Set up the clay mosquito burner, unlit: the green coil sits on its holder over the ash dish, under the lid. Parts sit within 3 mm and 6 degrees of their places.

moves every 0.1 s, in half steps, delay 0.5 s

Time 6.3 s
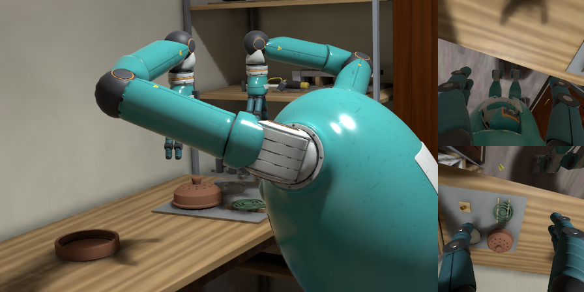C510 R525583759500600500468500405126t500425646i512574647m488574647e595546768 L475578671500600500531500595126t500575645i512426647m488426647e448537604

hold
B500499503
B499498512
B499496525
B498493537
B497491547
B497489557
B497488564
B497487570
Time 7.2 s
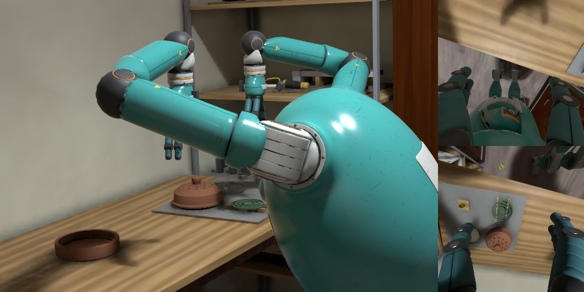C510 R521583758500600500472500404126t500425646i512574647m488574647e591546770 L475578668500600500528500596126t500575645i512426647m488426647e450537601

B497486574
B497486575
B496486575
B496487573
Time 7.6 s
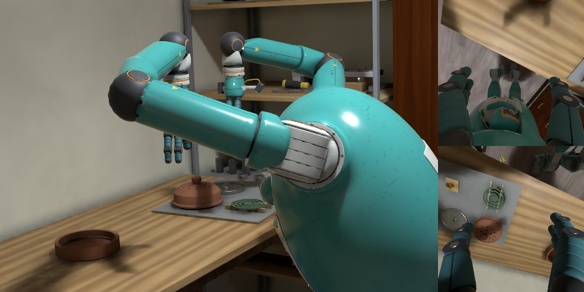C510 R503583754500600500488500401126t500425646i512574647m488574647e570546777 L473578658500600500511500599126t500575645i512426647m488426647e460537587

B497487569
B497488562
B498490554
B498492545
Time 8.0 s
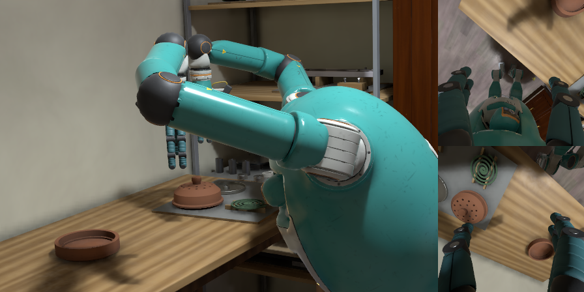C510 R480583743501600500511500401126t500425646i512574647m488574647e540546781 L472578642500600500488500599126t500575645i512426647m488426647e476537570

B498494534
B499496522
B500498510
hold
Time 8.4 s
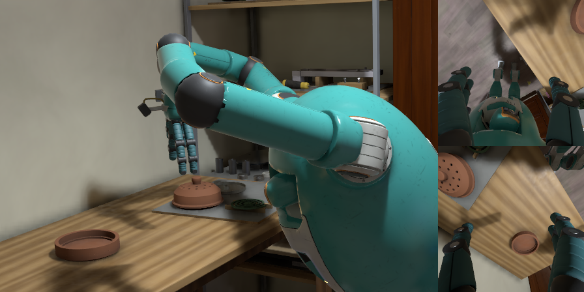C510 R465583731501600500528500404126t500425646i512574647m488574647e520546780 L475578631500600500471500596126t500575645i512426647m488426647e489537562

hold
hold
hold
hold
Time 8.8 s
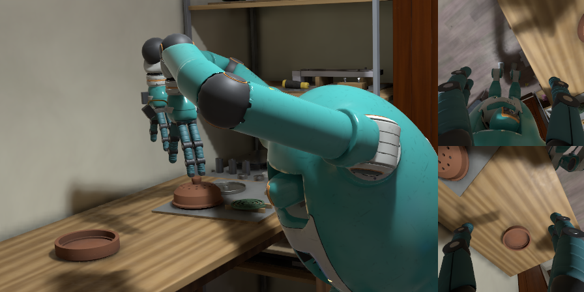C510 R458583724501600500537500407126t500425646i512574647m488574647e505546777 L477578625500600500462500593126t500575645i512426647m488426647e500537557

R506504519500506500500t500506500i500494500m500494500
R515510542500510500500t500512500i500488500m500488500e534522517
R525516566500512500500
R531522586500516500500t500510499i500490499m500490499
R533524595500518500500t500507500i500489500m500489500
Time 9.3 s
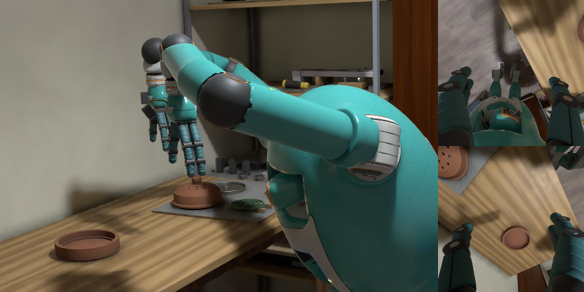C510 R458583724500600500537500407126t500425646i512574647m488574647e506546777 L477578625500600500462500593126t500575645i512426647m488426647e499537557

R535524598500518500500t500506500i500489500m500489500
R534524600502520501500t500505500i500488500m500488500
R534526600503520499500t500506500i500489500m500489500e580510502
R537526598501522498500t500507500i500488500m500488500e573504497
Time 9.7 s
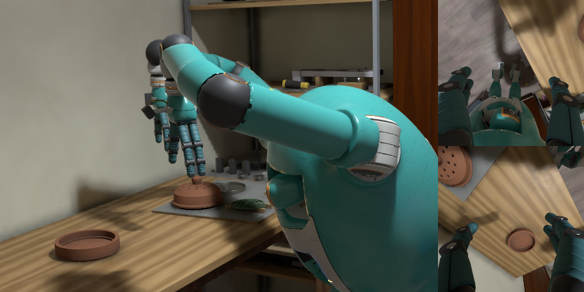C510 R462586735500600500530500405109t500436646i512562647m488562647e518551782 L477578625500600500462500593126t500575645i512426647m488426647e499537557

R537524598500522500500t500508500i500488500m500488500e566510494
R535524598502522501500t500509500i500488500m500488500
R535524598502524501500t500509500i500489500m500489500
R535524598502524501500t500509500i500495500m500495500
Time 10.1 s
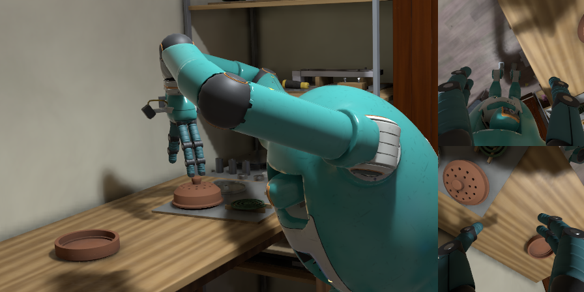C510 R469591757500600500515500401088t500444646i512549647m488549647e536556784 L477578625500600500462500593126t500575645i512426647m488426647e499537557

R535526598503524499500t500509500i500495500m500495500
R535526598503524499500t500511500
R535524598500522500500t500503499i500496499m500496499
R535524598500522500500t500512498i500489498m500489498
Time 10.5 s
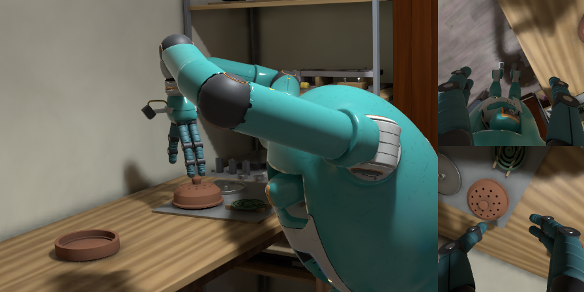C510 R476597779500600499498499400066t500453646i512536647m488536647e549559782 L477578625500600500462500593126t500575645i512426647m488426647e499537557

R535526598502522501500t500502500i500499500m500499500
R533528597503520499500t500510498i500495499m500495499
R532534594503518499500t500500501i500505501m500505501
R531544590502516501500
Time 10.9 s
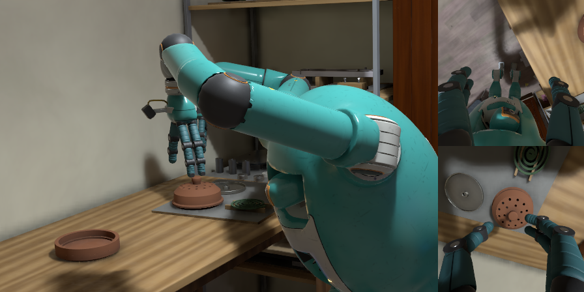C510 R484602800500600499480499402049t500464646i512530647m488530647e554561781 L477578625500600500462500593126t500575645i512426647m488426647e499537557

R528552580502516501500t500497501
R520558563503514499500
R513560541503512499500e482536504
R505548521e488530504
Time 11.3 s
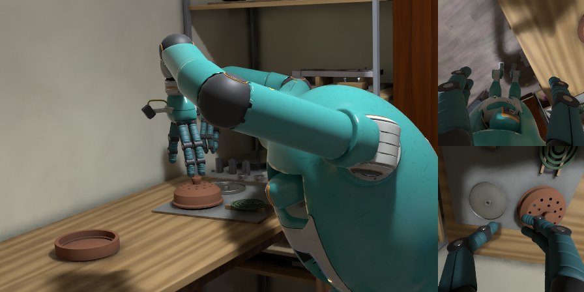C510 R491608822500600499465499406037t500471645i512525646m488525646e552563782 L477578625500600500462500593126t500575645i512426647m488426647e499537557

R501532509502502501500
R499516502
hold
R498500499
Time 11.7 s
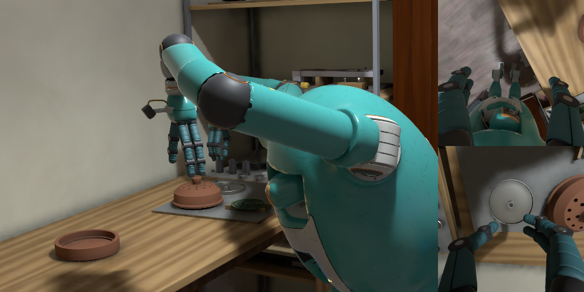C510 R497620838500600499454500411042t500469645i512529647m488529647e546568783 L477578625500600500462500593126t500575645i512426647m488426647e499537557

hold
hold
hold
hold
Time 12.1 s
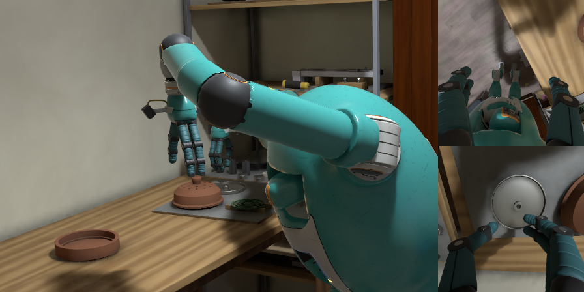C510 R498626840500600500453500412043t500469645i512529647m488529647e546571783 L477578625500600500462500593126t500575645i512426647m488426647e499537557

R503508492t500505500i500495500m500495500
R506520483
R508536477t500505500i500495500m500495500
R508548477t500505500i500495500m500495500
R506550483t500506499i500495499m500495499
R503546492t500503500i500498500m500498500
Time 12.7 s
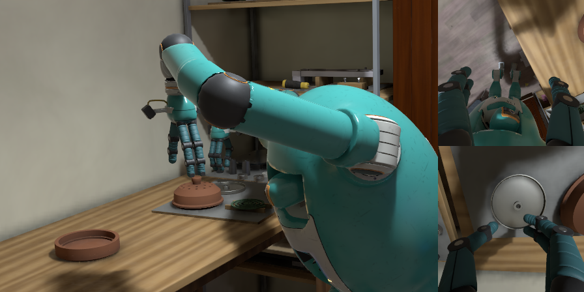C510 R498627839500600500453500412042t500470645i512528647m488528647e547571783 L477578625500600500462500593126t500575645i512426647m488426647e499537557

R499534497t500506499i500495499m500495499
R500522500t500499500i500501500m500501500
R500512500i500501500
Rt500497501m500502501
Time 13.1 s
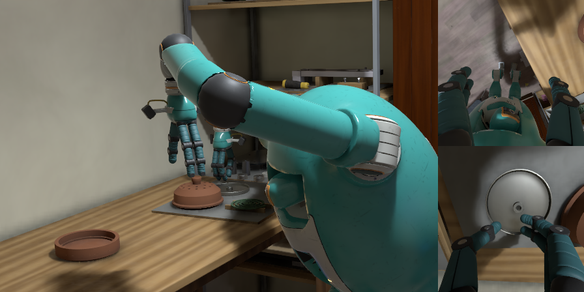C510 R499636835500600500453500412028t500477645i512522647m488522647e552576782 L477578625500600500462500593126t500575645i512426647m488426647e499537557

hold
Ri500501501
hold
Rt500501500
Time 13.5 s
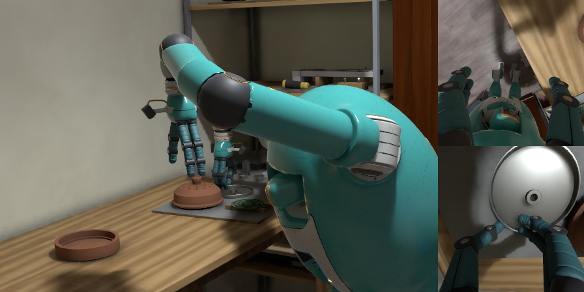C510 R499641834500600500453500412025t500478645i512521646m488521646e552578782 L477578625500600500462500593126t500575645i512426647m488426647e499537557

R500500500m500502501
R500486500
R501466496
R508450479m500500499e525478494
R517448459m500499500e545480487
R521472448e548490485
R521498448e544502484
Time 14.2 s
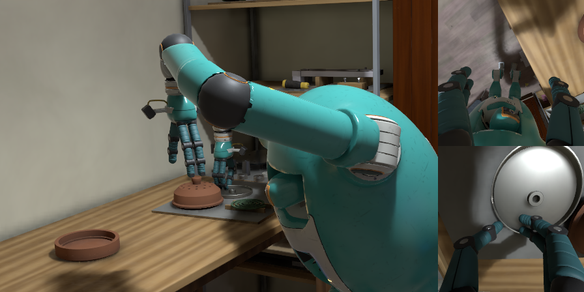C510 R499640834500600500452500412027t500478646i512522647m488522647e552578782 L477578625500600500462500593126t500575645i512426647m488426647e499537557

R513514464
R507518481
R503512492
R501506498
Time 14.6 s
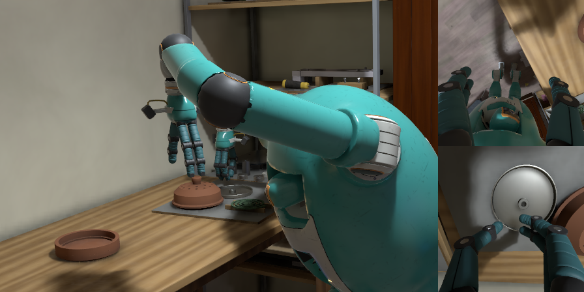C510 R502631827500600501453501412027t500478646i512522647m488522647e560574780 L477578625500600500462500593126t500575645i512426647m488426647e499537557

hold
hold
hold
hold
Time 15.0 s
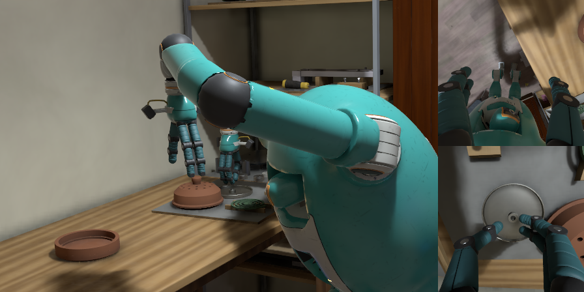C510 R505634822500600500452500412027t500478646i512522647m488522647e565575778 L477578625500600500462500593126t500575645i512426647m488426647e499537557

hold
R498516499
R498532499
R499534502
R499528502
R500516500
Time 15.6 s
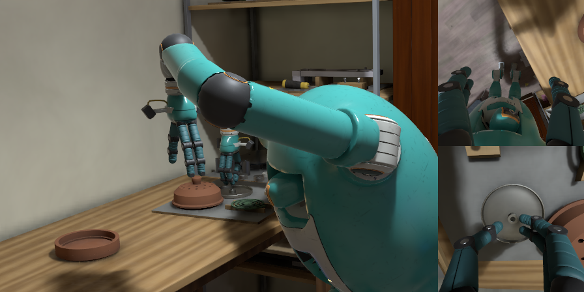C510 R505634822500600500453500412027t500478646i512522647m488522647e565575778 L477578625500600500462500593126t500575645i512426647m488426647e499537557

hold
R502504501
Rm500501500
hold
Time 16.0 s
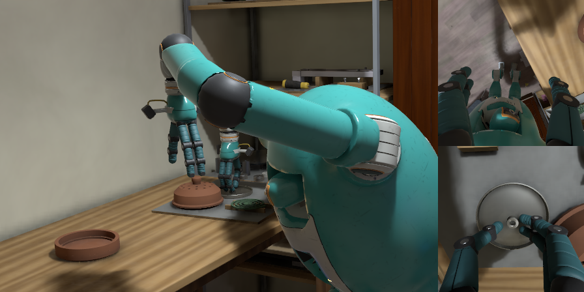C510 R504641822500600500453500412027t500478646i512522647m488522647e564579778 L477578625500600500462500593126t500575645i512426647m488426647e499537557

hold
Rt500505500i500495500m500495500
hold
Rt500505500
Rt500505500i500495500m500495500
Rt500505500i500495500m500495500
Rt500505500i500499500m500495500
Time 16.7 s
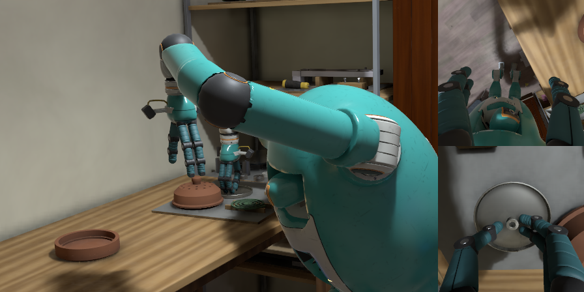C510 R504641822500600500453500412027t500478646i512522647m488521647e564579778 L477578625500600500462500593126t500575645i512426647m488426647e499537557

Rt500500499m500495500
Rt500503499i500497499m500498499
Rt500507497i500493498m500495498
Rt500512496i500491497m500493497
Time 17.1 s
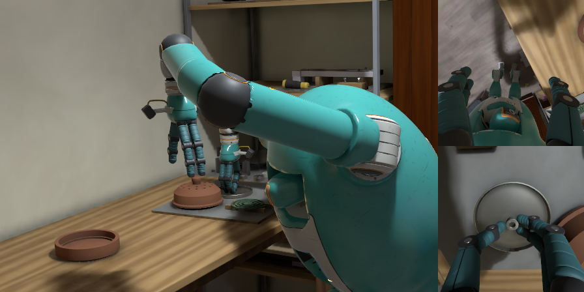C510 R504641822500600500453500412015t500484646i512517647m488515647e564579778 L477578625500600500462500593126t500575645i512426647m488426647e499537557

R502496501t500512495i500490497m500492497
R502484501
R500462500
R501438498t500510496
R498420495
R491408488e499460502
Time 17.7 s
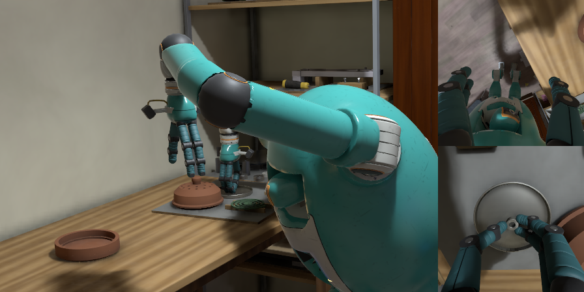C510 R504641822500600500453500412012t500486645i512516647m488513646e564579778 L477578625500600500462500593126t500575645i512426647m488426647e499537557

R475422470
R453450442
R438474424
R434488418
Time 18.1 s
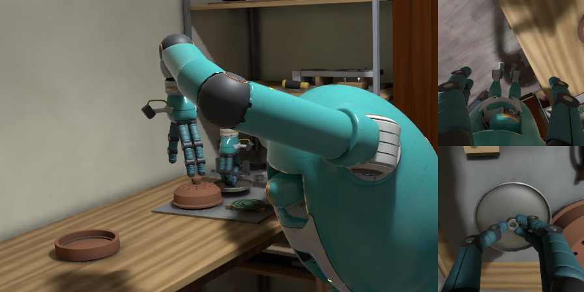C510 R504631821500600500452500412011t500487645i512516647m488513646e565572778 L477578625500600500462500593126t500575645i512426647m488426647e499537557

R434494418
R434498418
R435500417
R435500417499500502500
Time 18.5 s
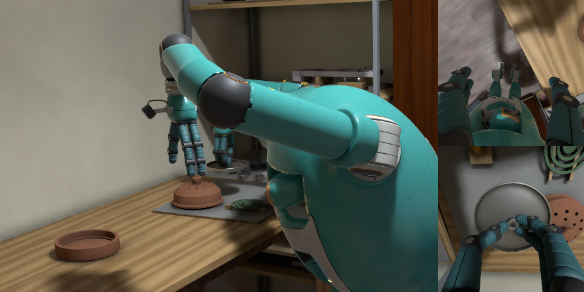C510 R497617812500600501453501412011t500487645i512516647m488513646e562566779 L477578625500600500462500593126t500575645i512426647m488426647e499537557

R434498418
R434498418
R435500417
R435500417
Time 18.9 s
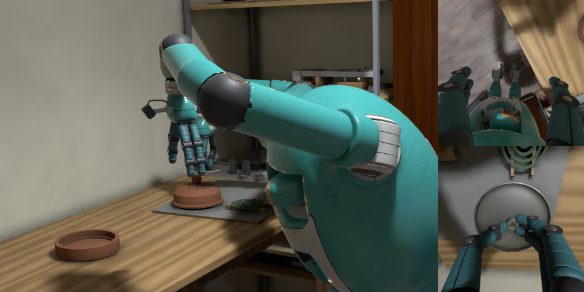C510 R483616794501600500453501412011t500487645i512516647m488513646e554565782 L477578625500600500462500593126t500575645i512426647m488426647e499537557

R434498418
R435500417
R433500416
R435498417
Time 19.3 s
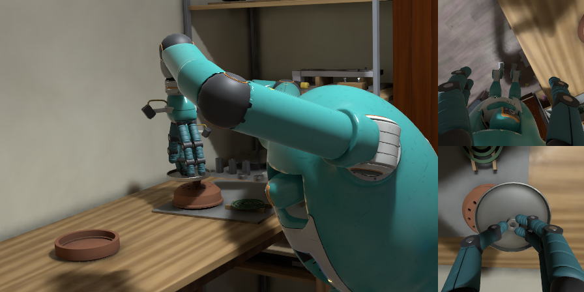C510 R469616775500600500453501412011t500487645i512516647m488513646e540564784 L477578625500600500462500593126t500575645i512426647m488426647e499537557

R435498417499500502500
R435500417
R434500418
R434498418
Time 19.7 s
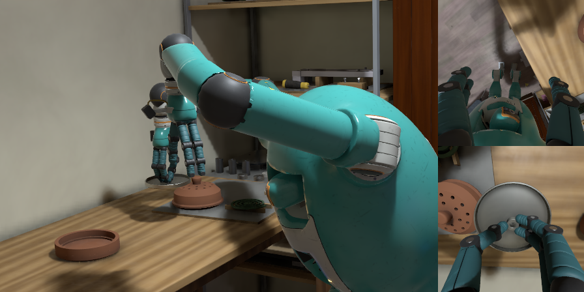C510 R454616757501600500453501412011t500487645i512516647m488513646e520560783 L477578625500600500462500593126t500575645i512426647m488426647e499537557

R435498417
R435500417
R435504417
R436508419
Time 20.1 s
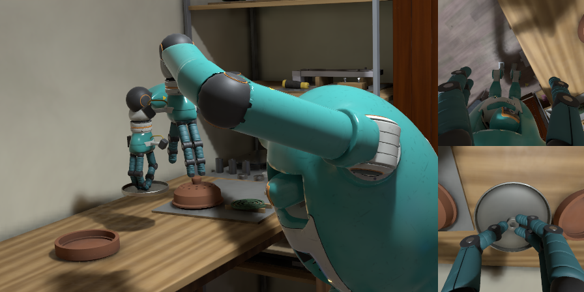C510 R440616738500600500452501412011t500487645i512516647m488513646e500554777 L477578625500600500462500593126t500575645i512426647m488426647e499537557

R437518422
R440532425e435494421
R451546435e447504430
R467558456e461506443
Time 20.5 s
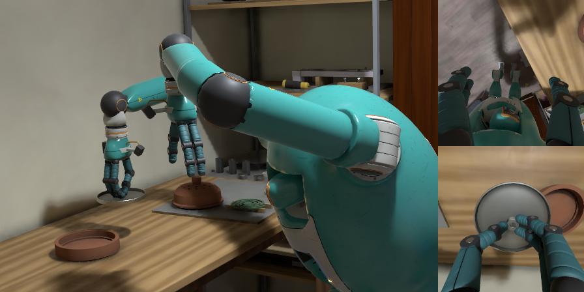C510 R425616720501600500452501412011t500487645i512516647m488513646e481546763 L477578625500600500462500593126t500575645i512426647m488426647e499537557

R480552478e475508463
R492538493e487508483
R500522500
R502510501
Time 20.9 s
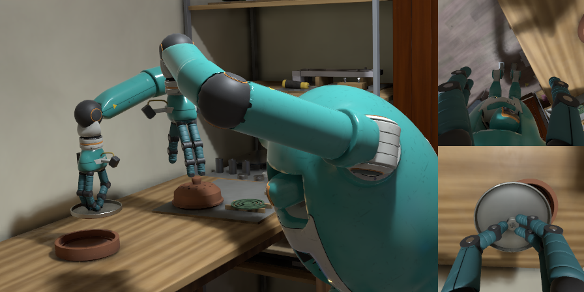C510 R412622703501600500452501412011t500487645i512516647m488513646e467543745 L477578625500600500462500593126t500575645i512426647m488426647e499537557

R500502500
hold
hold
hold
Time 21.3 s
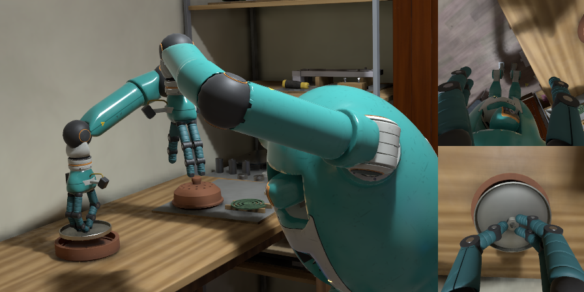C510 R409632698501600500452500412011t500487645i512516647m488513646e463545739 L477578625500600500462500593126t500575645i512426647m488426647e499537557

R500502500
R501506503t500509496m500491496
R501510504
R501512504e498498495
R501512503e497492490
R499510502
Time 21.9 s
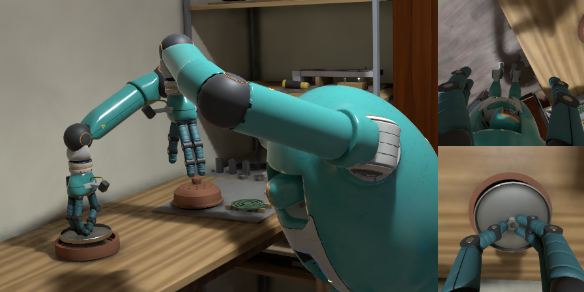C510 R409633698500600500452500412011t500487645i512516647m488513646e463545739 L477578625500600500462500593126t500575645i512426647m488426647e499537557

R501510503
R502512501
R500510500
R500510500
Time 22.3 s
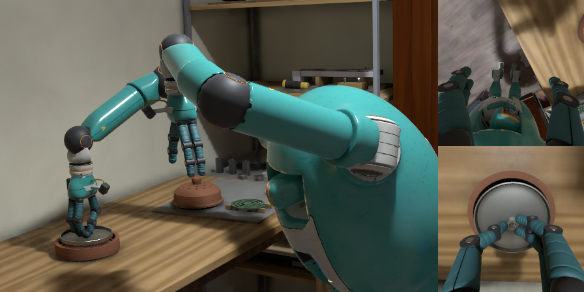C510 R409635699501600500452500412011t500486645i512515647m488512646e463544738 L477578625500600500462500593126t500575645i512426647m488426647e499537557

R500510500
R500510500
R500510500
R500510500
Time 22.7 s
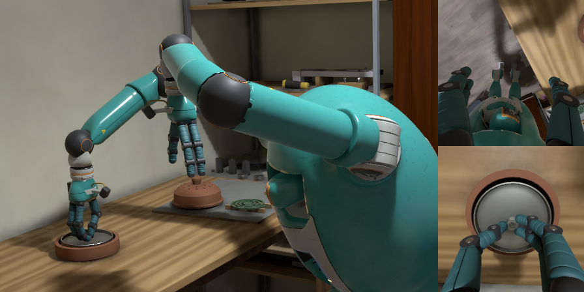C510 R409637699500600500452500412011t500486645i512515647m488512646e463545738 L477578625500600500462500593126t500575645i512426647m488426647e499537557

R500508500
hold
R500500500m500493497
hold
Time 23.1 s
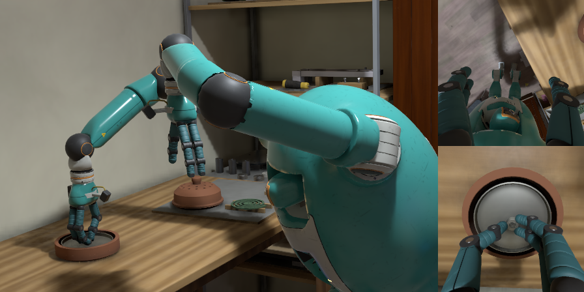C510 R409640699500600500452500412011t500486645i512515647m488512646e462546737 L477578625500600500462500593126t500575645i512426647m488426647e499537557

hold
hold
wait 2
Rt500506498i500495498m500496498
R499498502t500501500i500499500m500499500
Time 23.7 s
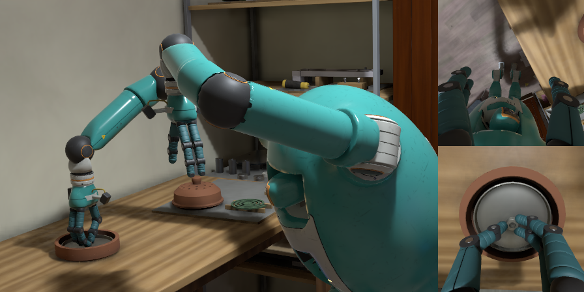C510 R409640699500600500452500412011t500486645i512515646m488513646e462546737 L477578625500600500462500593126t500575645i512426647m488426647e499537557

Rt500499500i500501500m500501500
R500494500t500497500i500503500m500503500
R500482500t500496500i500504500m500504500
R502466501
R507442505i500501500m500503500
R517428512
R540440536t500499500m500502500
R562462557
R575480568
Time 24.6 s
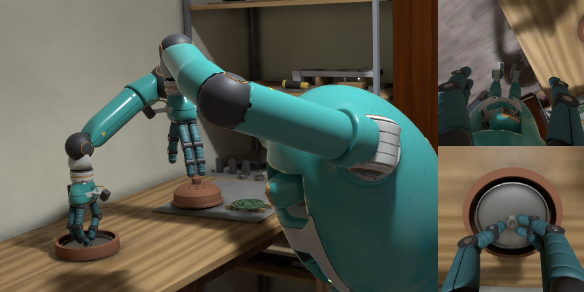C510 R409636699500600500452500412019t500481646i512519647m488516646e463544738 L477578625500600500462500593126t500575645i512426647m488426647e499537557

R579490569
R579496569
R579500569e583554577
R579500569
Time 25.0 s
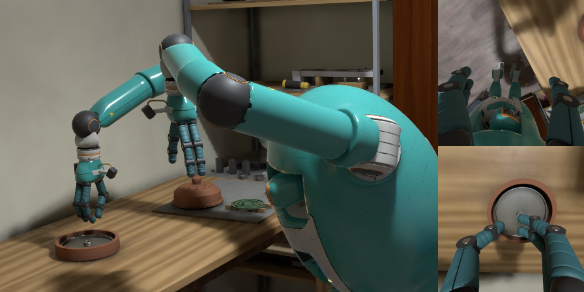C510 R415624705500600500452500412021t500480646i512519647m488518646e469541746 L477578625500600500462500593126t500575645i512426647m488426647e499537557

R578500571
R577500569
R579502569
R579502569e603540527
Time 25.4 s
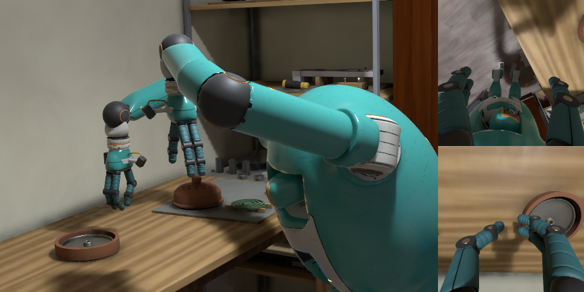C510 R434622722500600499453499412022t500480646i512519647m488519646e490551771 L477578625500600500462500593126t500575645i512426647m488426647e499537557

R579500569e605528517
R579500569
R579502569
R579502569
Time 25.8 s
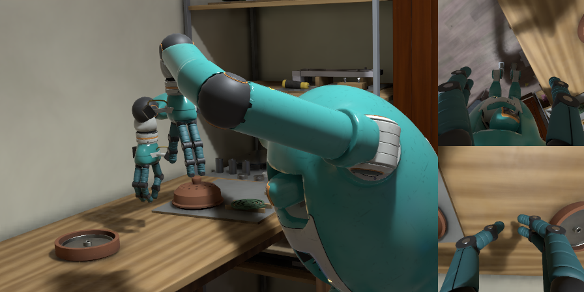C510 R452622738499600500452499412022t500480646i512519647m488519646e512564782 L477578625500600500462500593126t500575645i512426647m488426647e499537557

R579500569
R579500569501500498500
R579500569
R579500569
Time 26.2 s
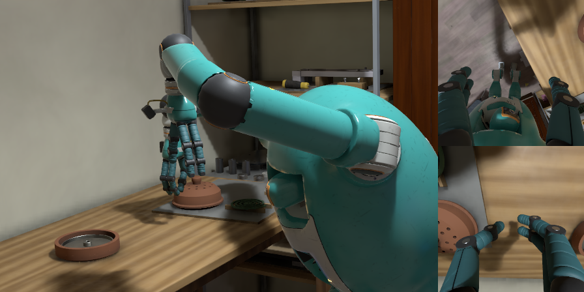C510 R469622753499600500453499412022t500480646i512519647m488519646e537571785 L477578625500600500462500593126t500575645i512426647m488426647e499537557

R579500569
R579502569
R580502567
R579500569
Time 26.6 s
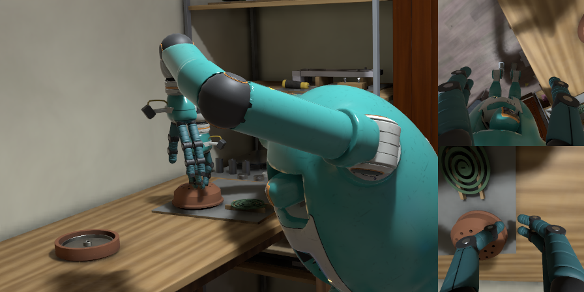C510 R484622767500600500453500412022t500480646i512519647m488519646e554574781 L477578625500600500462500593126t500575645i512426647m488426647e499537557

R579500569501500498500
R579502569
R579502569
R579506569
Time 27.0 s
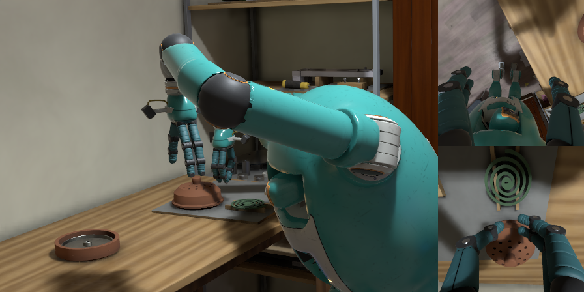C510 R504622784499600500453500412022t500480646i512519647m488519646e577575771 L477578625500600500462500593126t500575645i512426647m488426647e499537557

R576508566e519504482
R566512558
R553518547
R534520529
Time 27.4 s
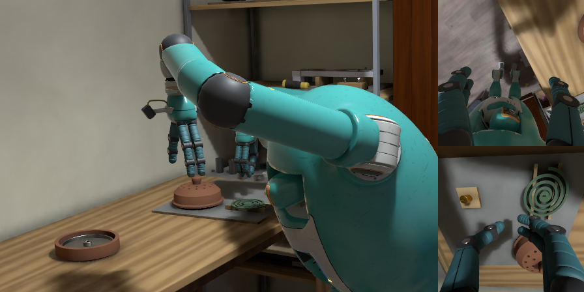C510 R521622800500600500453500412022t500480646i512519647m488519646e586574764 L477578625500600500462500593126t500575645i512426647m488426647e499537557

R518518515
R508512507
hold
hold
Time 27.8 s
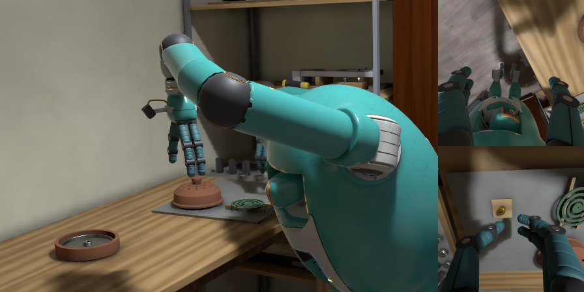C510 R536625813500600500453500412022t500480646i512519647m488519646e589575761 L477578625500600500462500593126t500575645i512426647m488426647e499537557

hold
hold
R498512499
R498526499
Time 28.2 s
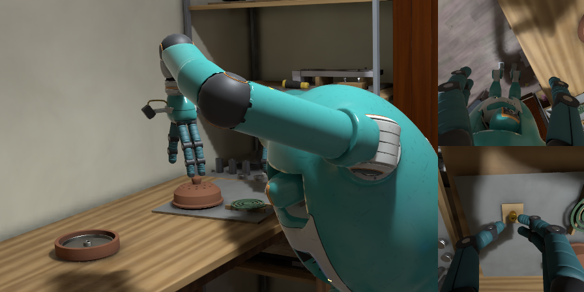C510 R538627815500600500453500412022t500480646i512519647m488519646e589576761 L477578625500600500462500593126t500575645i512426647m488426647e499537557

R498538499
R498544499
R498534499
R500522500
R500512500
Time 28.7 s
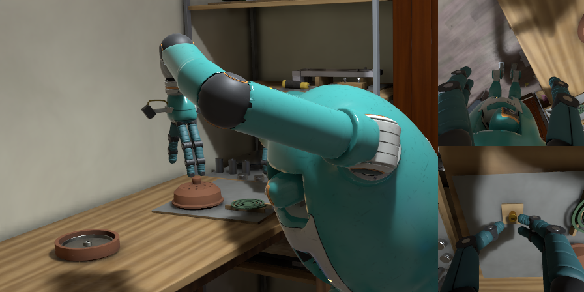C510 R538630815500600500453500412022t500480646i512519647m488519646e589577761 L477578625500600500462500593126t500575645i512426647m488426647e499537557

R500506500
hold
hold
hold
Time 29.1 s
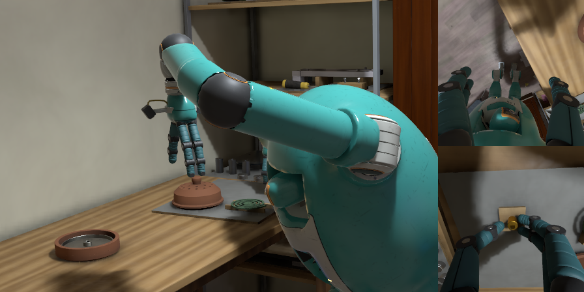C510 R538637815500600500452500412022t500480646i512519647m488519646e589581760 L477578625500600500462500593126t500575645i512426647m488426647e499537557

Rt500506500i500495500m500496500
hold
Rt500506500i500495500m500496500
Rt500506500i500495500m500496500
Rt500506500i500494500m500496501
Rt500501499i500499499m500496500
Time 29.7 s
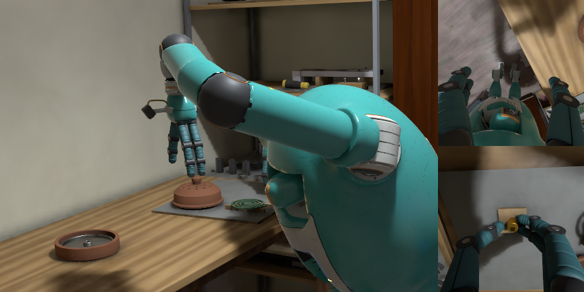C510 R538638815500600500452500412022t500480646i512519647m488519646e589581760 L477578625500600500462500593126t500575645i512426647m488426647e499537557

Rt500502499i500498499m500499500
Rt500508497i500494498m500497498
Rt500513495i500490497m500494497
hold
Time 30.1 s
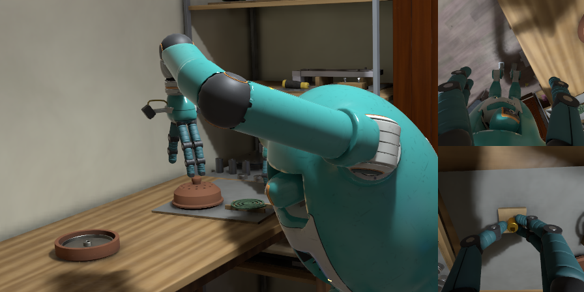C510 R538638815500600500452500412011t500486646i512514647m488514646e589581760 L477578625500600500462500593126t500575645i512426647m488426647e499537557

R500492500t500510496
R500480500e499494502
R494464494i500490496e499488504
R482448485e501480503
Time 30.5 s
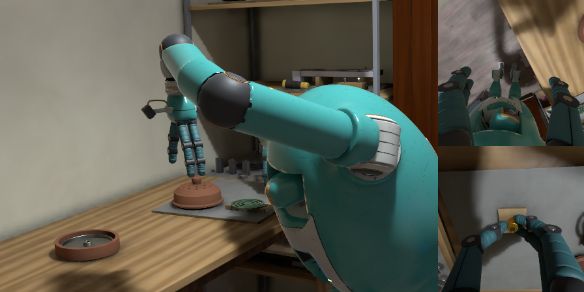C510 R538638815500600500452500412009t500488646i512514647m488513647e589581760 L477578625500600500462500593126t500575645i512426647m488426647e499537557

R466444471
R444454450
R427470437
R422482433
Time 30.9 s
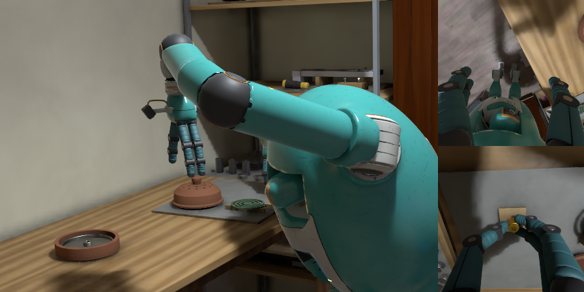C510 R538635815500600500452500412008t500489646i512514647m488513646e589580760 L477578625500600500462500593126t500575645i512426647m488426647e499537557

R423490431t500511495i500489496m500493497
R421496431t500510496i500490496m500494498e464508529
R419500430
R419500430
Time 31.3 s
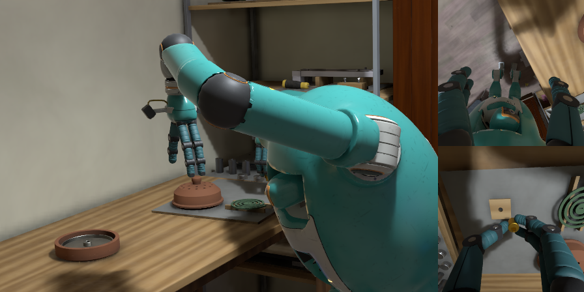C510 R528625806500600501453501412008t500489646i512514647m488513646e587575763 L477578625500600500462500593126t500575645i512426647m488426647e499537557

R421498431
R421498431
R421500431499500502500
R421500431
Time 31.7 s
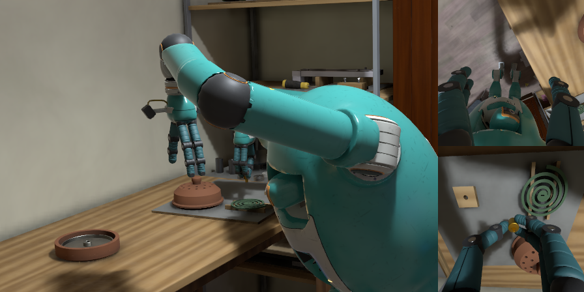C510 R511623790500600501453501412008t500489646i512514647m488513646e580576769 L477578625500600500462500593126t500575645i512426647m488426647e499537557

R421500431
R421500431
R419498430
R419498430
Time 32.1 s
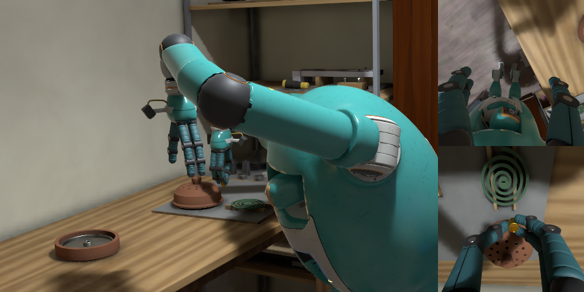C510 R494623775501600500453501412008t500489646i512514647m488513646e565575778 L477578625500600500462500593126t500575645i512426647m488426647e499537557

R421498431
R421498431m500493498
R421500431t500511495i500489495m500492497
R421500431499500502500t500513494i500488495m500491496
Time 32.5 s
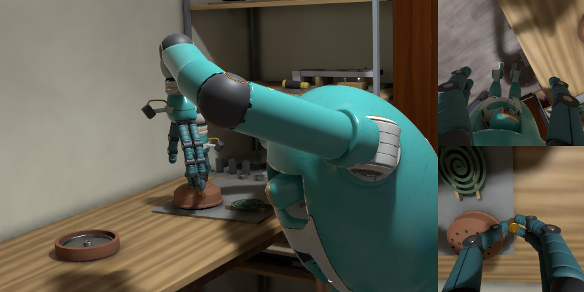C510 R476623759500600500453501412008t500489646i512514647m488513646e543573784 L477578625500600500462500593126t500575645i512426647m488426647e499537557

R421498431i500487495
R421498431
R421498431m500492497
R421498431
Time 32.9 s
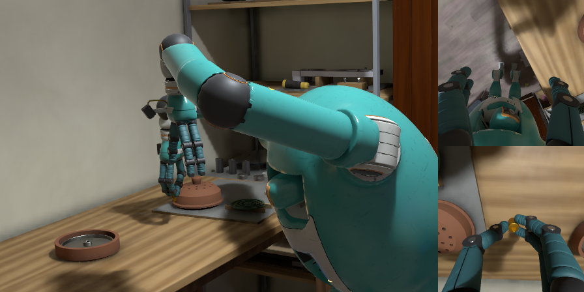C510 R461623746501600500453501412008t500489646i512514647m488513646e524570784 L477578625500600500462500593126t500575645i512426647m488426647e499537557

R421500431
R422502429
R422504429
R423510431e430462406
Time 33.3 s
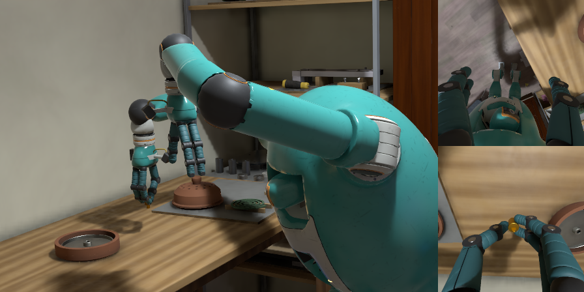C510 R442623728501600500452501412007t500489646i512514647m488512646e495556775 L477578625500600500462500593126t500575645i512426647m488426647e499537557

R431518439e441484417
R444526450
R461528467
R482528485
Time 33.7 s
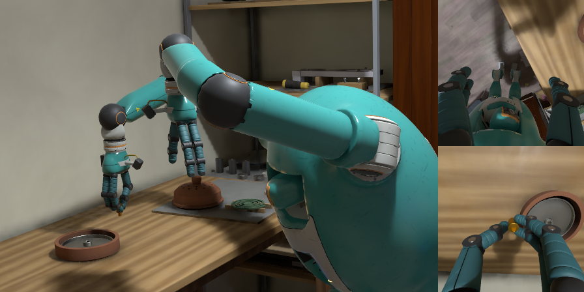C510 R427623715501600500452501412007t500489646i512514647m488512646e480545761 L477578625500600500462500593126t500575645i512426647m488426647e499537557

R495520496
R498510499t500509496i500490496m500495498
hold
hold
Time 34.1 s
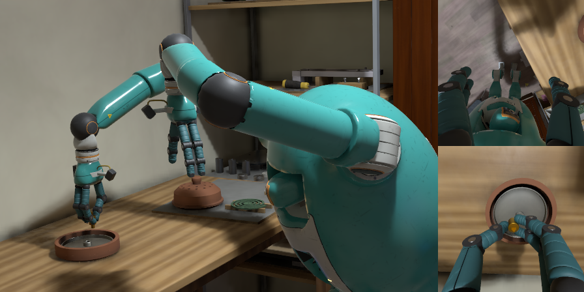C510 R410628700501600500452501412007t500489646i512514647m488512646e465540739 L477578625500600500462500593126t500575645i512426647m488426647e499537557

hold
hold
R502502501
R501506503
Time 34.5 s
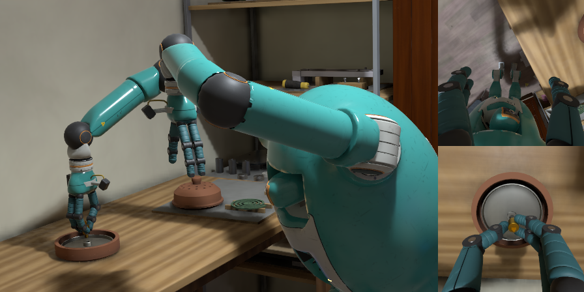C510 R409632699501600500452500412007t500489646i512514647m488512646e464541738 L477578625500600500462500593126t500575645i512426647m488426647e499537557

R499510502
R499510502
R500508500
R500506500
R500506500
R500508500
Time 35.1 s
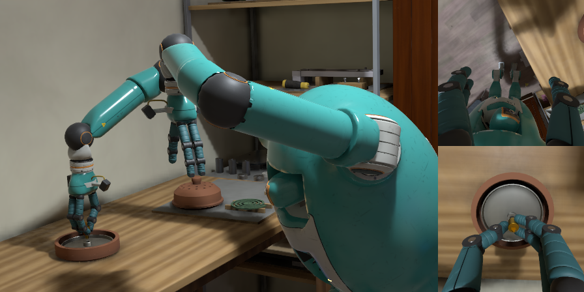C510 R409633699500600500452500412007t500488646i512514647m488512646e464541738 L477578625500600500462500593126t500575645i512426647m488426647e499537557

R500510500
R500510500
R500508500
R502506501
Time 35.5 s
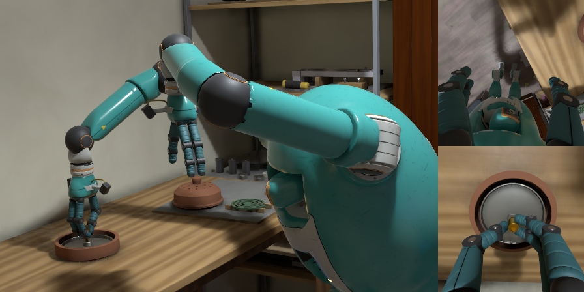C510 R409635699500600500452500412007t500488646i512514647m488512646e463542737 L477578625500600500462500593126t500575645i512426647m488426647e499537557

hold
R500502500
hold
hold
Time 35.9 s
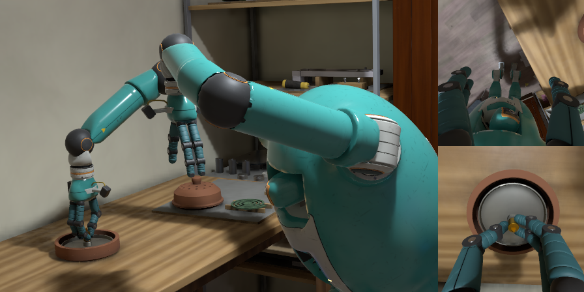C510 R409637699500600500452500412007t500488646i512514647m488512646e463543737 L477578625500600500462500593126t500575645i512426647m488426647e499537557

R500500500t500511496i500489496m500494498
hold
hold
hold
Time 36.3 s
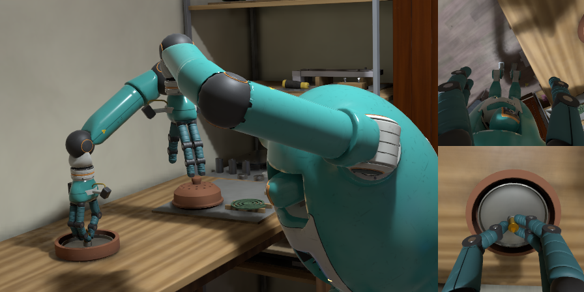C510 R409637699500600500452500412007t500488646i512513647m488512646e463543736 L477578625500600500462500593126t500575645i512426647m488426647e499537557

hold
hold
R500500500t500506498i500494498m500497499
R500498500t500501500i500499500m500499500
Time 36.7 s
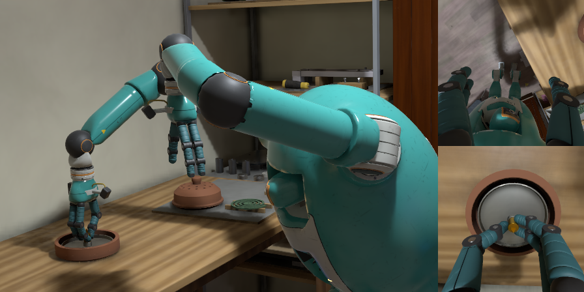C510 R409637699500600500452500412007t500488646i512513647m488512646e463543737 L477578625500600500462500593126t500575645i512426647m488426647e499537557

Rt500499500i500501500m500501500
R500496500t500497500i500503500m500503500
R500484500t500496499i500504499m500504499
R500466500t500492499i500507499m500508500
R500442500t500484499i500514499m500516500
R507426505t500478500i500521500m500522501
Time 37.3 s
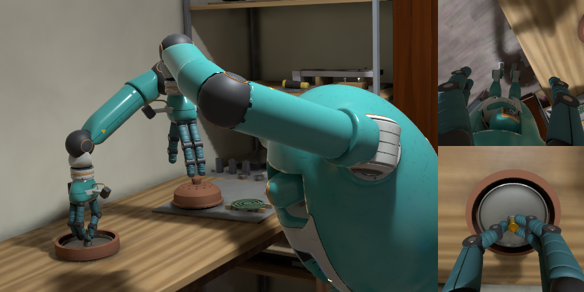C510 R409637699500600500452500412009t500488646i512514647m488512646e463543737 L477578625500600500462500593126t500575645i512426647m488426647e499537557

R534440523t500475500i500525500m500527500
R565464545t500473500i500527500m500528500
R579482557500500500500t500473500i500528500m500529500
R583492558t500480500i500519500m500519500
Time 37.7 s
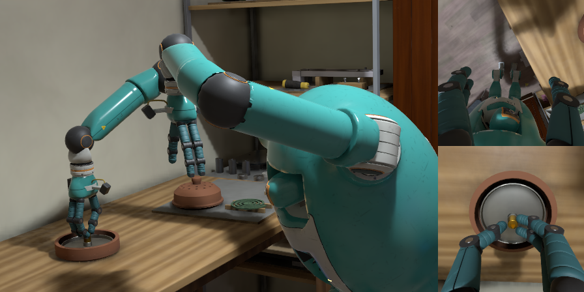C510 R409632699500600500452500412020t500482646i512519646m488518646e465540738 L477578625500600500462500593126t500575645i512426647m488426647e499537557

R584498556t500488499
R584500556e574570582
R583500558e578572571
R584502561e583572560
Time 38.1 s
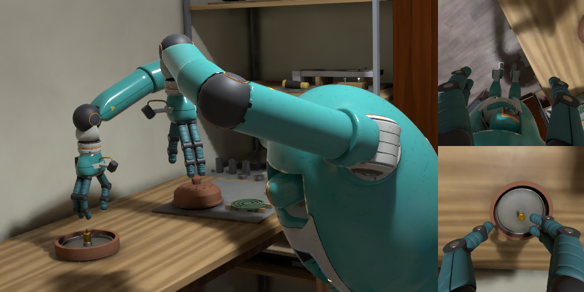C510 R419620706500600500452500412079t500452646i512547647m488548647e476540754 L477578625500600500462500593126t500575645i512426647m488426647e499537557

R586502557e590572552
R586502557e594566541
R585500559e596558529
R585500559e603544521
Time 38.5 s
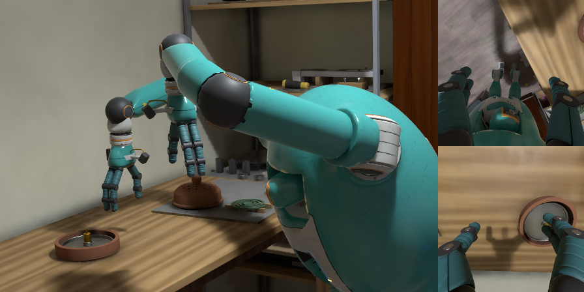C510 R437619719499600500453499412108t500437645i512562647m488562647e492555773 L477578625500600500462500593126t500575645i512426647m488426647e499537557

R586502557e610512512
R586502557e619484505
R585500559e623492496
R583500558e620510486
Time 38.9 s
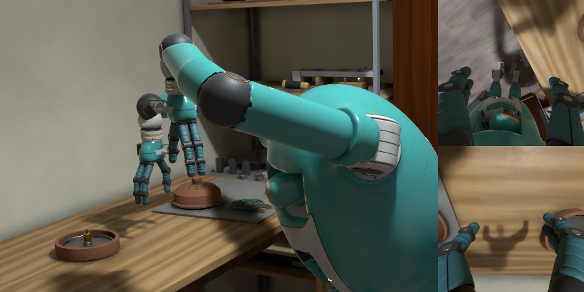C510 R453619730499600500453499412109t500436645i512562647m488562647e508567781 L477578625500600500462500593126t500575645i512426647m488426647e500537557

R583500558
R585502559
R586506557
R584508556501500498500
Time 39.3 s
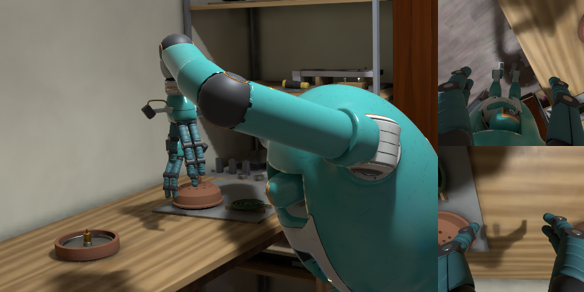C510 R474619745499600500453500412109t500436645i512562647m488562647e540571784 L477578625500600500462500593126t500575645i512426647m488426647e499537557

R582516555
R578526554
R563536544
R545542529501500498500
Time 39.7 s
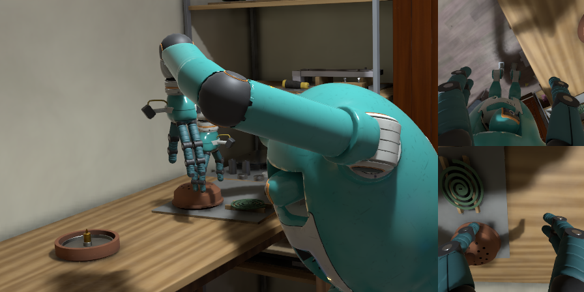C510 R493620758499600500453500412109t500436645i512562647m488562647e567576777 L477578625500600500462500593126t500575645i512426647m488426647e500536557

R524538515
R508528507
R501514503
R500506500
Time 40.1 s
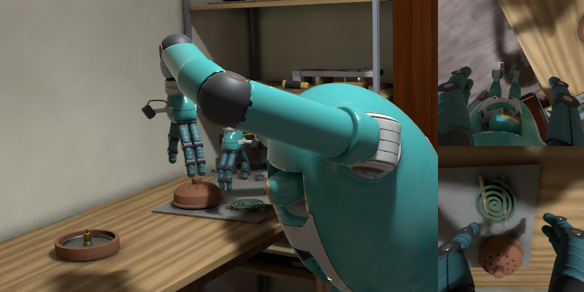C510 R510624770499600500453500412109t500436645i512562647m488562647e585579764 L477578625500600500462500593126t500575645i512426647m488426647e500536557

hold
hold
hold
hold
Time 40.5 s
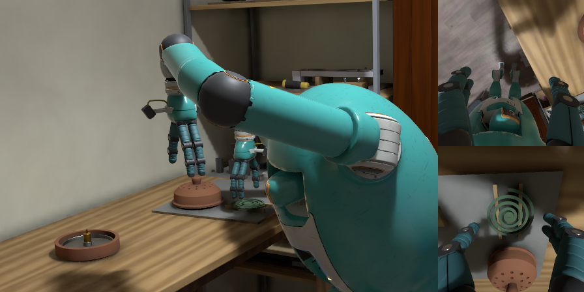C510 R515631773500600500453500412109t500436645i512562647m488562647e588582761 L477578625500600500462500593126t500575645i512426647m488426647e500536557

hold
R500510500500502500500
R501522498
R501532498
R500534500
R500528500
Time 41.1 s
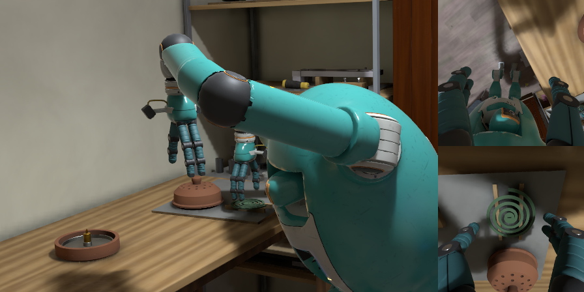C510 R515631773500600500453500412109t500436645i512562647m488562647e588582761 L477578625500600500462500593126t500575645i512426647m488426647e500536557

R500518500
R500510500
hold
hold
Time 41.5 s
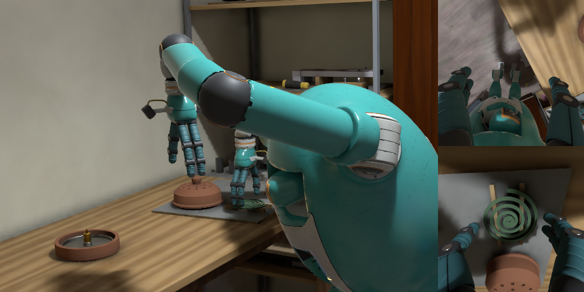C510 R515638773500600500452500412109t500436645i512562647m488562647e588586760 L477578625500600500462500593126t500575645i512426647m488426647e500536557

hold
Rt500509501i500496500m500496500
Rt500509501
Rt500507500i500496500m500496500
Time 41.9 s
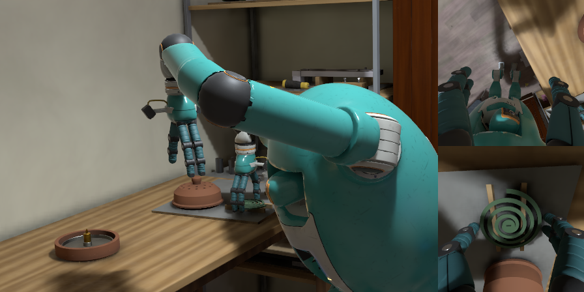C510 R515640773500600500452500412109t500436645i512562647m488562647e588587760 L477578625500600500462500593126t500575645i512426647m488426647e500536557

Rt500497500i500501500m500496500
Rt500499500i500498500m500499500
Rt500506501i500494501m500495501
Rt500513501i500490501m500491501
Rt500513501i500490501m500490501
R500494500t500514501i500488501m500489501
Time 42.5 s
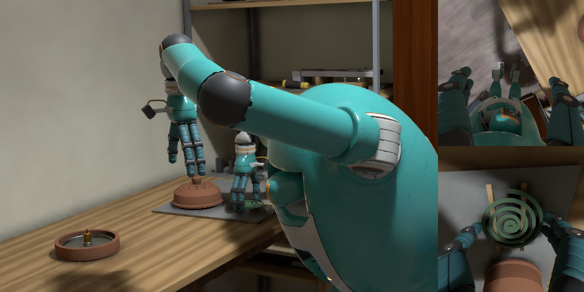C510 R515640773500600500452500412100t500442646i512560647m488559647e588587759 L477578625500600500462500593126t500575645i512426647m488426647e500536557

R500484500m500489501e499500502
R495466496i500488501m500489501
R488446491
R475436482
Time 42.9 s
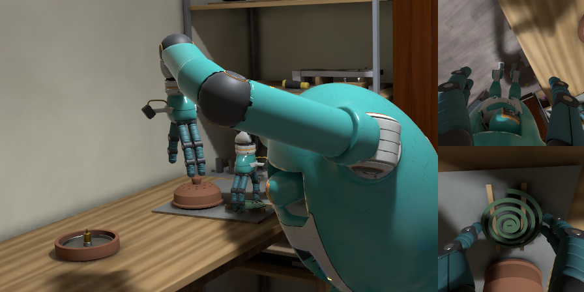C510 R515640773500600500452500412098t500442646i512558647m488557647e588587759 L477578625500600500462500593126t500575645i512426647m488426647e500536557

R450440467
R431452456
R421466448
R419480443
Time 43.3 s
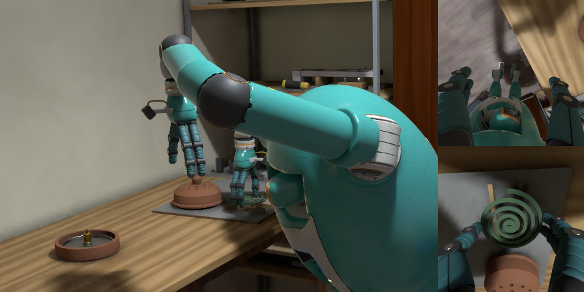C510 R514633772500600500452500412098t500442646i512557647m488556647e587584761 L477578625500600500462500593126t500575645i512426647m488426647e499537557

R417490442
R417496442499502502500
R415498441
R415498441
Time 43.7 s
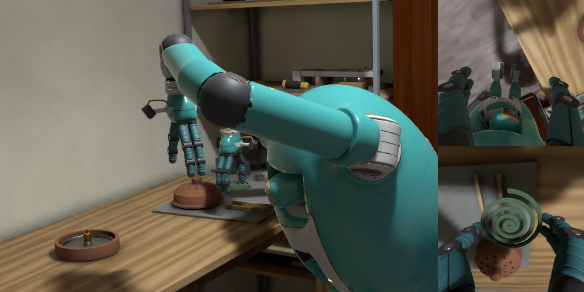C510 R503623764500600501452501412098t500442646i512557647m488556647e577579770 L477578625500600500462500593126t500575645i512426647m488426647e499537557

R415500441
R417500442
R417498442e388460493
R417498442e391454484
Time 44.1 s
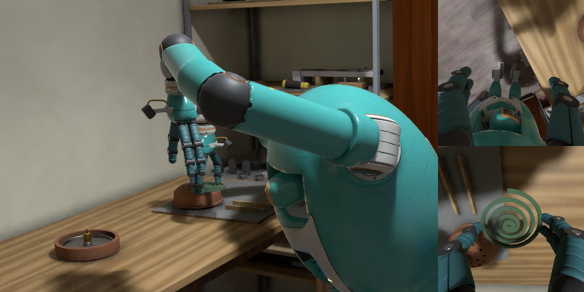C510 R482621749500600501451501413098t500442646i512557647m488556647e547575783 L477578625500600500462500593126t500575645i512426647m488426647e499537557

R417500442e396454475
R416500444e399450463
R417500442e404446454
R417498442
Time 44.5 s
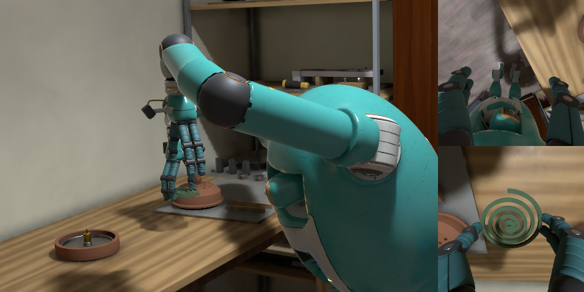C510 R464621736501600501451501413098t500442646i512557647m488556647e520568784 L477578625500600500462500593126t500575645i512426647m488426647e499537557

R417498442
R417500442
R417502442
R419504443
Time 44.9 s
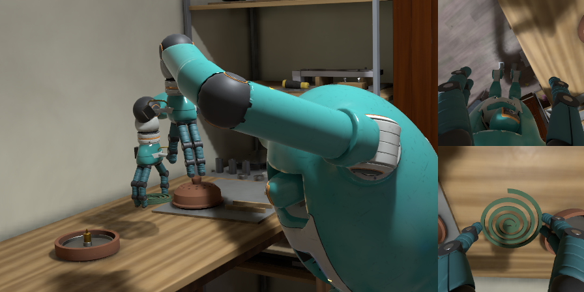C510 R445621724501600501451501413098t500442646i512557647m488556647e497556776 L477578625500600500462500593126t500575645i512426647m488426647e499537557

R418508445
R427514450e444488420
R441520457e455506437
R459524472e468508452
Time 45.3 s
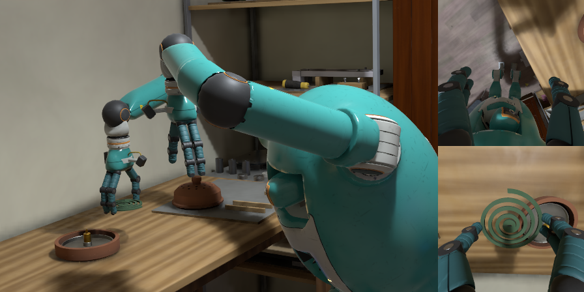C510 R427621710501600500451501413098t500442646i512557647m488556647e479543760 L477578625500600500462500593126t500575645i512426647m488426647e499537557

R479524486
R493518495
hold
R500504500
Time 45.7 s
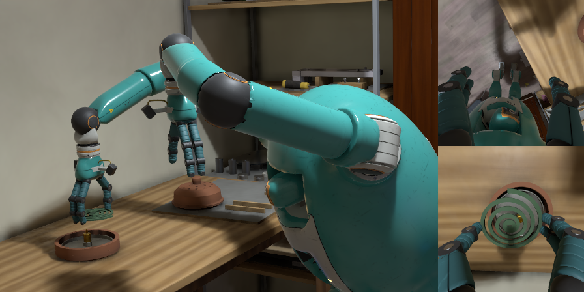C510 R411624699501600500451501413098t500442646i512557647m488556647e466540741 L477578625500600500462500593126t500575645i512426647m488426647e499537557

R500502500499500502500
hold
hold
hold
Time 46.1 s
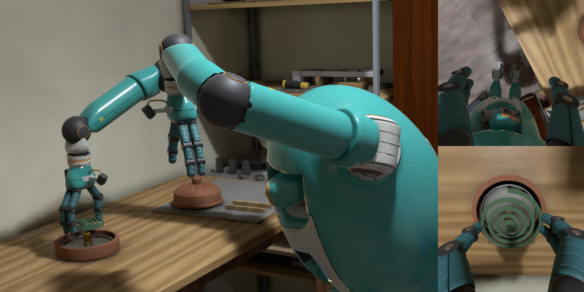C510 R408628697501600500451500413098t500442646i512557647m488556647e464541737 L477578625500600500462500593126t500575645i512426647m488426647e499537557

R501504503
R501508504
R501510504
R499510502
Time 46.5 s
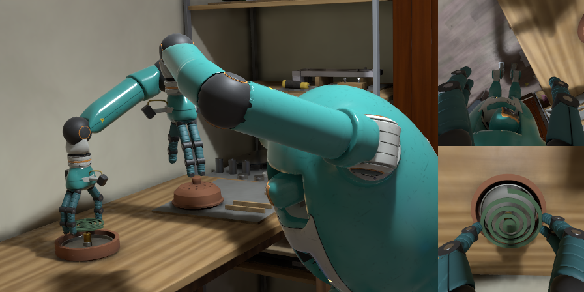C510 R408628697500600500451500413098t500442646i512557647m488556647e464541738 L477578625500600500462500593126t500575645i512426647m488426647e499537557

R500508500
R500504500
R500502500
R500502500
R500506500
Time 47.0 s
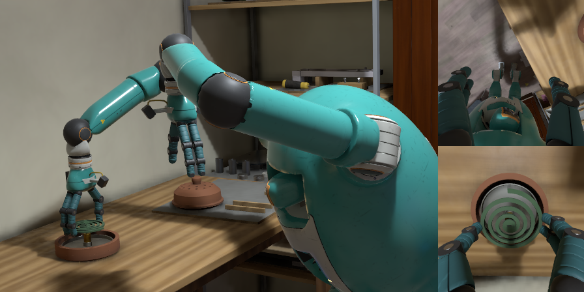C510 R408630698500600500451500413098t500442646i512557647m488556647e464541738 L477578625500600500462500593126t500575645i512426647m488426647e499537557

R500510500
R500498500
hold
hold
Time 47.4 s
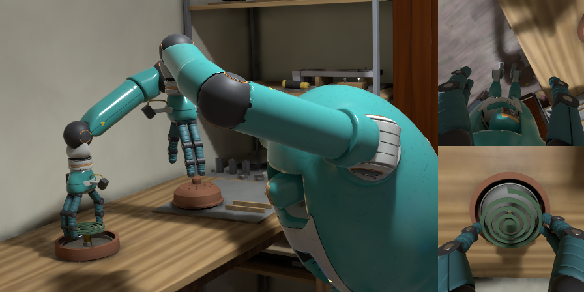C510 R408631698500600500451500413098t500442646i512557647m488556647e464542738 L477578625500600500462500593126t500575645i512426647m488426647e499537557

hold
hold
hold
R500498500
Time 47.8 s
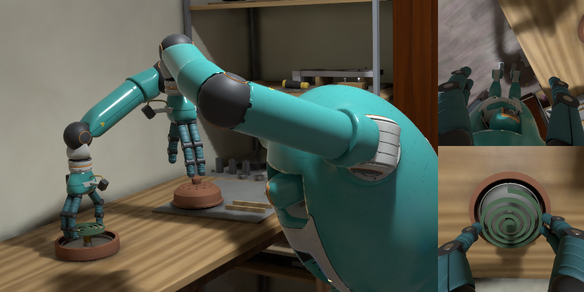C510 R408631698500600500451500413098t500442646i512557647m488556647e464541738 L477578625500600500462500593126t500575645i512426647m488426647e499537557

R500494500
hold
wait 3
R498504499
R498506499
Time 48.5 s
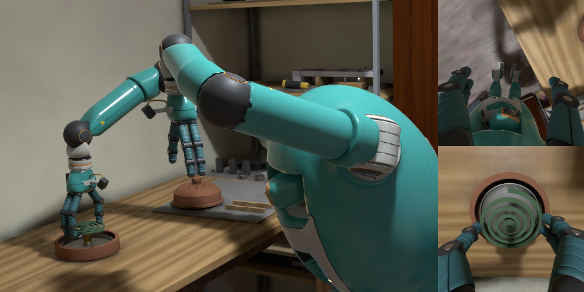C510 R408630698500600500451500413098t500442646i512557647m488556647e464541738 L477578625500600500462500593126t500575645i512426647m488426647e499537557

R500504500
R500502500
R500502500
R500504500
R500510500
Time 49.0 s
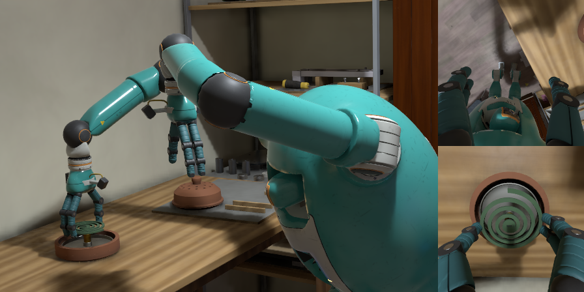C510 R408631698500600500451500413098t500442646i512557647m488556647e464541737 L477578625500600500462500593126t500575645i512426647m488426647e499537557

R500500500
hold
hold
hold
hold
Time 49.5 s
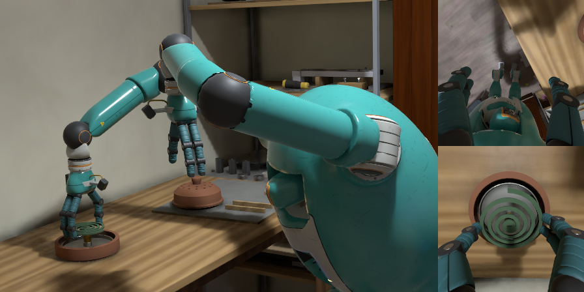C510 R408631698500600500451500413098t500442646i512557647m488556647e463542737 L477578625500600500462500593126t500575645i512426647m488426647e499537557

hold
R499496502
hold
R500496500
hold
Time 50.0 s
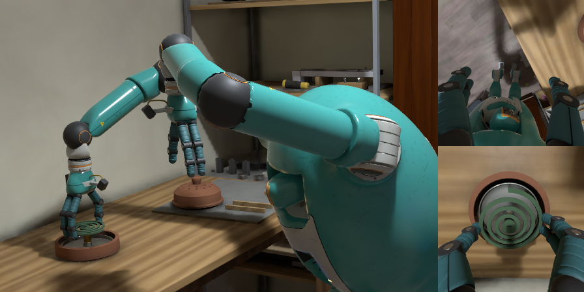C510 R408631698500600500451500413097t500442646i512557647m488556647e464541737 L477578625500600500462500593126t500575645i512426647m488426647e499537557

R500500500
hold
hold
R499504502
R499506502
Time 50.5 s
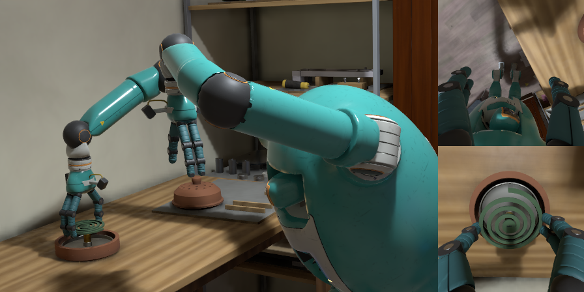C510 R408631698500600500451500413097t500442646i512557647m488556647e464541737 L477578625500600500462500593126t500575645i512426647m488426647e499537557

R500506500
hold
R500502500
R500504500
R500506500
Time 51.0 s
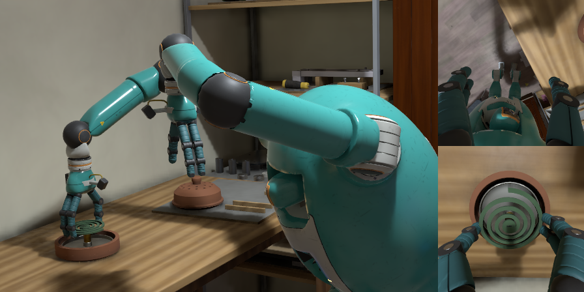C510 R408631698500600500451500413097t500442646i512557647m488556647e464541737 L477578625500600500462500593126t500575645i512426647m488426647e499537557

R500500500
hold
hold
hold
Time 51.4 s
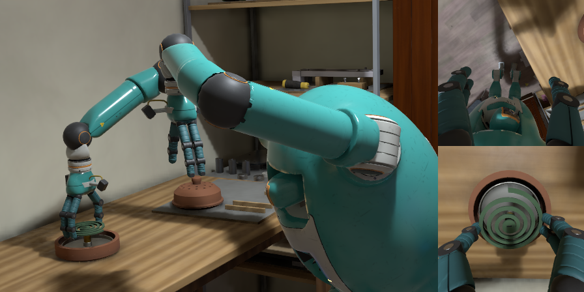C510 R408632698500600500451500413097t500442646i512557647m488556647e463542737 L477578625500600500462500593126t500575645i512426647m488426647e499537557

hold
hold
R500496500
R500494500
R500496500
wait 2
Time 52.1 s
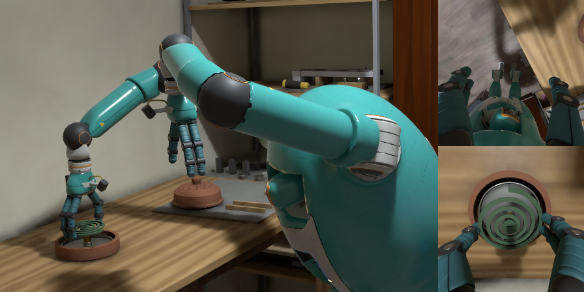C510 R408632698500600500451500413097t500443646i512557647m488556647e463542737 L477578625500600500462500593126t500575645i512426647m488426647e499537557

hold
R497504501
R497506501
R500504500
R500502500
R500502500
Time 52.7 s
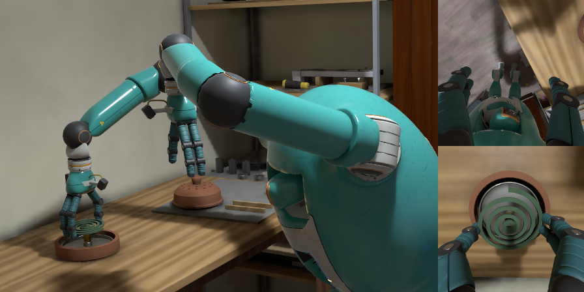C510 R408631698500600500451500413097t500443646i512557647m488556647e464541737 L477578625500600500462500593126t500575645i512426647m488426647e499537557

R500506500
R500510500
R500498500
hold
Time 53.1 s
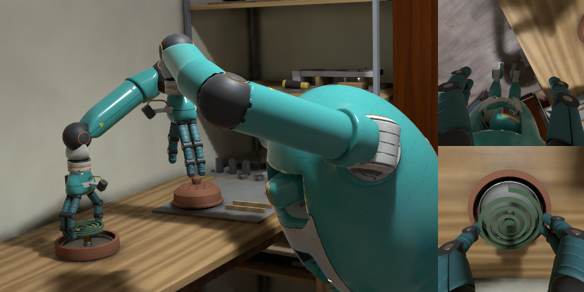C510 R408632698500600500451500413097t500443646i512557647m488556647e463542737 L477578625500600500462500593126t500575645i512426647m488426647e499537557

R500496500t500512500i500486501m500489500
hold
hold
hold
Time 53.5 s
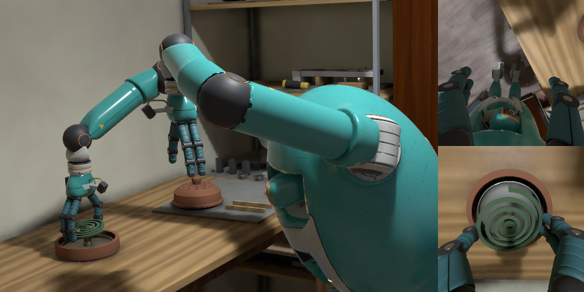C510 R408633698500600500451500413094t500445646i512557647m488555647e463542737 L477578625500600500462500593126t500575645i512426647m488426647e499537557

R500500500494500506500
R500498500485500512500
R502498501482500515500
R502498501484500515500
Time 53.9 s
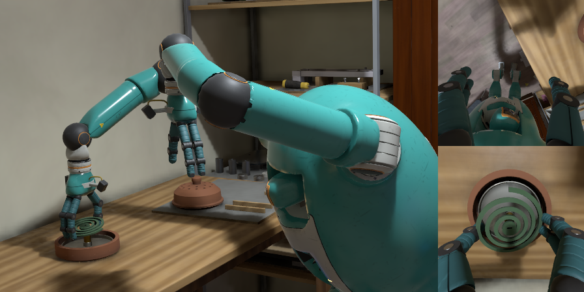C510 R408632698500600500451500413093t500446645i512557647m488555647e463542737 L477578625500600500462500593126t500575645i512426647m488426647e499537557

R502500501490500509500
R500500500
hold
hold
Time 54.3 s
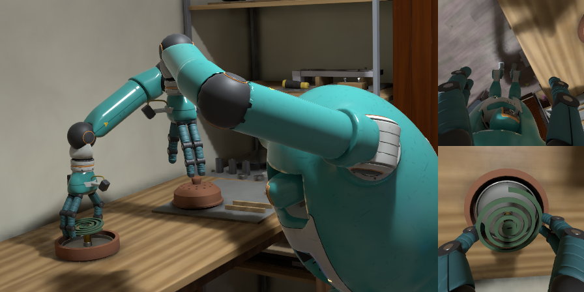C510 R407632698493599491451488414093t500446645i512557647m488555647e466542743 L477578625500600500462500593126t500575645i512426647m488426647e499537557

hold
hold
hold
R500502500
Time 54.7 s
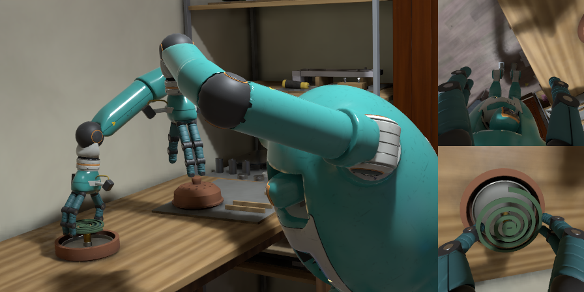C510 R407632698489598487451483414093t500446645i512557647m488555647e468542746 L477578625500600500462500593126t500575645i512426647m488426647e499537557

R502506501
R502508501
R500506500
R500504500
hold
R500504500
R500510500
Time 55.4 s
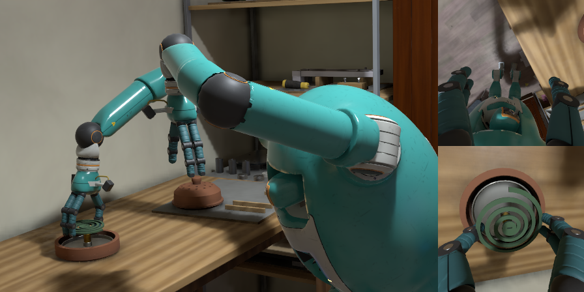C510 R408633698489598487451483414093t500446645i512557647m488555647e468542746 L477578625500600500462500593126t500575645i512426647m488426647e499537557

R500500500
hold
Rt500509500i500492500m500492500
Rt500508499i500493499m500492499
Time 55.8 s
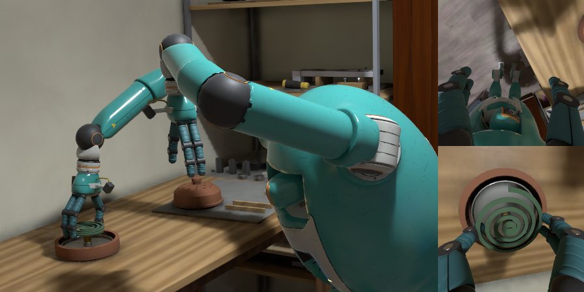C510 R408634698489598487451483414093t500446645i512557647m488555647e468542746 L477578625500600500462500593126t500575645i512426647m488426647e499537557

Rt500508499i500493499m500492499
Rt500512498i500488498m500488499
Rt500513498i500488498m500487499
Rt500513498i500488498m500488499
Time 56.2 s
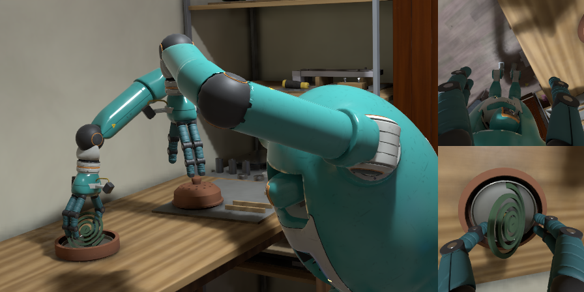C510 R408634698489598487451483414072t500456646i512544648m488545647e468542746 L477578625500600500462500593126t500575645i512426647m488426647e499537557

Rt500502501i500497500m500497500
Rt500502502i500497501m500497501
Rt500501502i500498502m500497501
Rt500503501i500497501
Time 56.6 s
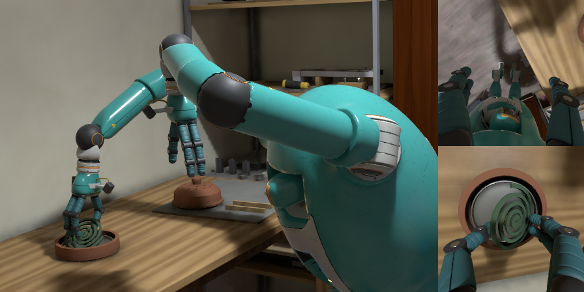C510 R408634698489598487451483414054t500465645i512536647m488537646e468542746 L477578625500600500462500593126t500575645i512426647m488426647e499537557

Rt500505500i500496500m500495500
Rt500505500i500495500m500495500
Rt500505500i500495500m500495500
Rt500505500i500495500m500495500
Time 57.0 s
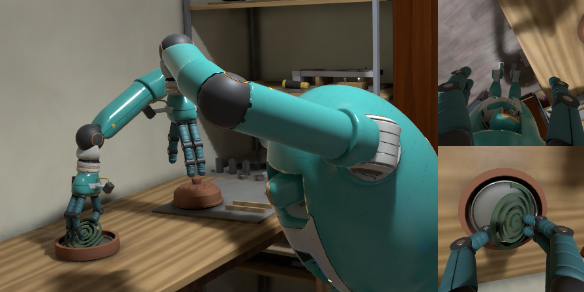C510 R408634698489598487451483414035t500475645i512527646m488526646e468542746 L477578625500600500462500593126t500575645i512426647m488426647e499537557

Rt500500499i500495500m500495500
Rt500499500i500498500m500495500
R500500500t500492500i500505500m500507500
Rt500483499i500516499m500519499
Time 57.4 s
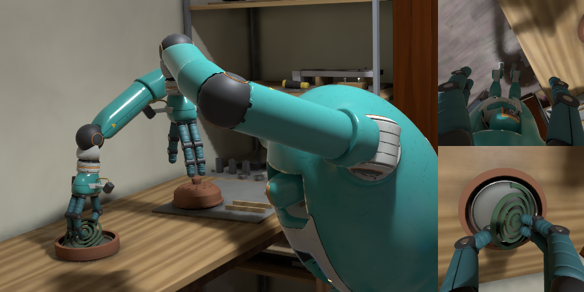C510 R408634698489598487451483414025t500480646i512522647m488521647e468542746 L477578625500600500462500593126t500575645i512426647m488426647e499537557

Rt500474499i500526499m500527500
Rt500474500i500527500m500528500
Rt500475500i500526500m500526500
Rt500484500
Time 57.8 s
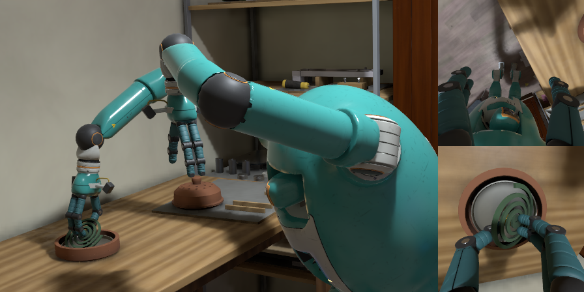C510 R408634698489598487451483414023t500479646i512520647m488517647e468542746 L477578625500600500462500593126t500575645i512426647m488426647e499537557

hold
hold
hold
hold
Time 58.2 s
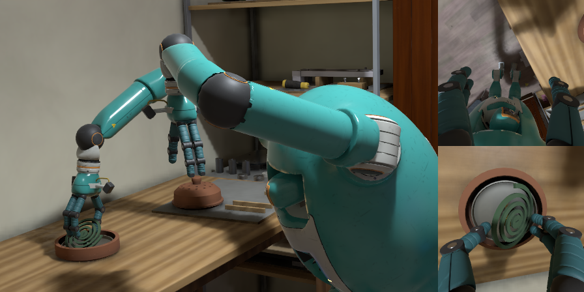C510 R408634698489598487451483414075t500453646i512545647m488544647e468542746 L477578625500600500462500593126t500575645i512426647m488426647e499537557

hold
hold
hold
hold
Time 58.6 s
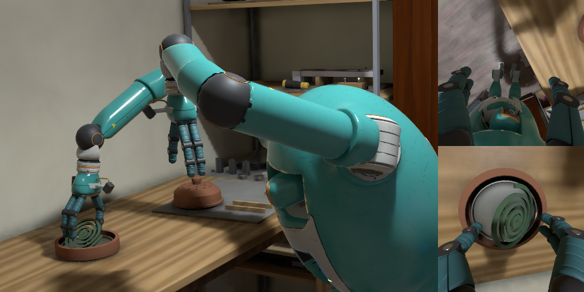C510 R408634698489598487451483414099t500441645i512558647m488557647e468542746 L477578625500600500462500593126t500575645i512426647m488426647e499537557

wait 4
R501498503
R502496505
R504492508
R504488512
R505482515
R505478517
R503474514500496500500
R503470510503492497500
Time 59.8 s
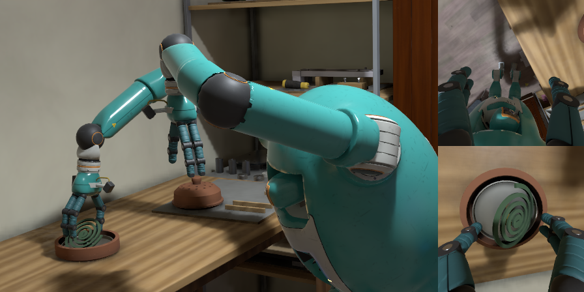C510 R408633699489598487451483414100t500441645i512558647m488557647e469542747 L477578625500600500462500593126t500575645i512426647m488426647e499537557

R502466505508486495500
R500464500511482493500
R499468497512480491500
R499476497512478491500
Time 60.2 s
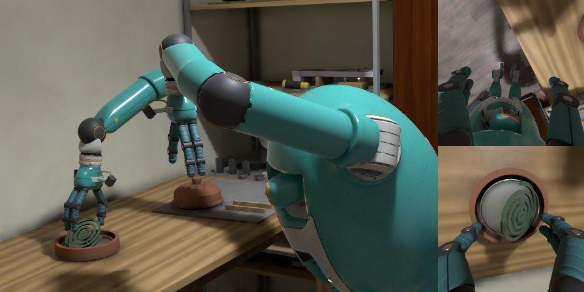C510 R409629702488598487452483414100t500441645i512558647m488557647e472542751 L477578625500600500462500593126t500575645i512426647m488426647e499537557

R498482499511478493500
R498490499511482493500
R501496498508488495500
R500500500505494498500
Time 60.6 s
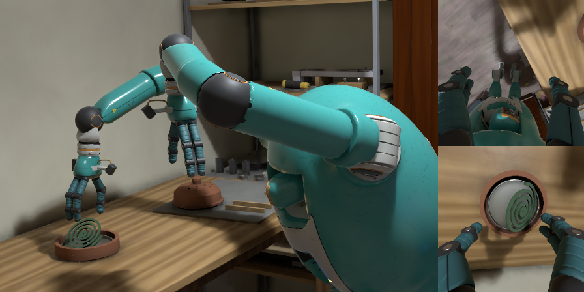C510 R409621703493599491462490408100t500441645i512558647m488557647e471540748 L477578625500600500462500593126t500575645i512426647m488426647e499537557

hold
hold
hold
R502500505 B501500501
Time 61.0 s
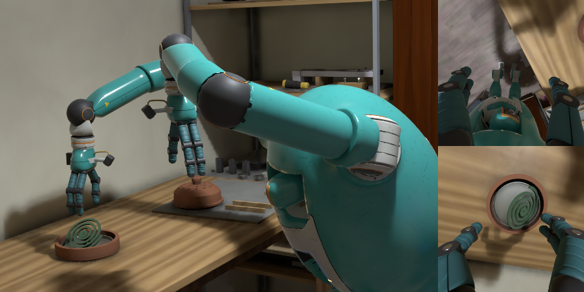C510 R409618703500600499475499403100t500441645i512558647m488557647e469538744 L477578625500600500462500593126t500575645i512426647m488426647e499537557

R506500513500502500500 B502501504
R511500523500504500500 B503503507
R514500531500504500500 B505504509
R517500540500504500500 B507505512
R521500548500506500500 B508506515
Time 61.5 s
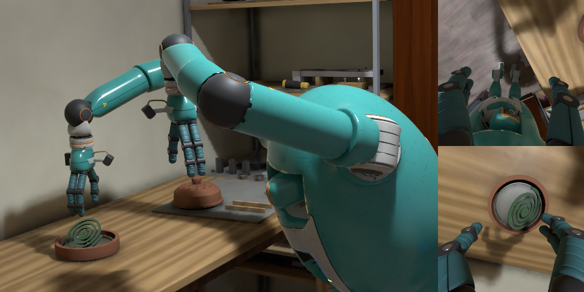C510 R409618703500600500477500403100t500441645i512558647m488557647e468538743 L477578625500600500462500593126t500575645i512426647m488426647e499537557

R524502556500508500500 B509507517
R528500559500508500500 B510507519
R530500564501508498500 B510508520
R532502569501508498500 B511508521
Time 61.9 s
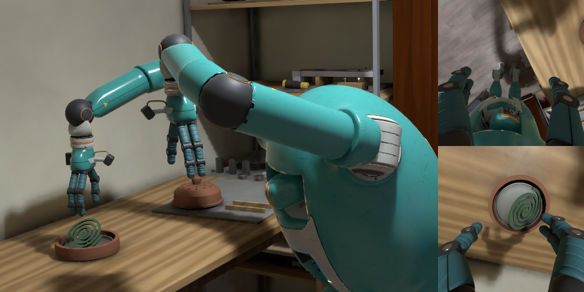C510 R410618704500600500477500403100t500441645i512558647m488557647e468539745 L476578621500600500460500592126t500575645i512426647m488426647e501537553

R533502572500508500500 B511508522
R533500572500510500500e552544557 B512509523
R533500572501510498500 B512509523
R532500569501508498500 B511509522
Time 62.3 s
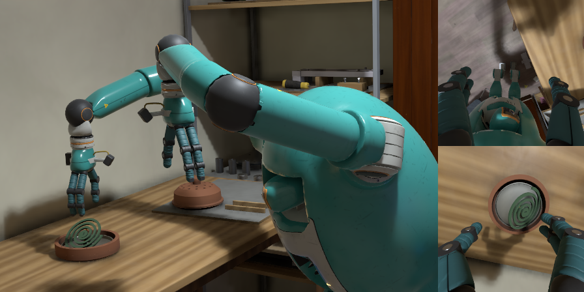C510 R409618703500600500477500403100t500441645i512558647m488558647e468545747 L476578612500600500455500589126t500575645i512426647m488426647e504537544

R529500566500508500500 B511508521
R530500564500508500500 B510508519
R526502558501506498500 B509507518
R524502551503506499500 B508506516
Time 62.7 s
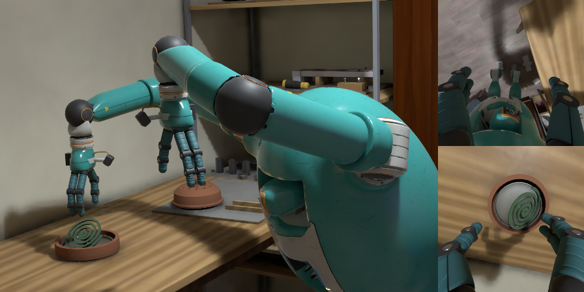C510 R409618703500600500477500403100t500441645i512558647m488558647e469555748 L475578601500600500449500586126t500575645i512426647m488426647e508537535

R520500544502506501500 B508505514
R516500538500504500500 B506504511
R511500528500504500500 B505503509
R508500518 B503502506
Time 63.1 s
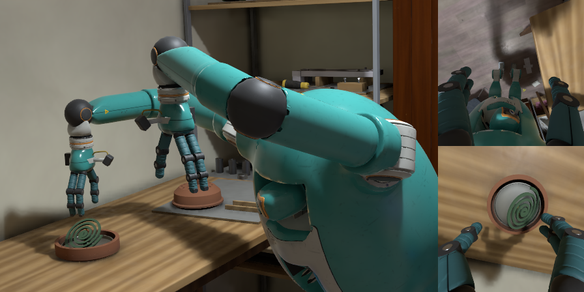C510 R409618703500600499477499403100t500441645i512558647m488558647e470561747 L476578591500600500445500583126t500575645i512426647m488426647e512537529

hold
R501502503
hold
hold
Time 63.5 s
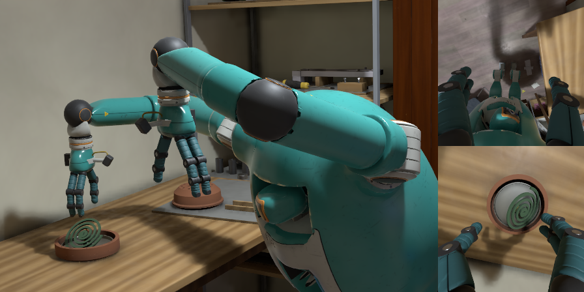C510 R409618703500600500477500403100t500441645i512558647m488558647e471567743 L476578583500600500441500581126t500575645i512426647m488426647e515537522

hold
R499500497500484500500t500496500i500505500m500505500
R499500497501466498500t500490500i500510500m500510500
R498500495501448498500m500510500
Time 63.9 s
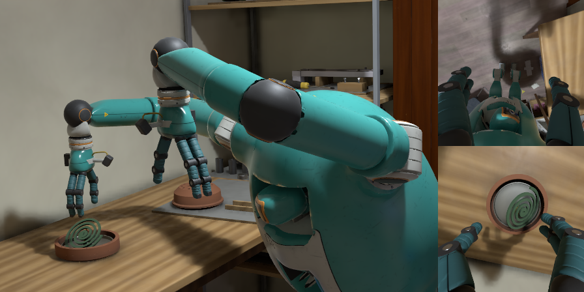C510 R409618703500600500477500403100t500441645i512558647m488558647e471567743 L476578582500600500440500580126t500575645i512426647m488426647e516537522

R496500492500432500500
R497500490500420500500m500502500
R497500490500412500500
R497500490500408500500
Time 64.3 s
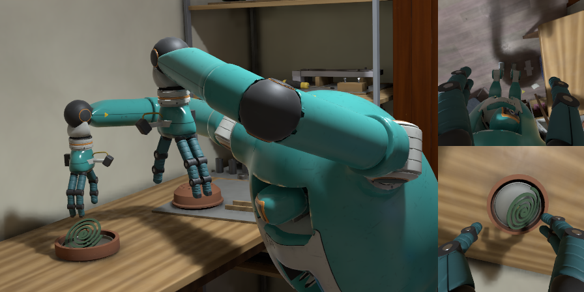C510 R409618703500600500482500402101t500440645i512559647m488558647e471567743 L476578582500600500440500580126t500575645i512426647m488426647e516537522

R497500490501408498500
R498500489501408498500
R498500489501406498500
R495502490504406495500
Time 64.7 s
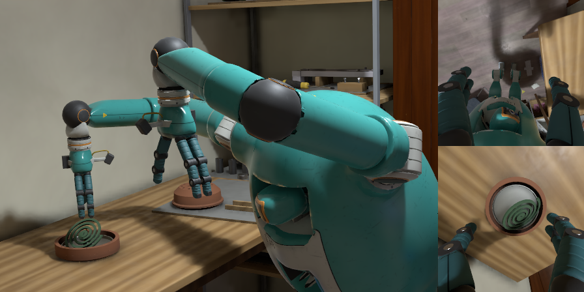C510 R408618701500600500531500405120t500431645i512568647m488568647e470567742 L476578582500600500440500580126t500575645i512426647m488426647e516537522

R495504490510408491500e475474482
R496506488512408485500e467466475
R496508488513408481500e465468472
R496510488513408477500e460464464
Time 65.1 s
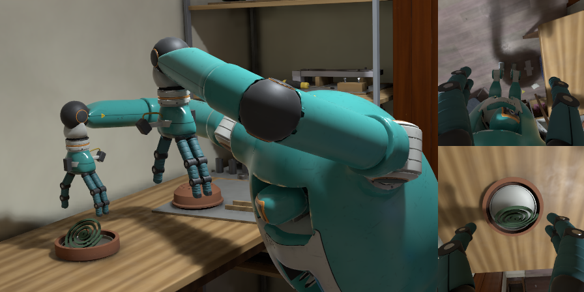C510 R408618699501600500589500455120t500431645i512568647m488568647e467567741 L476578582500600500440500580126t500575645i512426647m488426647e516537522

R496512488513410471500
R494512487512412466500
R494510487510412461500
R496512488507412458500
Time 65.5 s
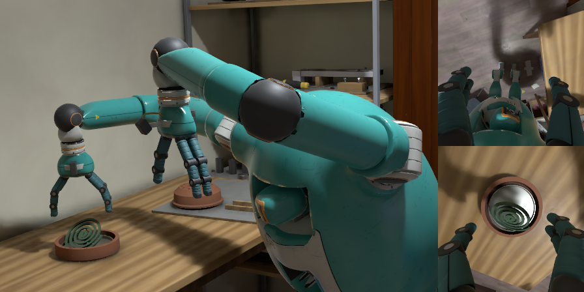C510 R407619696506599509597492523120t500431645i512568647m488568647e461561736 L476578582500600500440500580126t500575645i512426647m488426647e516537522

R496512488504414455500
R496512488501418451500
R494510487496420447500
R494508487491422448500
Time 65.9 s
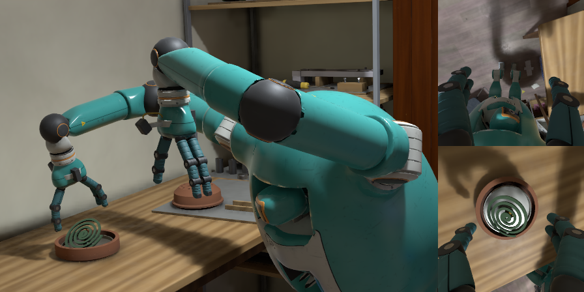C510 R406622694517595526557469576120t500431645i512568647m488568647e451551724 L476578582500600500440500580126t500575645i512426647m488426647e516537522

R496508488487424448500e477500451
R497506490485434454500
R498504493484446462500
R498500493488460474500
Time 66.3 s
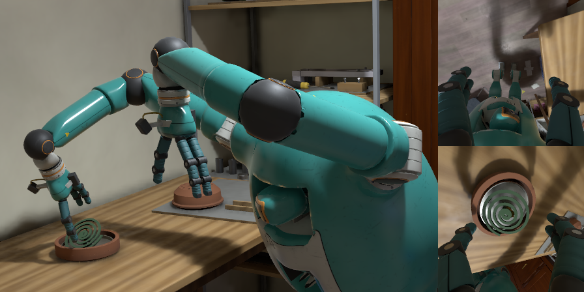C510 R406624692527586543487459590120t500431645i512568647m488568647e442543707 L476578582500600500440500580126t500575645i512426647m488426647e516537522

R499500497491476484500
hold
R500500500498498499500
hold
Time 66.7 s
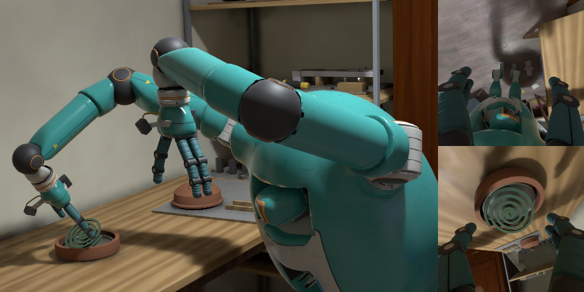C510 R405626690533580551431483571120t500431645i512568647m488568647e438543699 L476578582500600500440500580126t500575645i512426647m488426647e516537522

hold
R503506503
R504514506499502502500
R507522511
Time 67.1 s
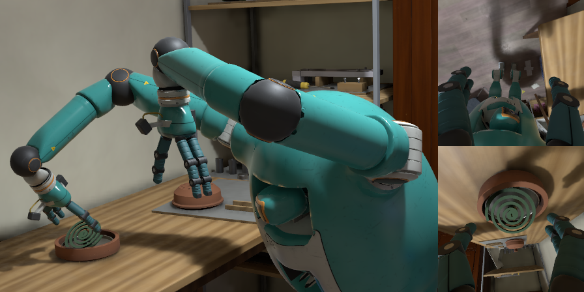C510 R405626689533579552420494560120t500431645i512568647m488568647e438543698 L476578582500600500440500580126t500575645i512426647m488426647e516537522

R510526514501502504500
R511526517
R510522514
R507516511
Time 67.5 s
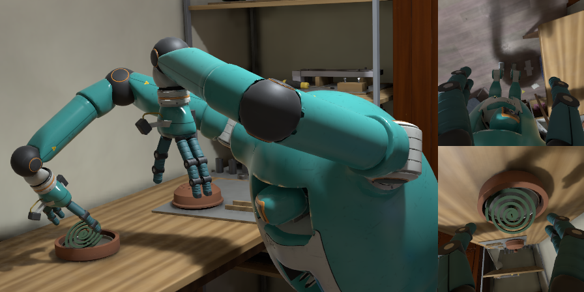C510 R405627690533579551420494560120t500431645i512568647m488568647e438544699 L476578582500600500440500580126t500575645i512426647m488426647e516537522

R504510506
R501506503
hold
R500500500
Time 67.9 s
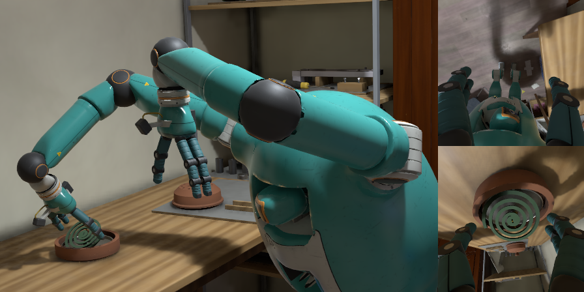C510 R407632693532580551421492561120t500431645i512568647m488568647e438545701 L476578582500600500440500580126t500575645i512426647m488426647e516537522

hold
hold
hold
hold
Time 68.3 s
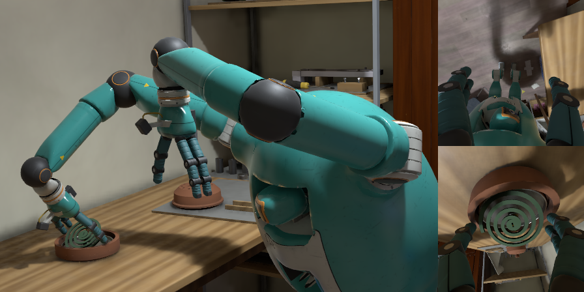C510 R408634694532580551421492561120t500431645i512568647m488568647e438545701 L476578582500600500440500580126t500575645i512426647m488426647e516537522

Rt500507500i500495500m500495500
hold
Ri500495500m500495500
Ri500495500m500495500
Rt500501500i500495500m500495500
Rt500501500i500499500m500495500
Rt500498500i500501500m500495500
Rt500500501i500499500m500499500
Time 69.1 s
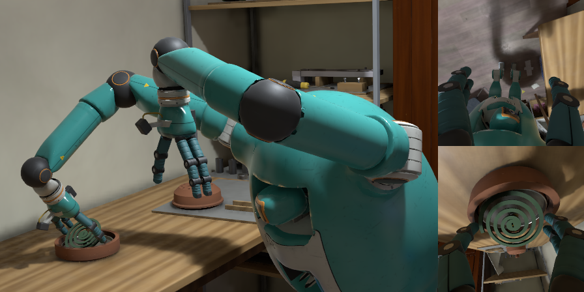C510 R408634694531580551421492561109t500437645i512563647m488563647e438545701 L476578582500600500440500580126t500575645i512426647m488426647e516537522

Rt500507502i500494501m500496501
Rt500514502i500490501m500493501
Rt500516501i500488501m500490501
Rt500514501m500489501
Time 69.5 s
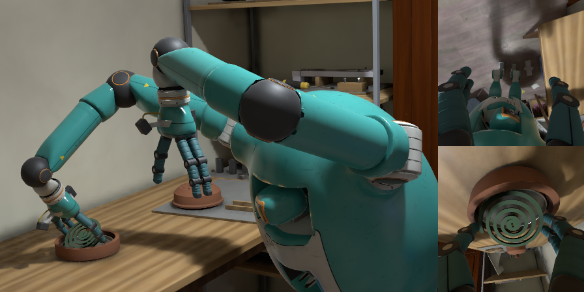C510 R408634694531580551421492561106t500437645i512561647m488559647e438545701 L476578582500600500440500580126t500575645i512426647m488426647e516537522

Rt500514501i500487501m500488501
R500496500
R500492500
R500490500
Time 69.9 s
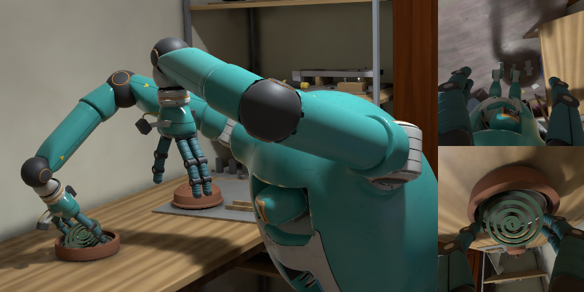C510 R408634694532580551421492561103t500439646i512560647m488558647e438545701 L476578582500600500440500580126t500575645i512426647m488426647e516537522

R501488503497502501500
R501484503495502502500
R503484503489502507500
R504486506483502511500
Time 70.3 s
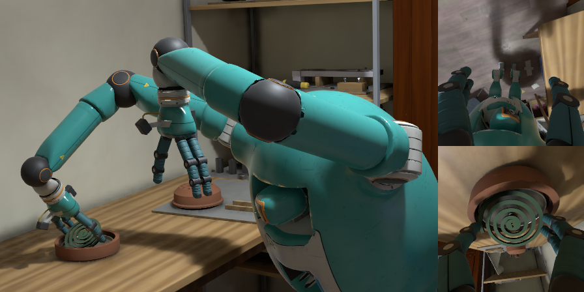C510 R408633694531580551421492561103t500438646i512559647m488558647e439545702 L476578582500600500440500580126t500575645i512426647m488426647e516537522

R503488510479504516500
R505490510474504518500
R505492510472504519500
R505494510474506518500e554544573
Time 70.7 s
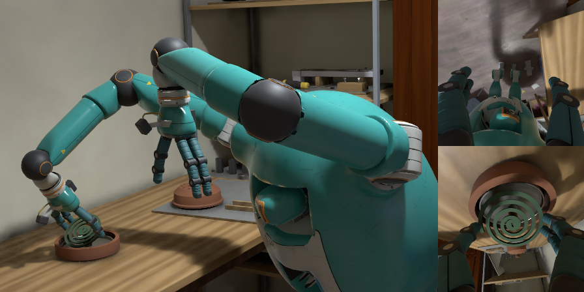C510 R408630694530583547422493562103t500438646i512559647m488558647e441545708 L476578582500600500440500580126t500575645i512426647m488426647e516537522

R505498510474506518500e556542563
R505500510474504520500e558546557
R507502511474504518500
R505502508477504515500
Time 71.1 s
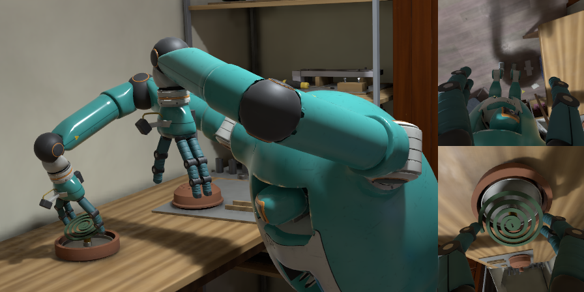C510 R409628696519594529425495566103t500438646i512559647m488558647e451552726 L476578582500600500440500580126t500575645i512426647m488426647e516537522

R502502505483502511500
R501502503489502507500
hold
hold
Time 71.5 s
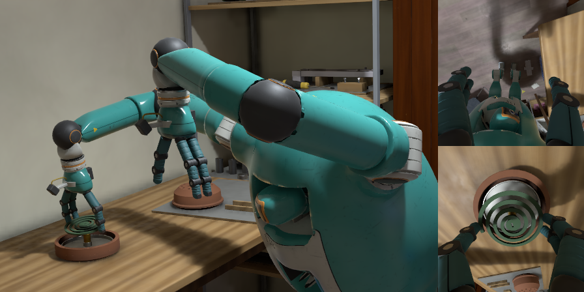C510 R409628697507599512428497569103t500438646i512559647m488558647e461560736 L476578582500600500440500580126t500575645i512426647m488426647e516537522

hold
R500500500500500500500
hold
hold
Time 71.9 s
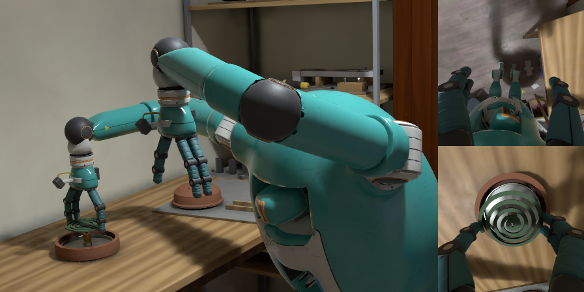C510 R410628698500600500429500571103t500438646i512559647m488558647e469567742 L476578582500600500440500580126t500575645i512426647m488426647e516537522

R500506500
R498512499
hold
R498502499
hold
R500502500
hold
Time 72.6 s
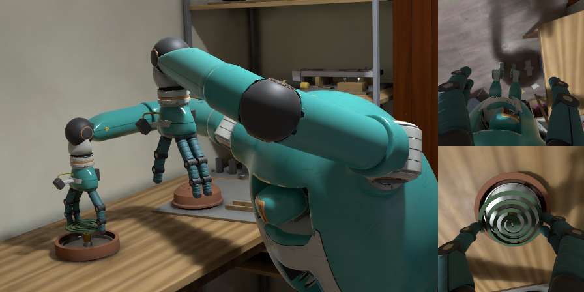C510 R410629698500600500429500571103t500438646i512559647m488558647e469567742 L476578582500600500440500580126t500575645i512426647m488426647e516537522

hold
hold
hold
R500502500
hold
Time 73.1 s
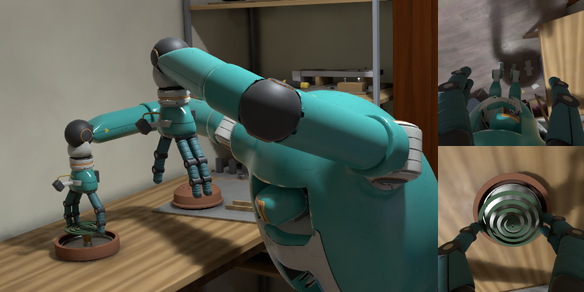C510 R409630698500600500429500571103t500438646i512559647m488558647e469567742 L476578582500600500440500580126t500575645i512426647m488426647e516537522

R499502502
R499502502
R500504500
R500506500
R500500500
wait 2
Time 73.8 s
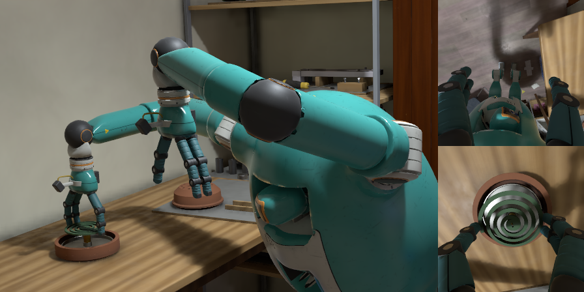C510 R409630698500600500429500571103t500438646i512559647m488558647e469567742 L476578582500600500440500580126t500575645i512426647m488426647e516537522

hold
hold
hold
hold
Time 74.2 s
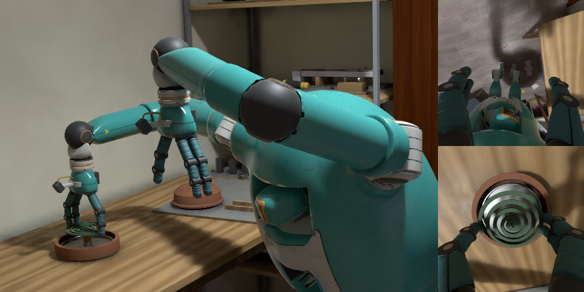C510 R409631698500600500429500571103t500438646i512559647m488558647e469567742 L476578582500600500440500580126t500575645i512426647m488426647e516537522

hold
R502498501
hold
R500500500
R501502498
R501504498
R500504500
R500504500
R500504500
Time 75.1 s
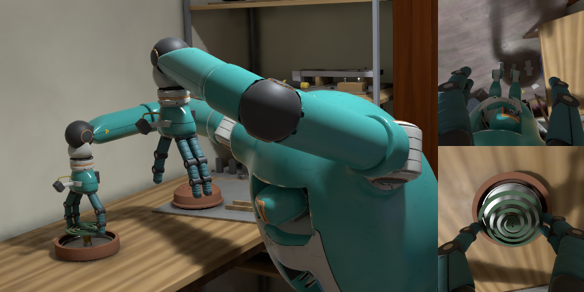C510 R409630698500600500429500571103t500438646i512559647m488558647e469567742 L476578582500600500440500580126t500575645i512426647m488426647e516537522

R498506499
R498508499
R500508500
R500506500
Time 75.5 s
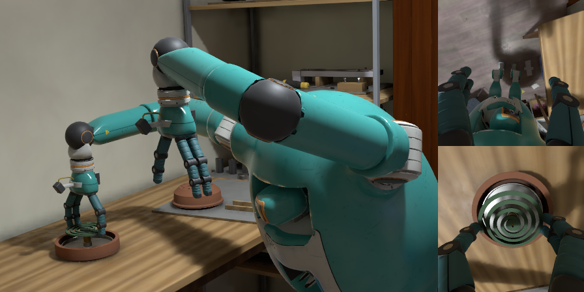C510 R409631698500600500429500571103t500438646i512559647m488558647e469567742 L476578582500600500440500580126t500575645i512426647m488426647e516537522

R500504500
R500504500
hold
hold
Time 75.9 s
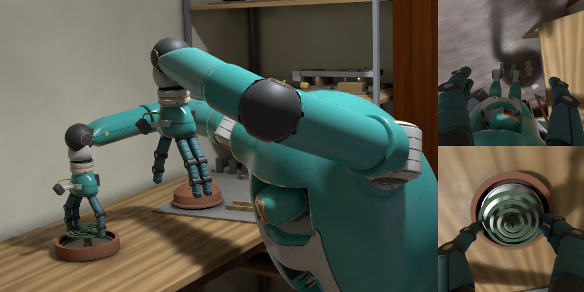C510 R409633698500600500429500571103t500438646i512559647m488558647e469567742 L476578582500600500440500580126t500575645i512426647m488426647e516537522

R500500500
hold
hold
hold
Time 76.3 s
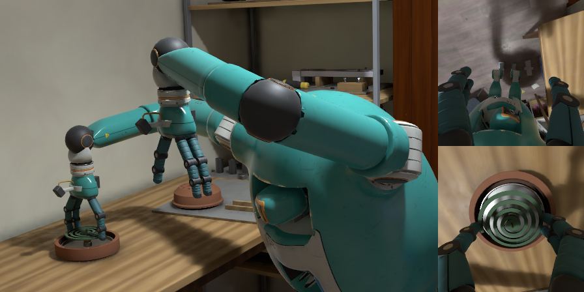C510 R409634698500600500429500571103t500438646i512559647m488558647e469567742 L476578582500600500440500580126t500575645i512426647m488426647e516537522

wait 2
Rt500507501i500494501m500494501
R500498500t500501500i500500501m500500501
Rt500499500i500502500m500502500
R500496500t500497500i500503500m500503500
R500490500t500496500i500503500m500503500
R502482501500502500500t500496500i500504500m500505500
R502470501500514500500t500498500
R500460500500528500500m500503500
R498460499500534500500t500501500
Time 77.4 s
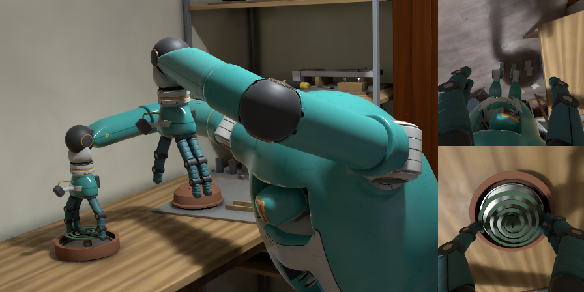C510 R409633698500600500429500571106t500437645i512561647m488560647e469567742 L476578582500600500440500580126t500575645i512426647m488426647e516537522

R500466500500534500500
R500474500500520500500
R500484500
R500492500
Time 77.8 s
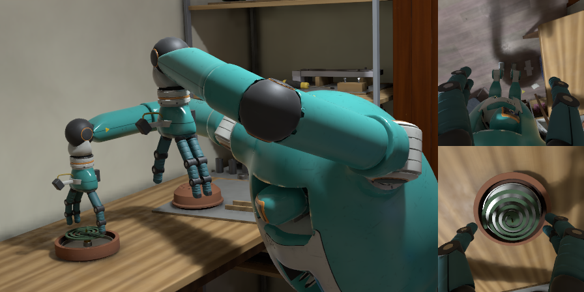C510 R409627698500600500437500578115t500433645i512565647m488564647e469567742 L476578582500600500440500580126t500575645i512426647m488426647e516537522

R500496500
hold
hold
R505482508500502500500t500505500i500496500m500496500
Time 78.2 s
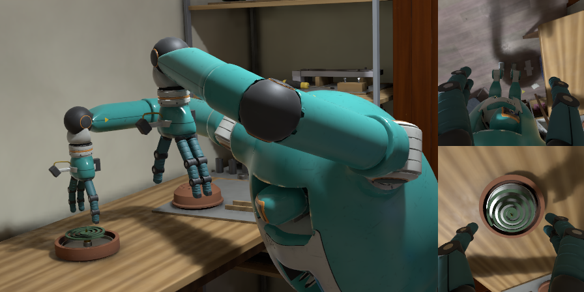C510 R409621698500600500450500587114t500434645i512565647m488565647e469566742 L476578582500600500440500580126t500575645i512426647m488426647e516537522

R514466520t500512500i500488500m500489500
R531464543t500512500m500489500
R548470566t500509500i500489500m500489500e564506530
R558478581t500505500i500488500m500489500e580490531
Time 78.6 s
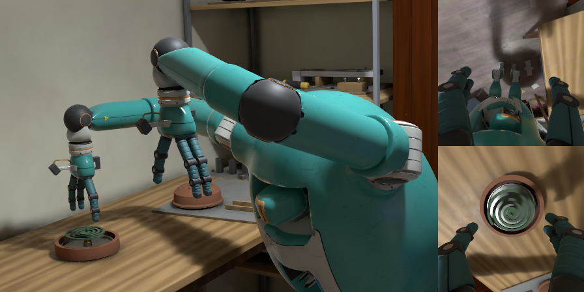C510 R409620698500600500450500587114t500434645i512565647m488565647e469566742 L476578582500600500440500580126t500575645i512426647m488426647e516537522

R563486585t500504500i500488500m500489500e590480528
R562494586499500497500t500505500i500488500m500489500e589492524
R562498586t500507500i500488500m500488500
R562500586t500508500i500488500m500488500
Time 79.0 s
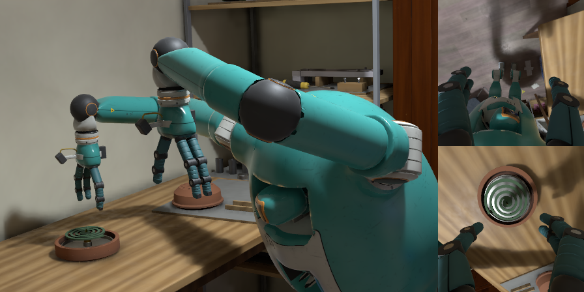C510 R416613707499600500451500587091t500445645i512554647m488554647e478568747 L476578582500600500440500580126t500575645i512426647m488426647e516537522

R562502586t500509500i500488500m500488500
R562500586t500509500i500489500m500488500
R562500586t500511500i500495500m500495500
R562500586t500512500i500496500m500494500
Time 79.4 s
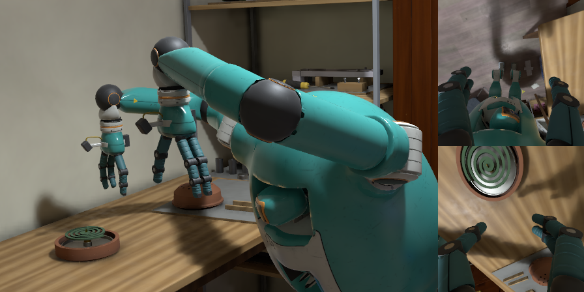C510 R429611726500600499451500587073t500451646i512540647m488541647e498567752 L476578582500600500440500580126t500575645i512426647m488426647e516537522

R562502586t500512500
R562502586t500502499i500496499m500495499
R562500586t500503500i500499500m500499500
R562500586t500503499i500497499m500498499
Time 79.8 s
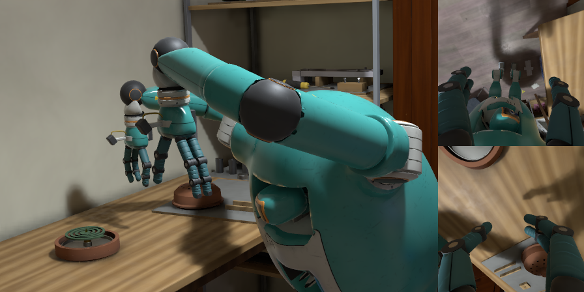C510 R443611745500600499451500587049t500462646i512527647m488529647e515570753 L476578582500600500440500580126t500575645i512426647m488426647e516537522

R562502586t500509499i500495499m500495499
R563506585t500501500i500499500m500499500e526502492
R560508581t500500501i500502501m500502501e519504494
R552514572e511500498
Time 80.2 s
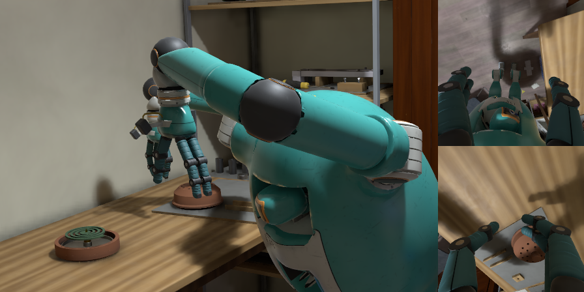C510 R456611765500600499451500587038t500470645i512525646m488525646e528570751 L476578582500600500440500580126t500575645i512426647m488426647e516537522

R542516560e507502498
R529518538i500501500m500501500
R516520521
R505512508501500498500
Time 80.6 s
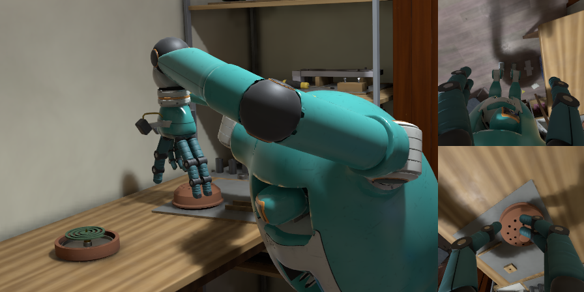C510 R468612781500600499451500587030t500475645i512522646m488522646e533570750 L476578582500600500440500580126t500575645i512426647m488426647e516537522

R501504503
hold
hold
hold
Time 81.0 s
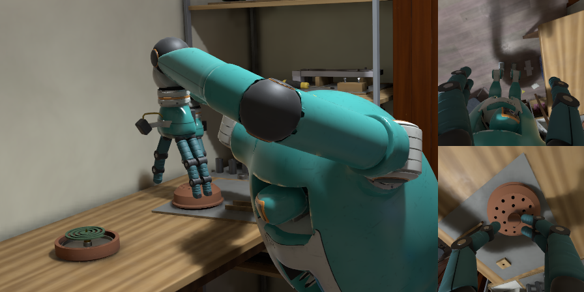C510 R477616793499600500451500587035t500473646i512525647m488525647e535571749 L476578582500600500440500580126t500575645i512426647m488426647e516537522

hold
R500502500
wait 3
R500510500
R501520503
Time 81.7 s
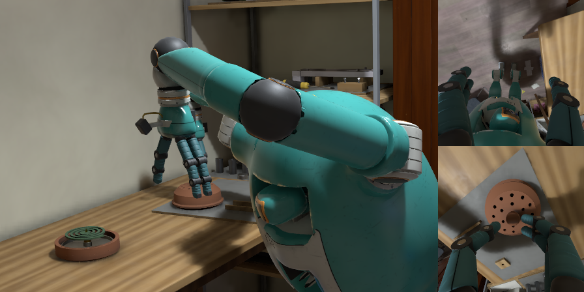C510 R477616793500600500451500587035t500473646i512525647m488525647e535571749 L476578582500600500440500580126t500575645i512426647m488426647e516537522

R501530503
R499534502
R500528500
R500520500
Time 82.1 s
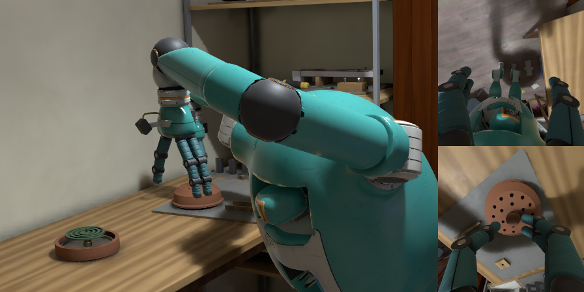C510 R477617793500600500451500587035t500473646i512525647m488525647e535572749 L476578582500600500440500580126t500575645i512426647m488426647e516537522

R500510500
R500504500
hold
hold
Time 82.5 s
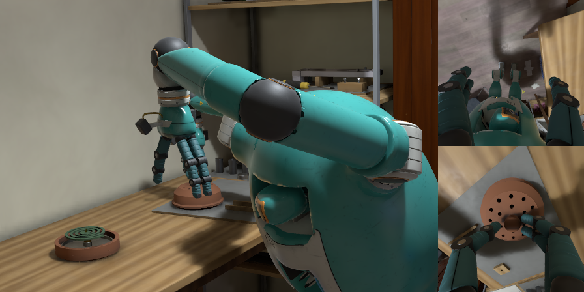C510 R477624794500600500451500587035t500473646i512525647m488525647e535575749 L476578582500600500440500580126t500575645i512426647m488426647e516537522

Rt500505500i500495500m500495500
Rt500506500
Rt500506500i500495500m500494500
Rt500506500i500495500m500498500
Rt500506500i500494500m500500499
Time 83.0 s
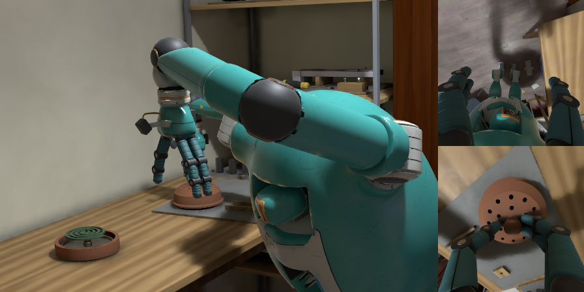C510 R477625794500600500451500587035t500473646i512525647m488525647e535575749 L476578582500600500440500580126t500575645i512426647m488426647e516537522

Rt500502499i500499499m500498499
Rt500509496i500493497m500490497
Rt500517492i500486494m500484495
R500498500i500486495
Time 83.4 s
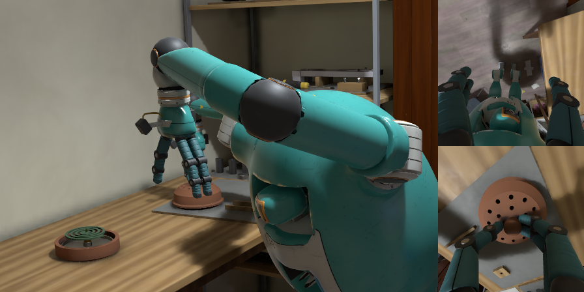C510 R477625794500600500451500587025t500480646i512521647m488522647e535575749 L476578582500600500440500580126t500575645i512426647m488426647e516537522

R500486500
R499470497
R493448491t500518492i500486495m500485495e500480500
R485430482t500519492i500485495m500484495e495474502
R472426460t500521490i500483494m500482493
R457434442t500522490m500481493
R446450427
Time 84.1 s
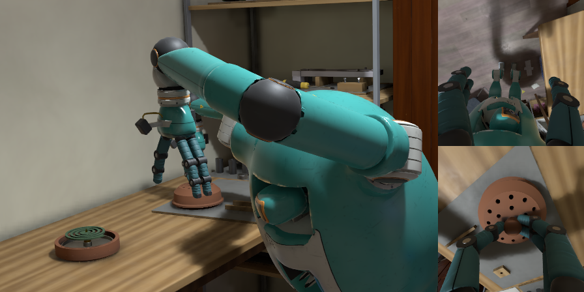C510 R477624794500600500451500587021t500482645i512519646m488520646e535574749 L476578582500600500440500580126t500575645i512426647m488426647e516537522

R442468419
R439482416
R438490414e465504509
R436494413499500502500
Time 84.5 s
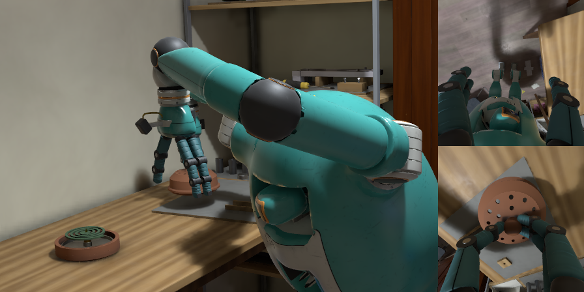C510 R472610787500600500451500587020t500482645i512518646m488520646e534567750 L476578582500600500440500580126t500575645i512426647m488426647e516537522

R437498415
R438498414
R438498414
R438498414
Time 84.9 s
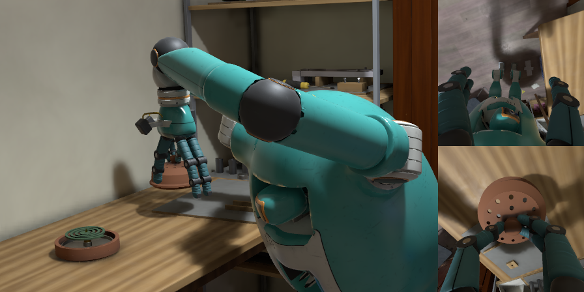C510 R460604769501600500451500587020t500482645i512518646m488520646e527565751 L476578582500600500440500580126t500575645i512426647m488426647e516537522

R438498414
R438498414
R438498414
R438498414
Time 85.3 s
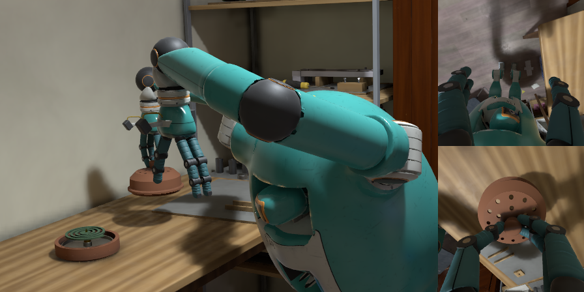C510 R446603750500600500451500587020t500482645i512518646m488520646e516564753 L476578582500600500440500580126t500575645i512426647m488426647e516537522

R438498414
R438500414
R438502414
R439506416
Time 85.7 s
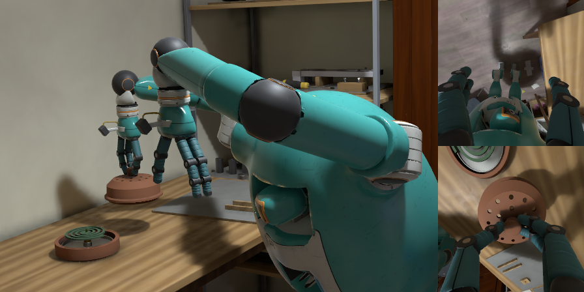C510 R432604731501600500451500587020t500482645i512518646m488520646e499562752 L476578582500600500440500580126t500575645i512426647m488426647e516537522

R443516422
R463536448
R486554480501500503500
R499548497
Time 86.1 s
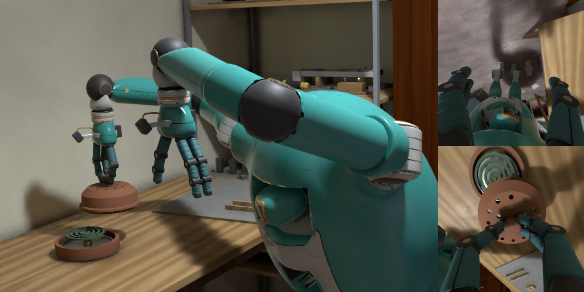C510 R419604712501600500451500587020t500482645i512518646m488520646e480558747 L476578582500600500440500580126t500575645i512426647m488426647e516537522

R500530500
R500514500
R500504500e501510503
hold
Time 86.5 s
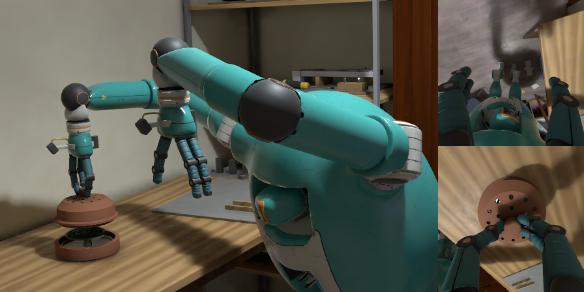C510 R409610698501600500451500587020t500482645i512518646m488520646e469555741 L476578582500600500440500580126t500575645i512426647m488426647e516537522

hold
hold
hold
R500502500
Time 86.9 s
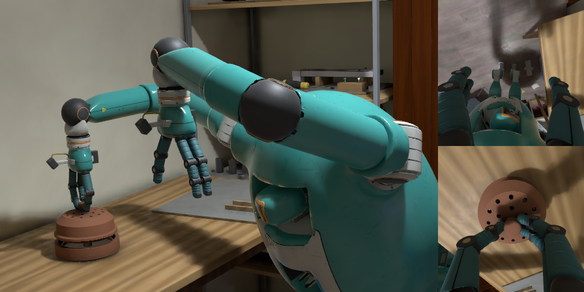C510 R409617697500600500451500587020t500482645i512518646m488520646e469556741 L476578582500600500440500580126t500575645i512426647m488426647e516537522

R501506503
R501506503
R502504501
R500502500
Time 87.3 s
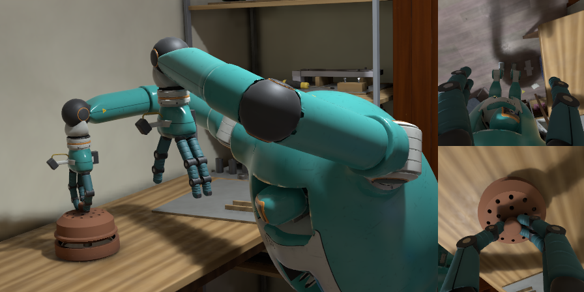C510 R409617698500600500451500587020t500482645i512518646m488520646e469557741 L476578582500600500440500580126t500575645i512426647m488426647e516537522

R500502500
R500504500
R501504498
R501504498
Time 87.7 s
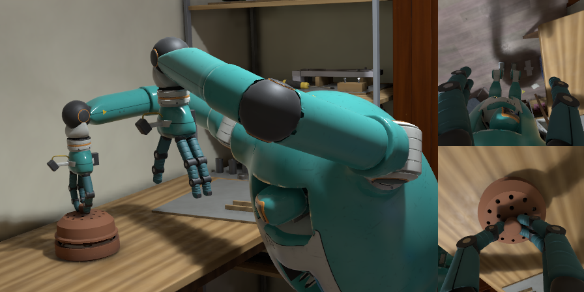C510 R409618698500600500451500587020t500482645i512518646m488520646e469557741 L476578582500600500440500580126t500575645i512426647m488426647e516537522

R500506500
R500508500
R500506500
R500502500
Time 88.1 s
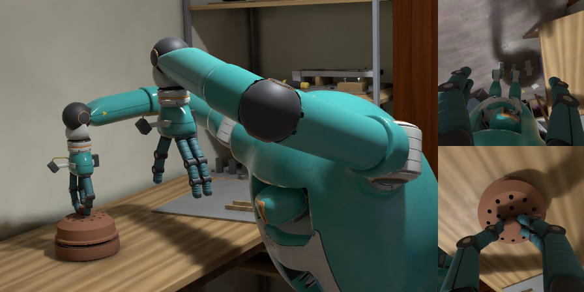C510 R409619698500600500451500587020t500482645i512518646m488520646e469557741 L476578582500600500440500580126t500575645i512426647m488426647e516537522

R500498500
hold
hold
hold
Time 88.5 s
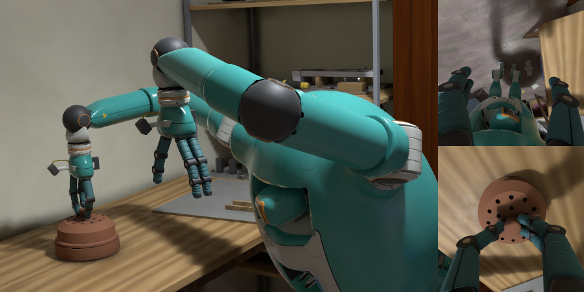C510 R409621698500600500451500587020t500482645i512518646m488520646e469557741 L476578582500600500440500580126t500575645i512426647m488426647e516537522

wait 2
Rt500515494i500489496m500488496
Rt500503499i500497499m500497499
R500496500t500499500i500501500m500501500
R500494500t500498500i500502500m500502500
R500484500t500497500i500503500m500503500
R502470501t500494500i500505500m500505500
R504452499t500486500i500513500m500513500
R508436496t500482500i500517500m500516500
R521430490
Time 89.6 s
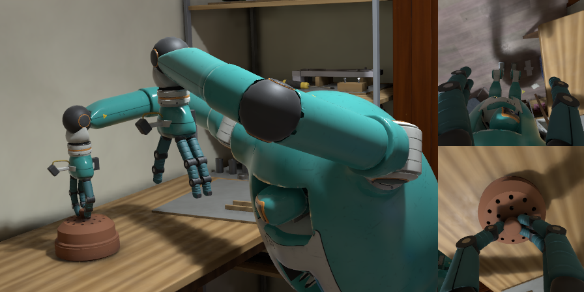C510 R409621698500600500451500587023t500480645i512520646m488521647e469557741 L476578582500600500440500580126t500575645i512426647m488426647e516537522

R534434483
R539450480
R538466482
R530480488
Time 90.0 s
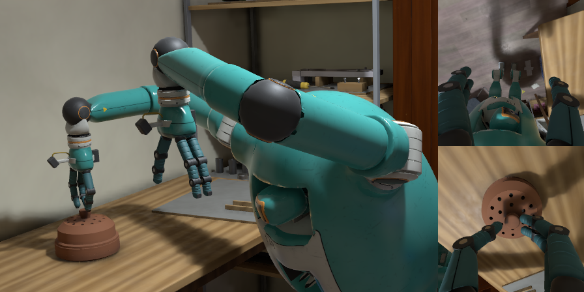C510 R409612698500600500451500587040t500471646i512528647m488529647e470557741 L476578582500600500440500580126t500575645i512426647m488426647e516537522

R518490492
R508496495
hold
hold
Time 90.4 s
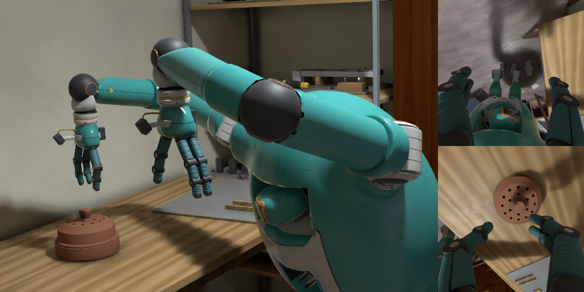C510 R417600694499600501451499587061t500460645i512538646m488539647e471558742 L476578582500600500440500580126t500575645i512426647m488426647e516537522

R500500500
hold
hold
hold
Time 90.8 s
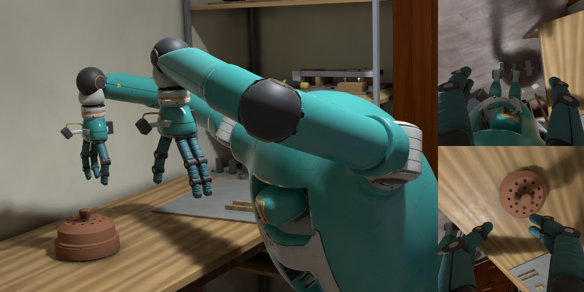C510 R420597693500600501451499587062t500460645i512539646m488539647e472558743 L476578582500600500440500580126t500575645i512426647m488426647e516537522

hold
hold
hold
hold
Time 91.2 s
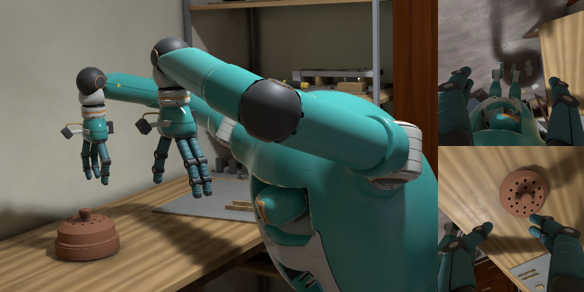C510 R420597693500600501451499587062t500460645i512539646m488539647e472558743 L476578582500600500440500580126t500575645i512426647m488426647e516537522

hold
hold
hold
hold
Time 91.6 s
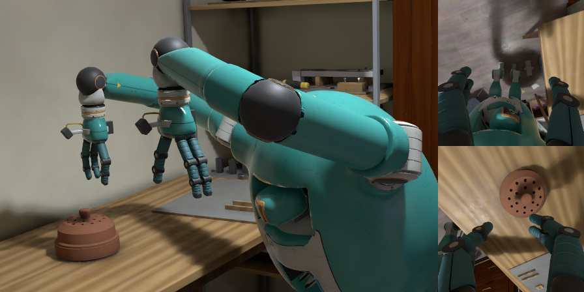C510 R420597693500600501451500587062t500460645i512539646m488539647e472558743 L476578582500600500440500580126t500575645i512426647m488426647e516537522

done
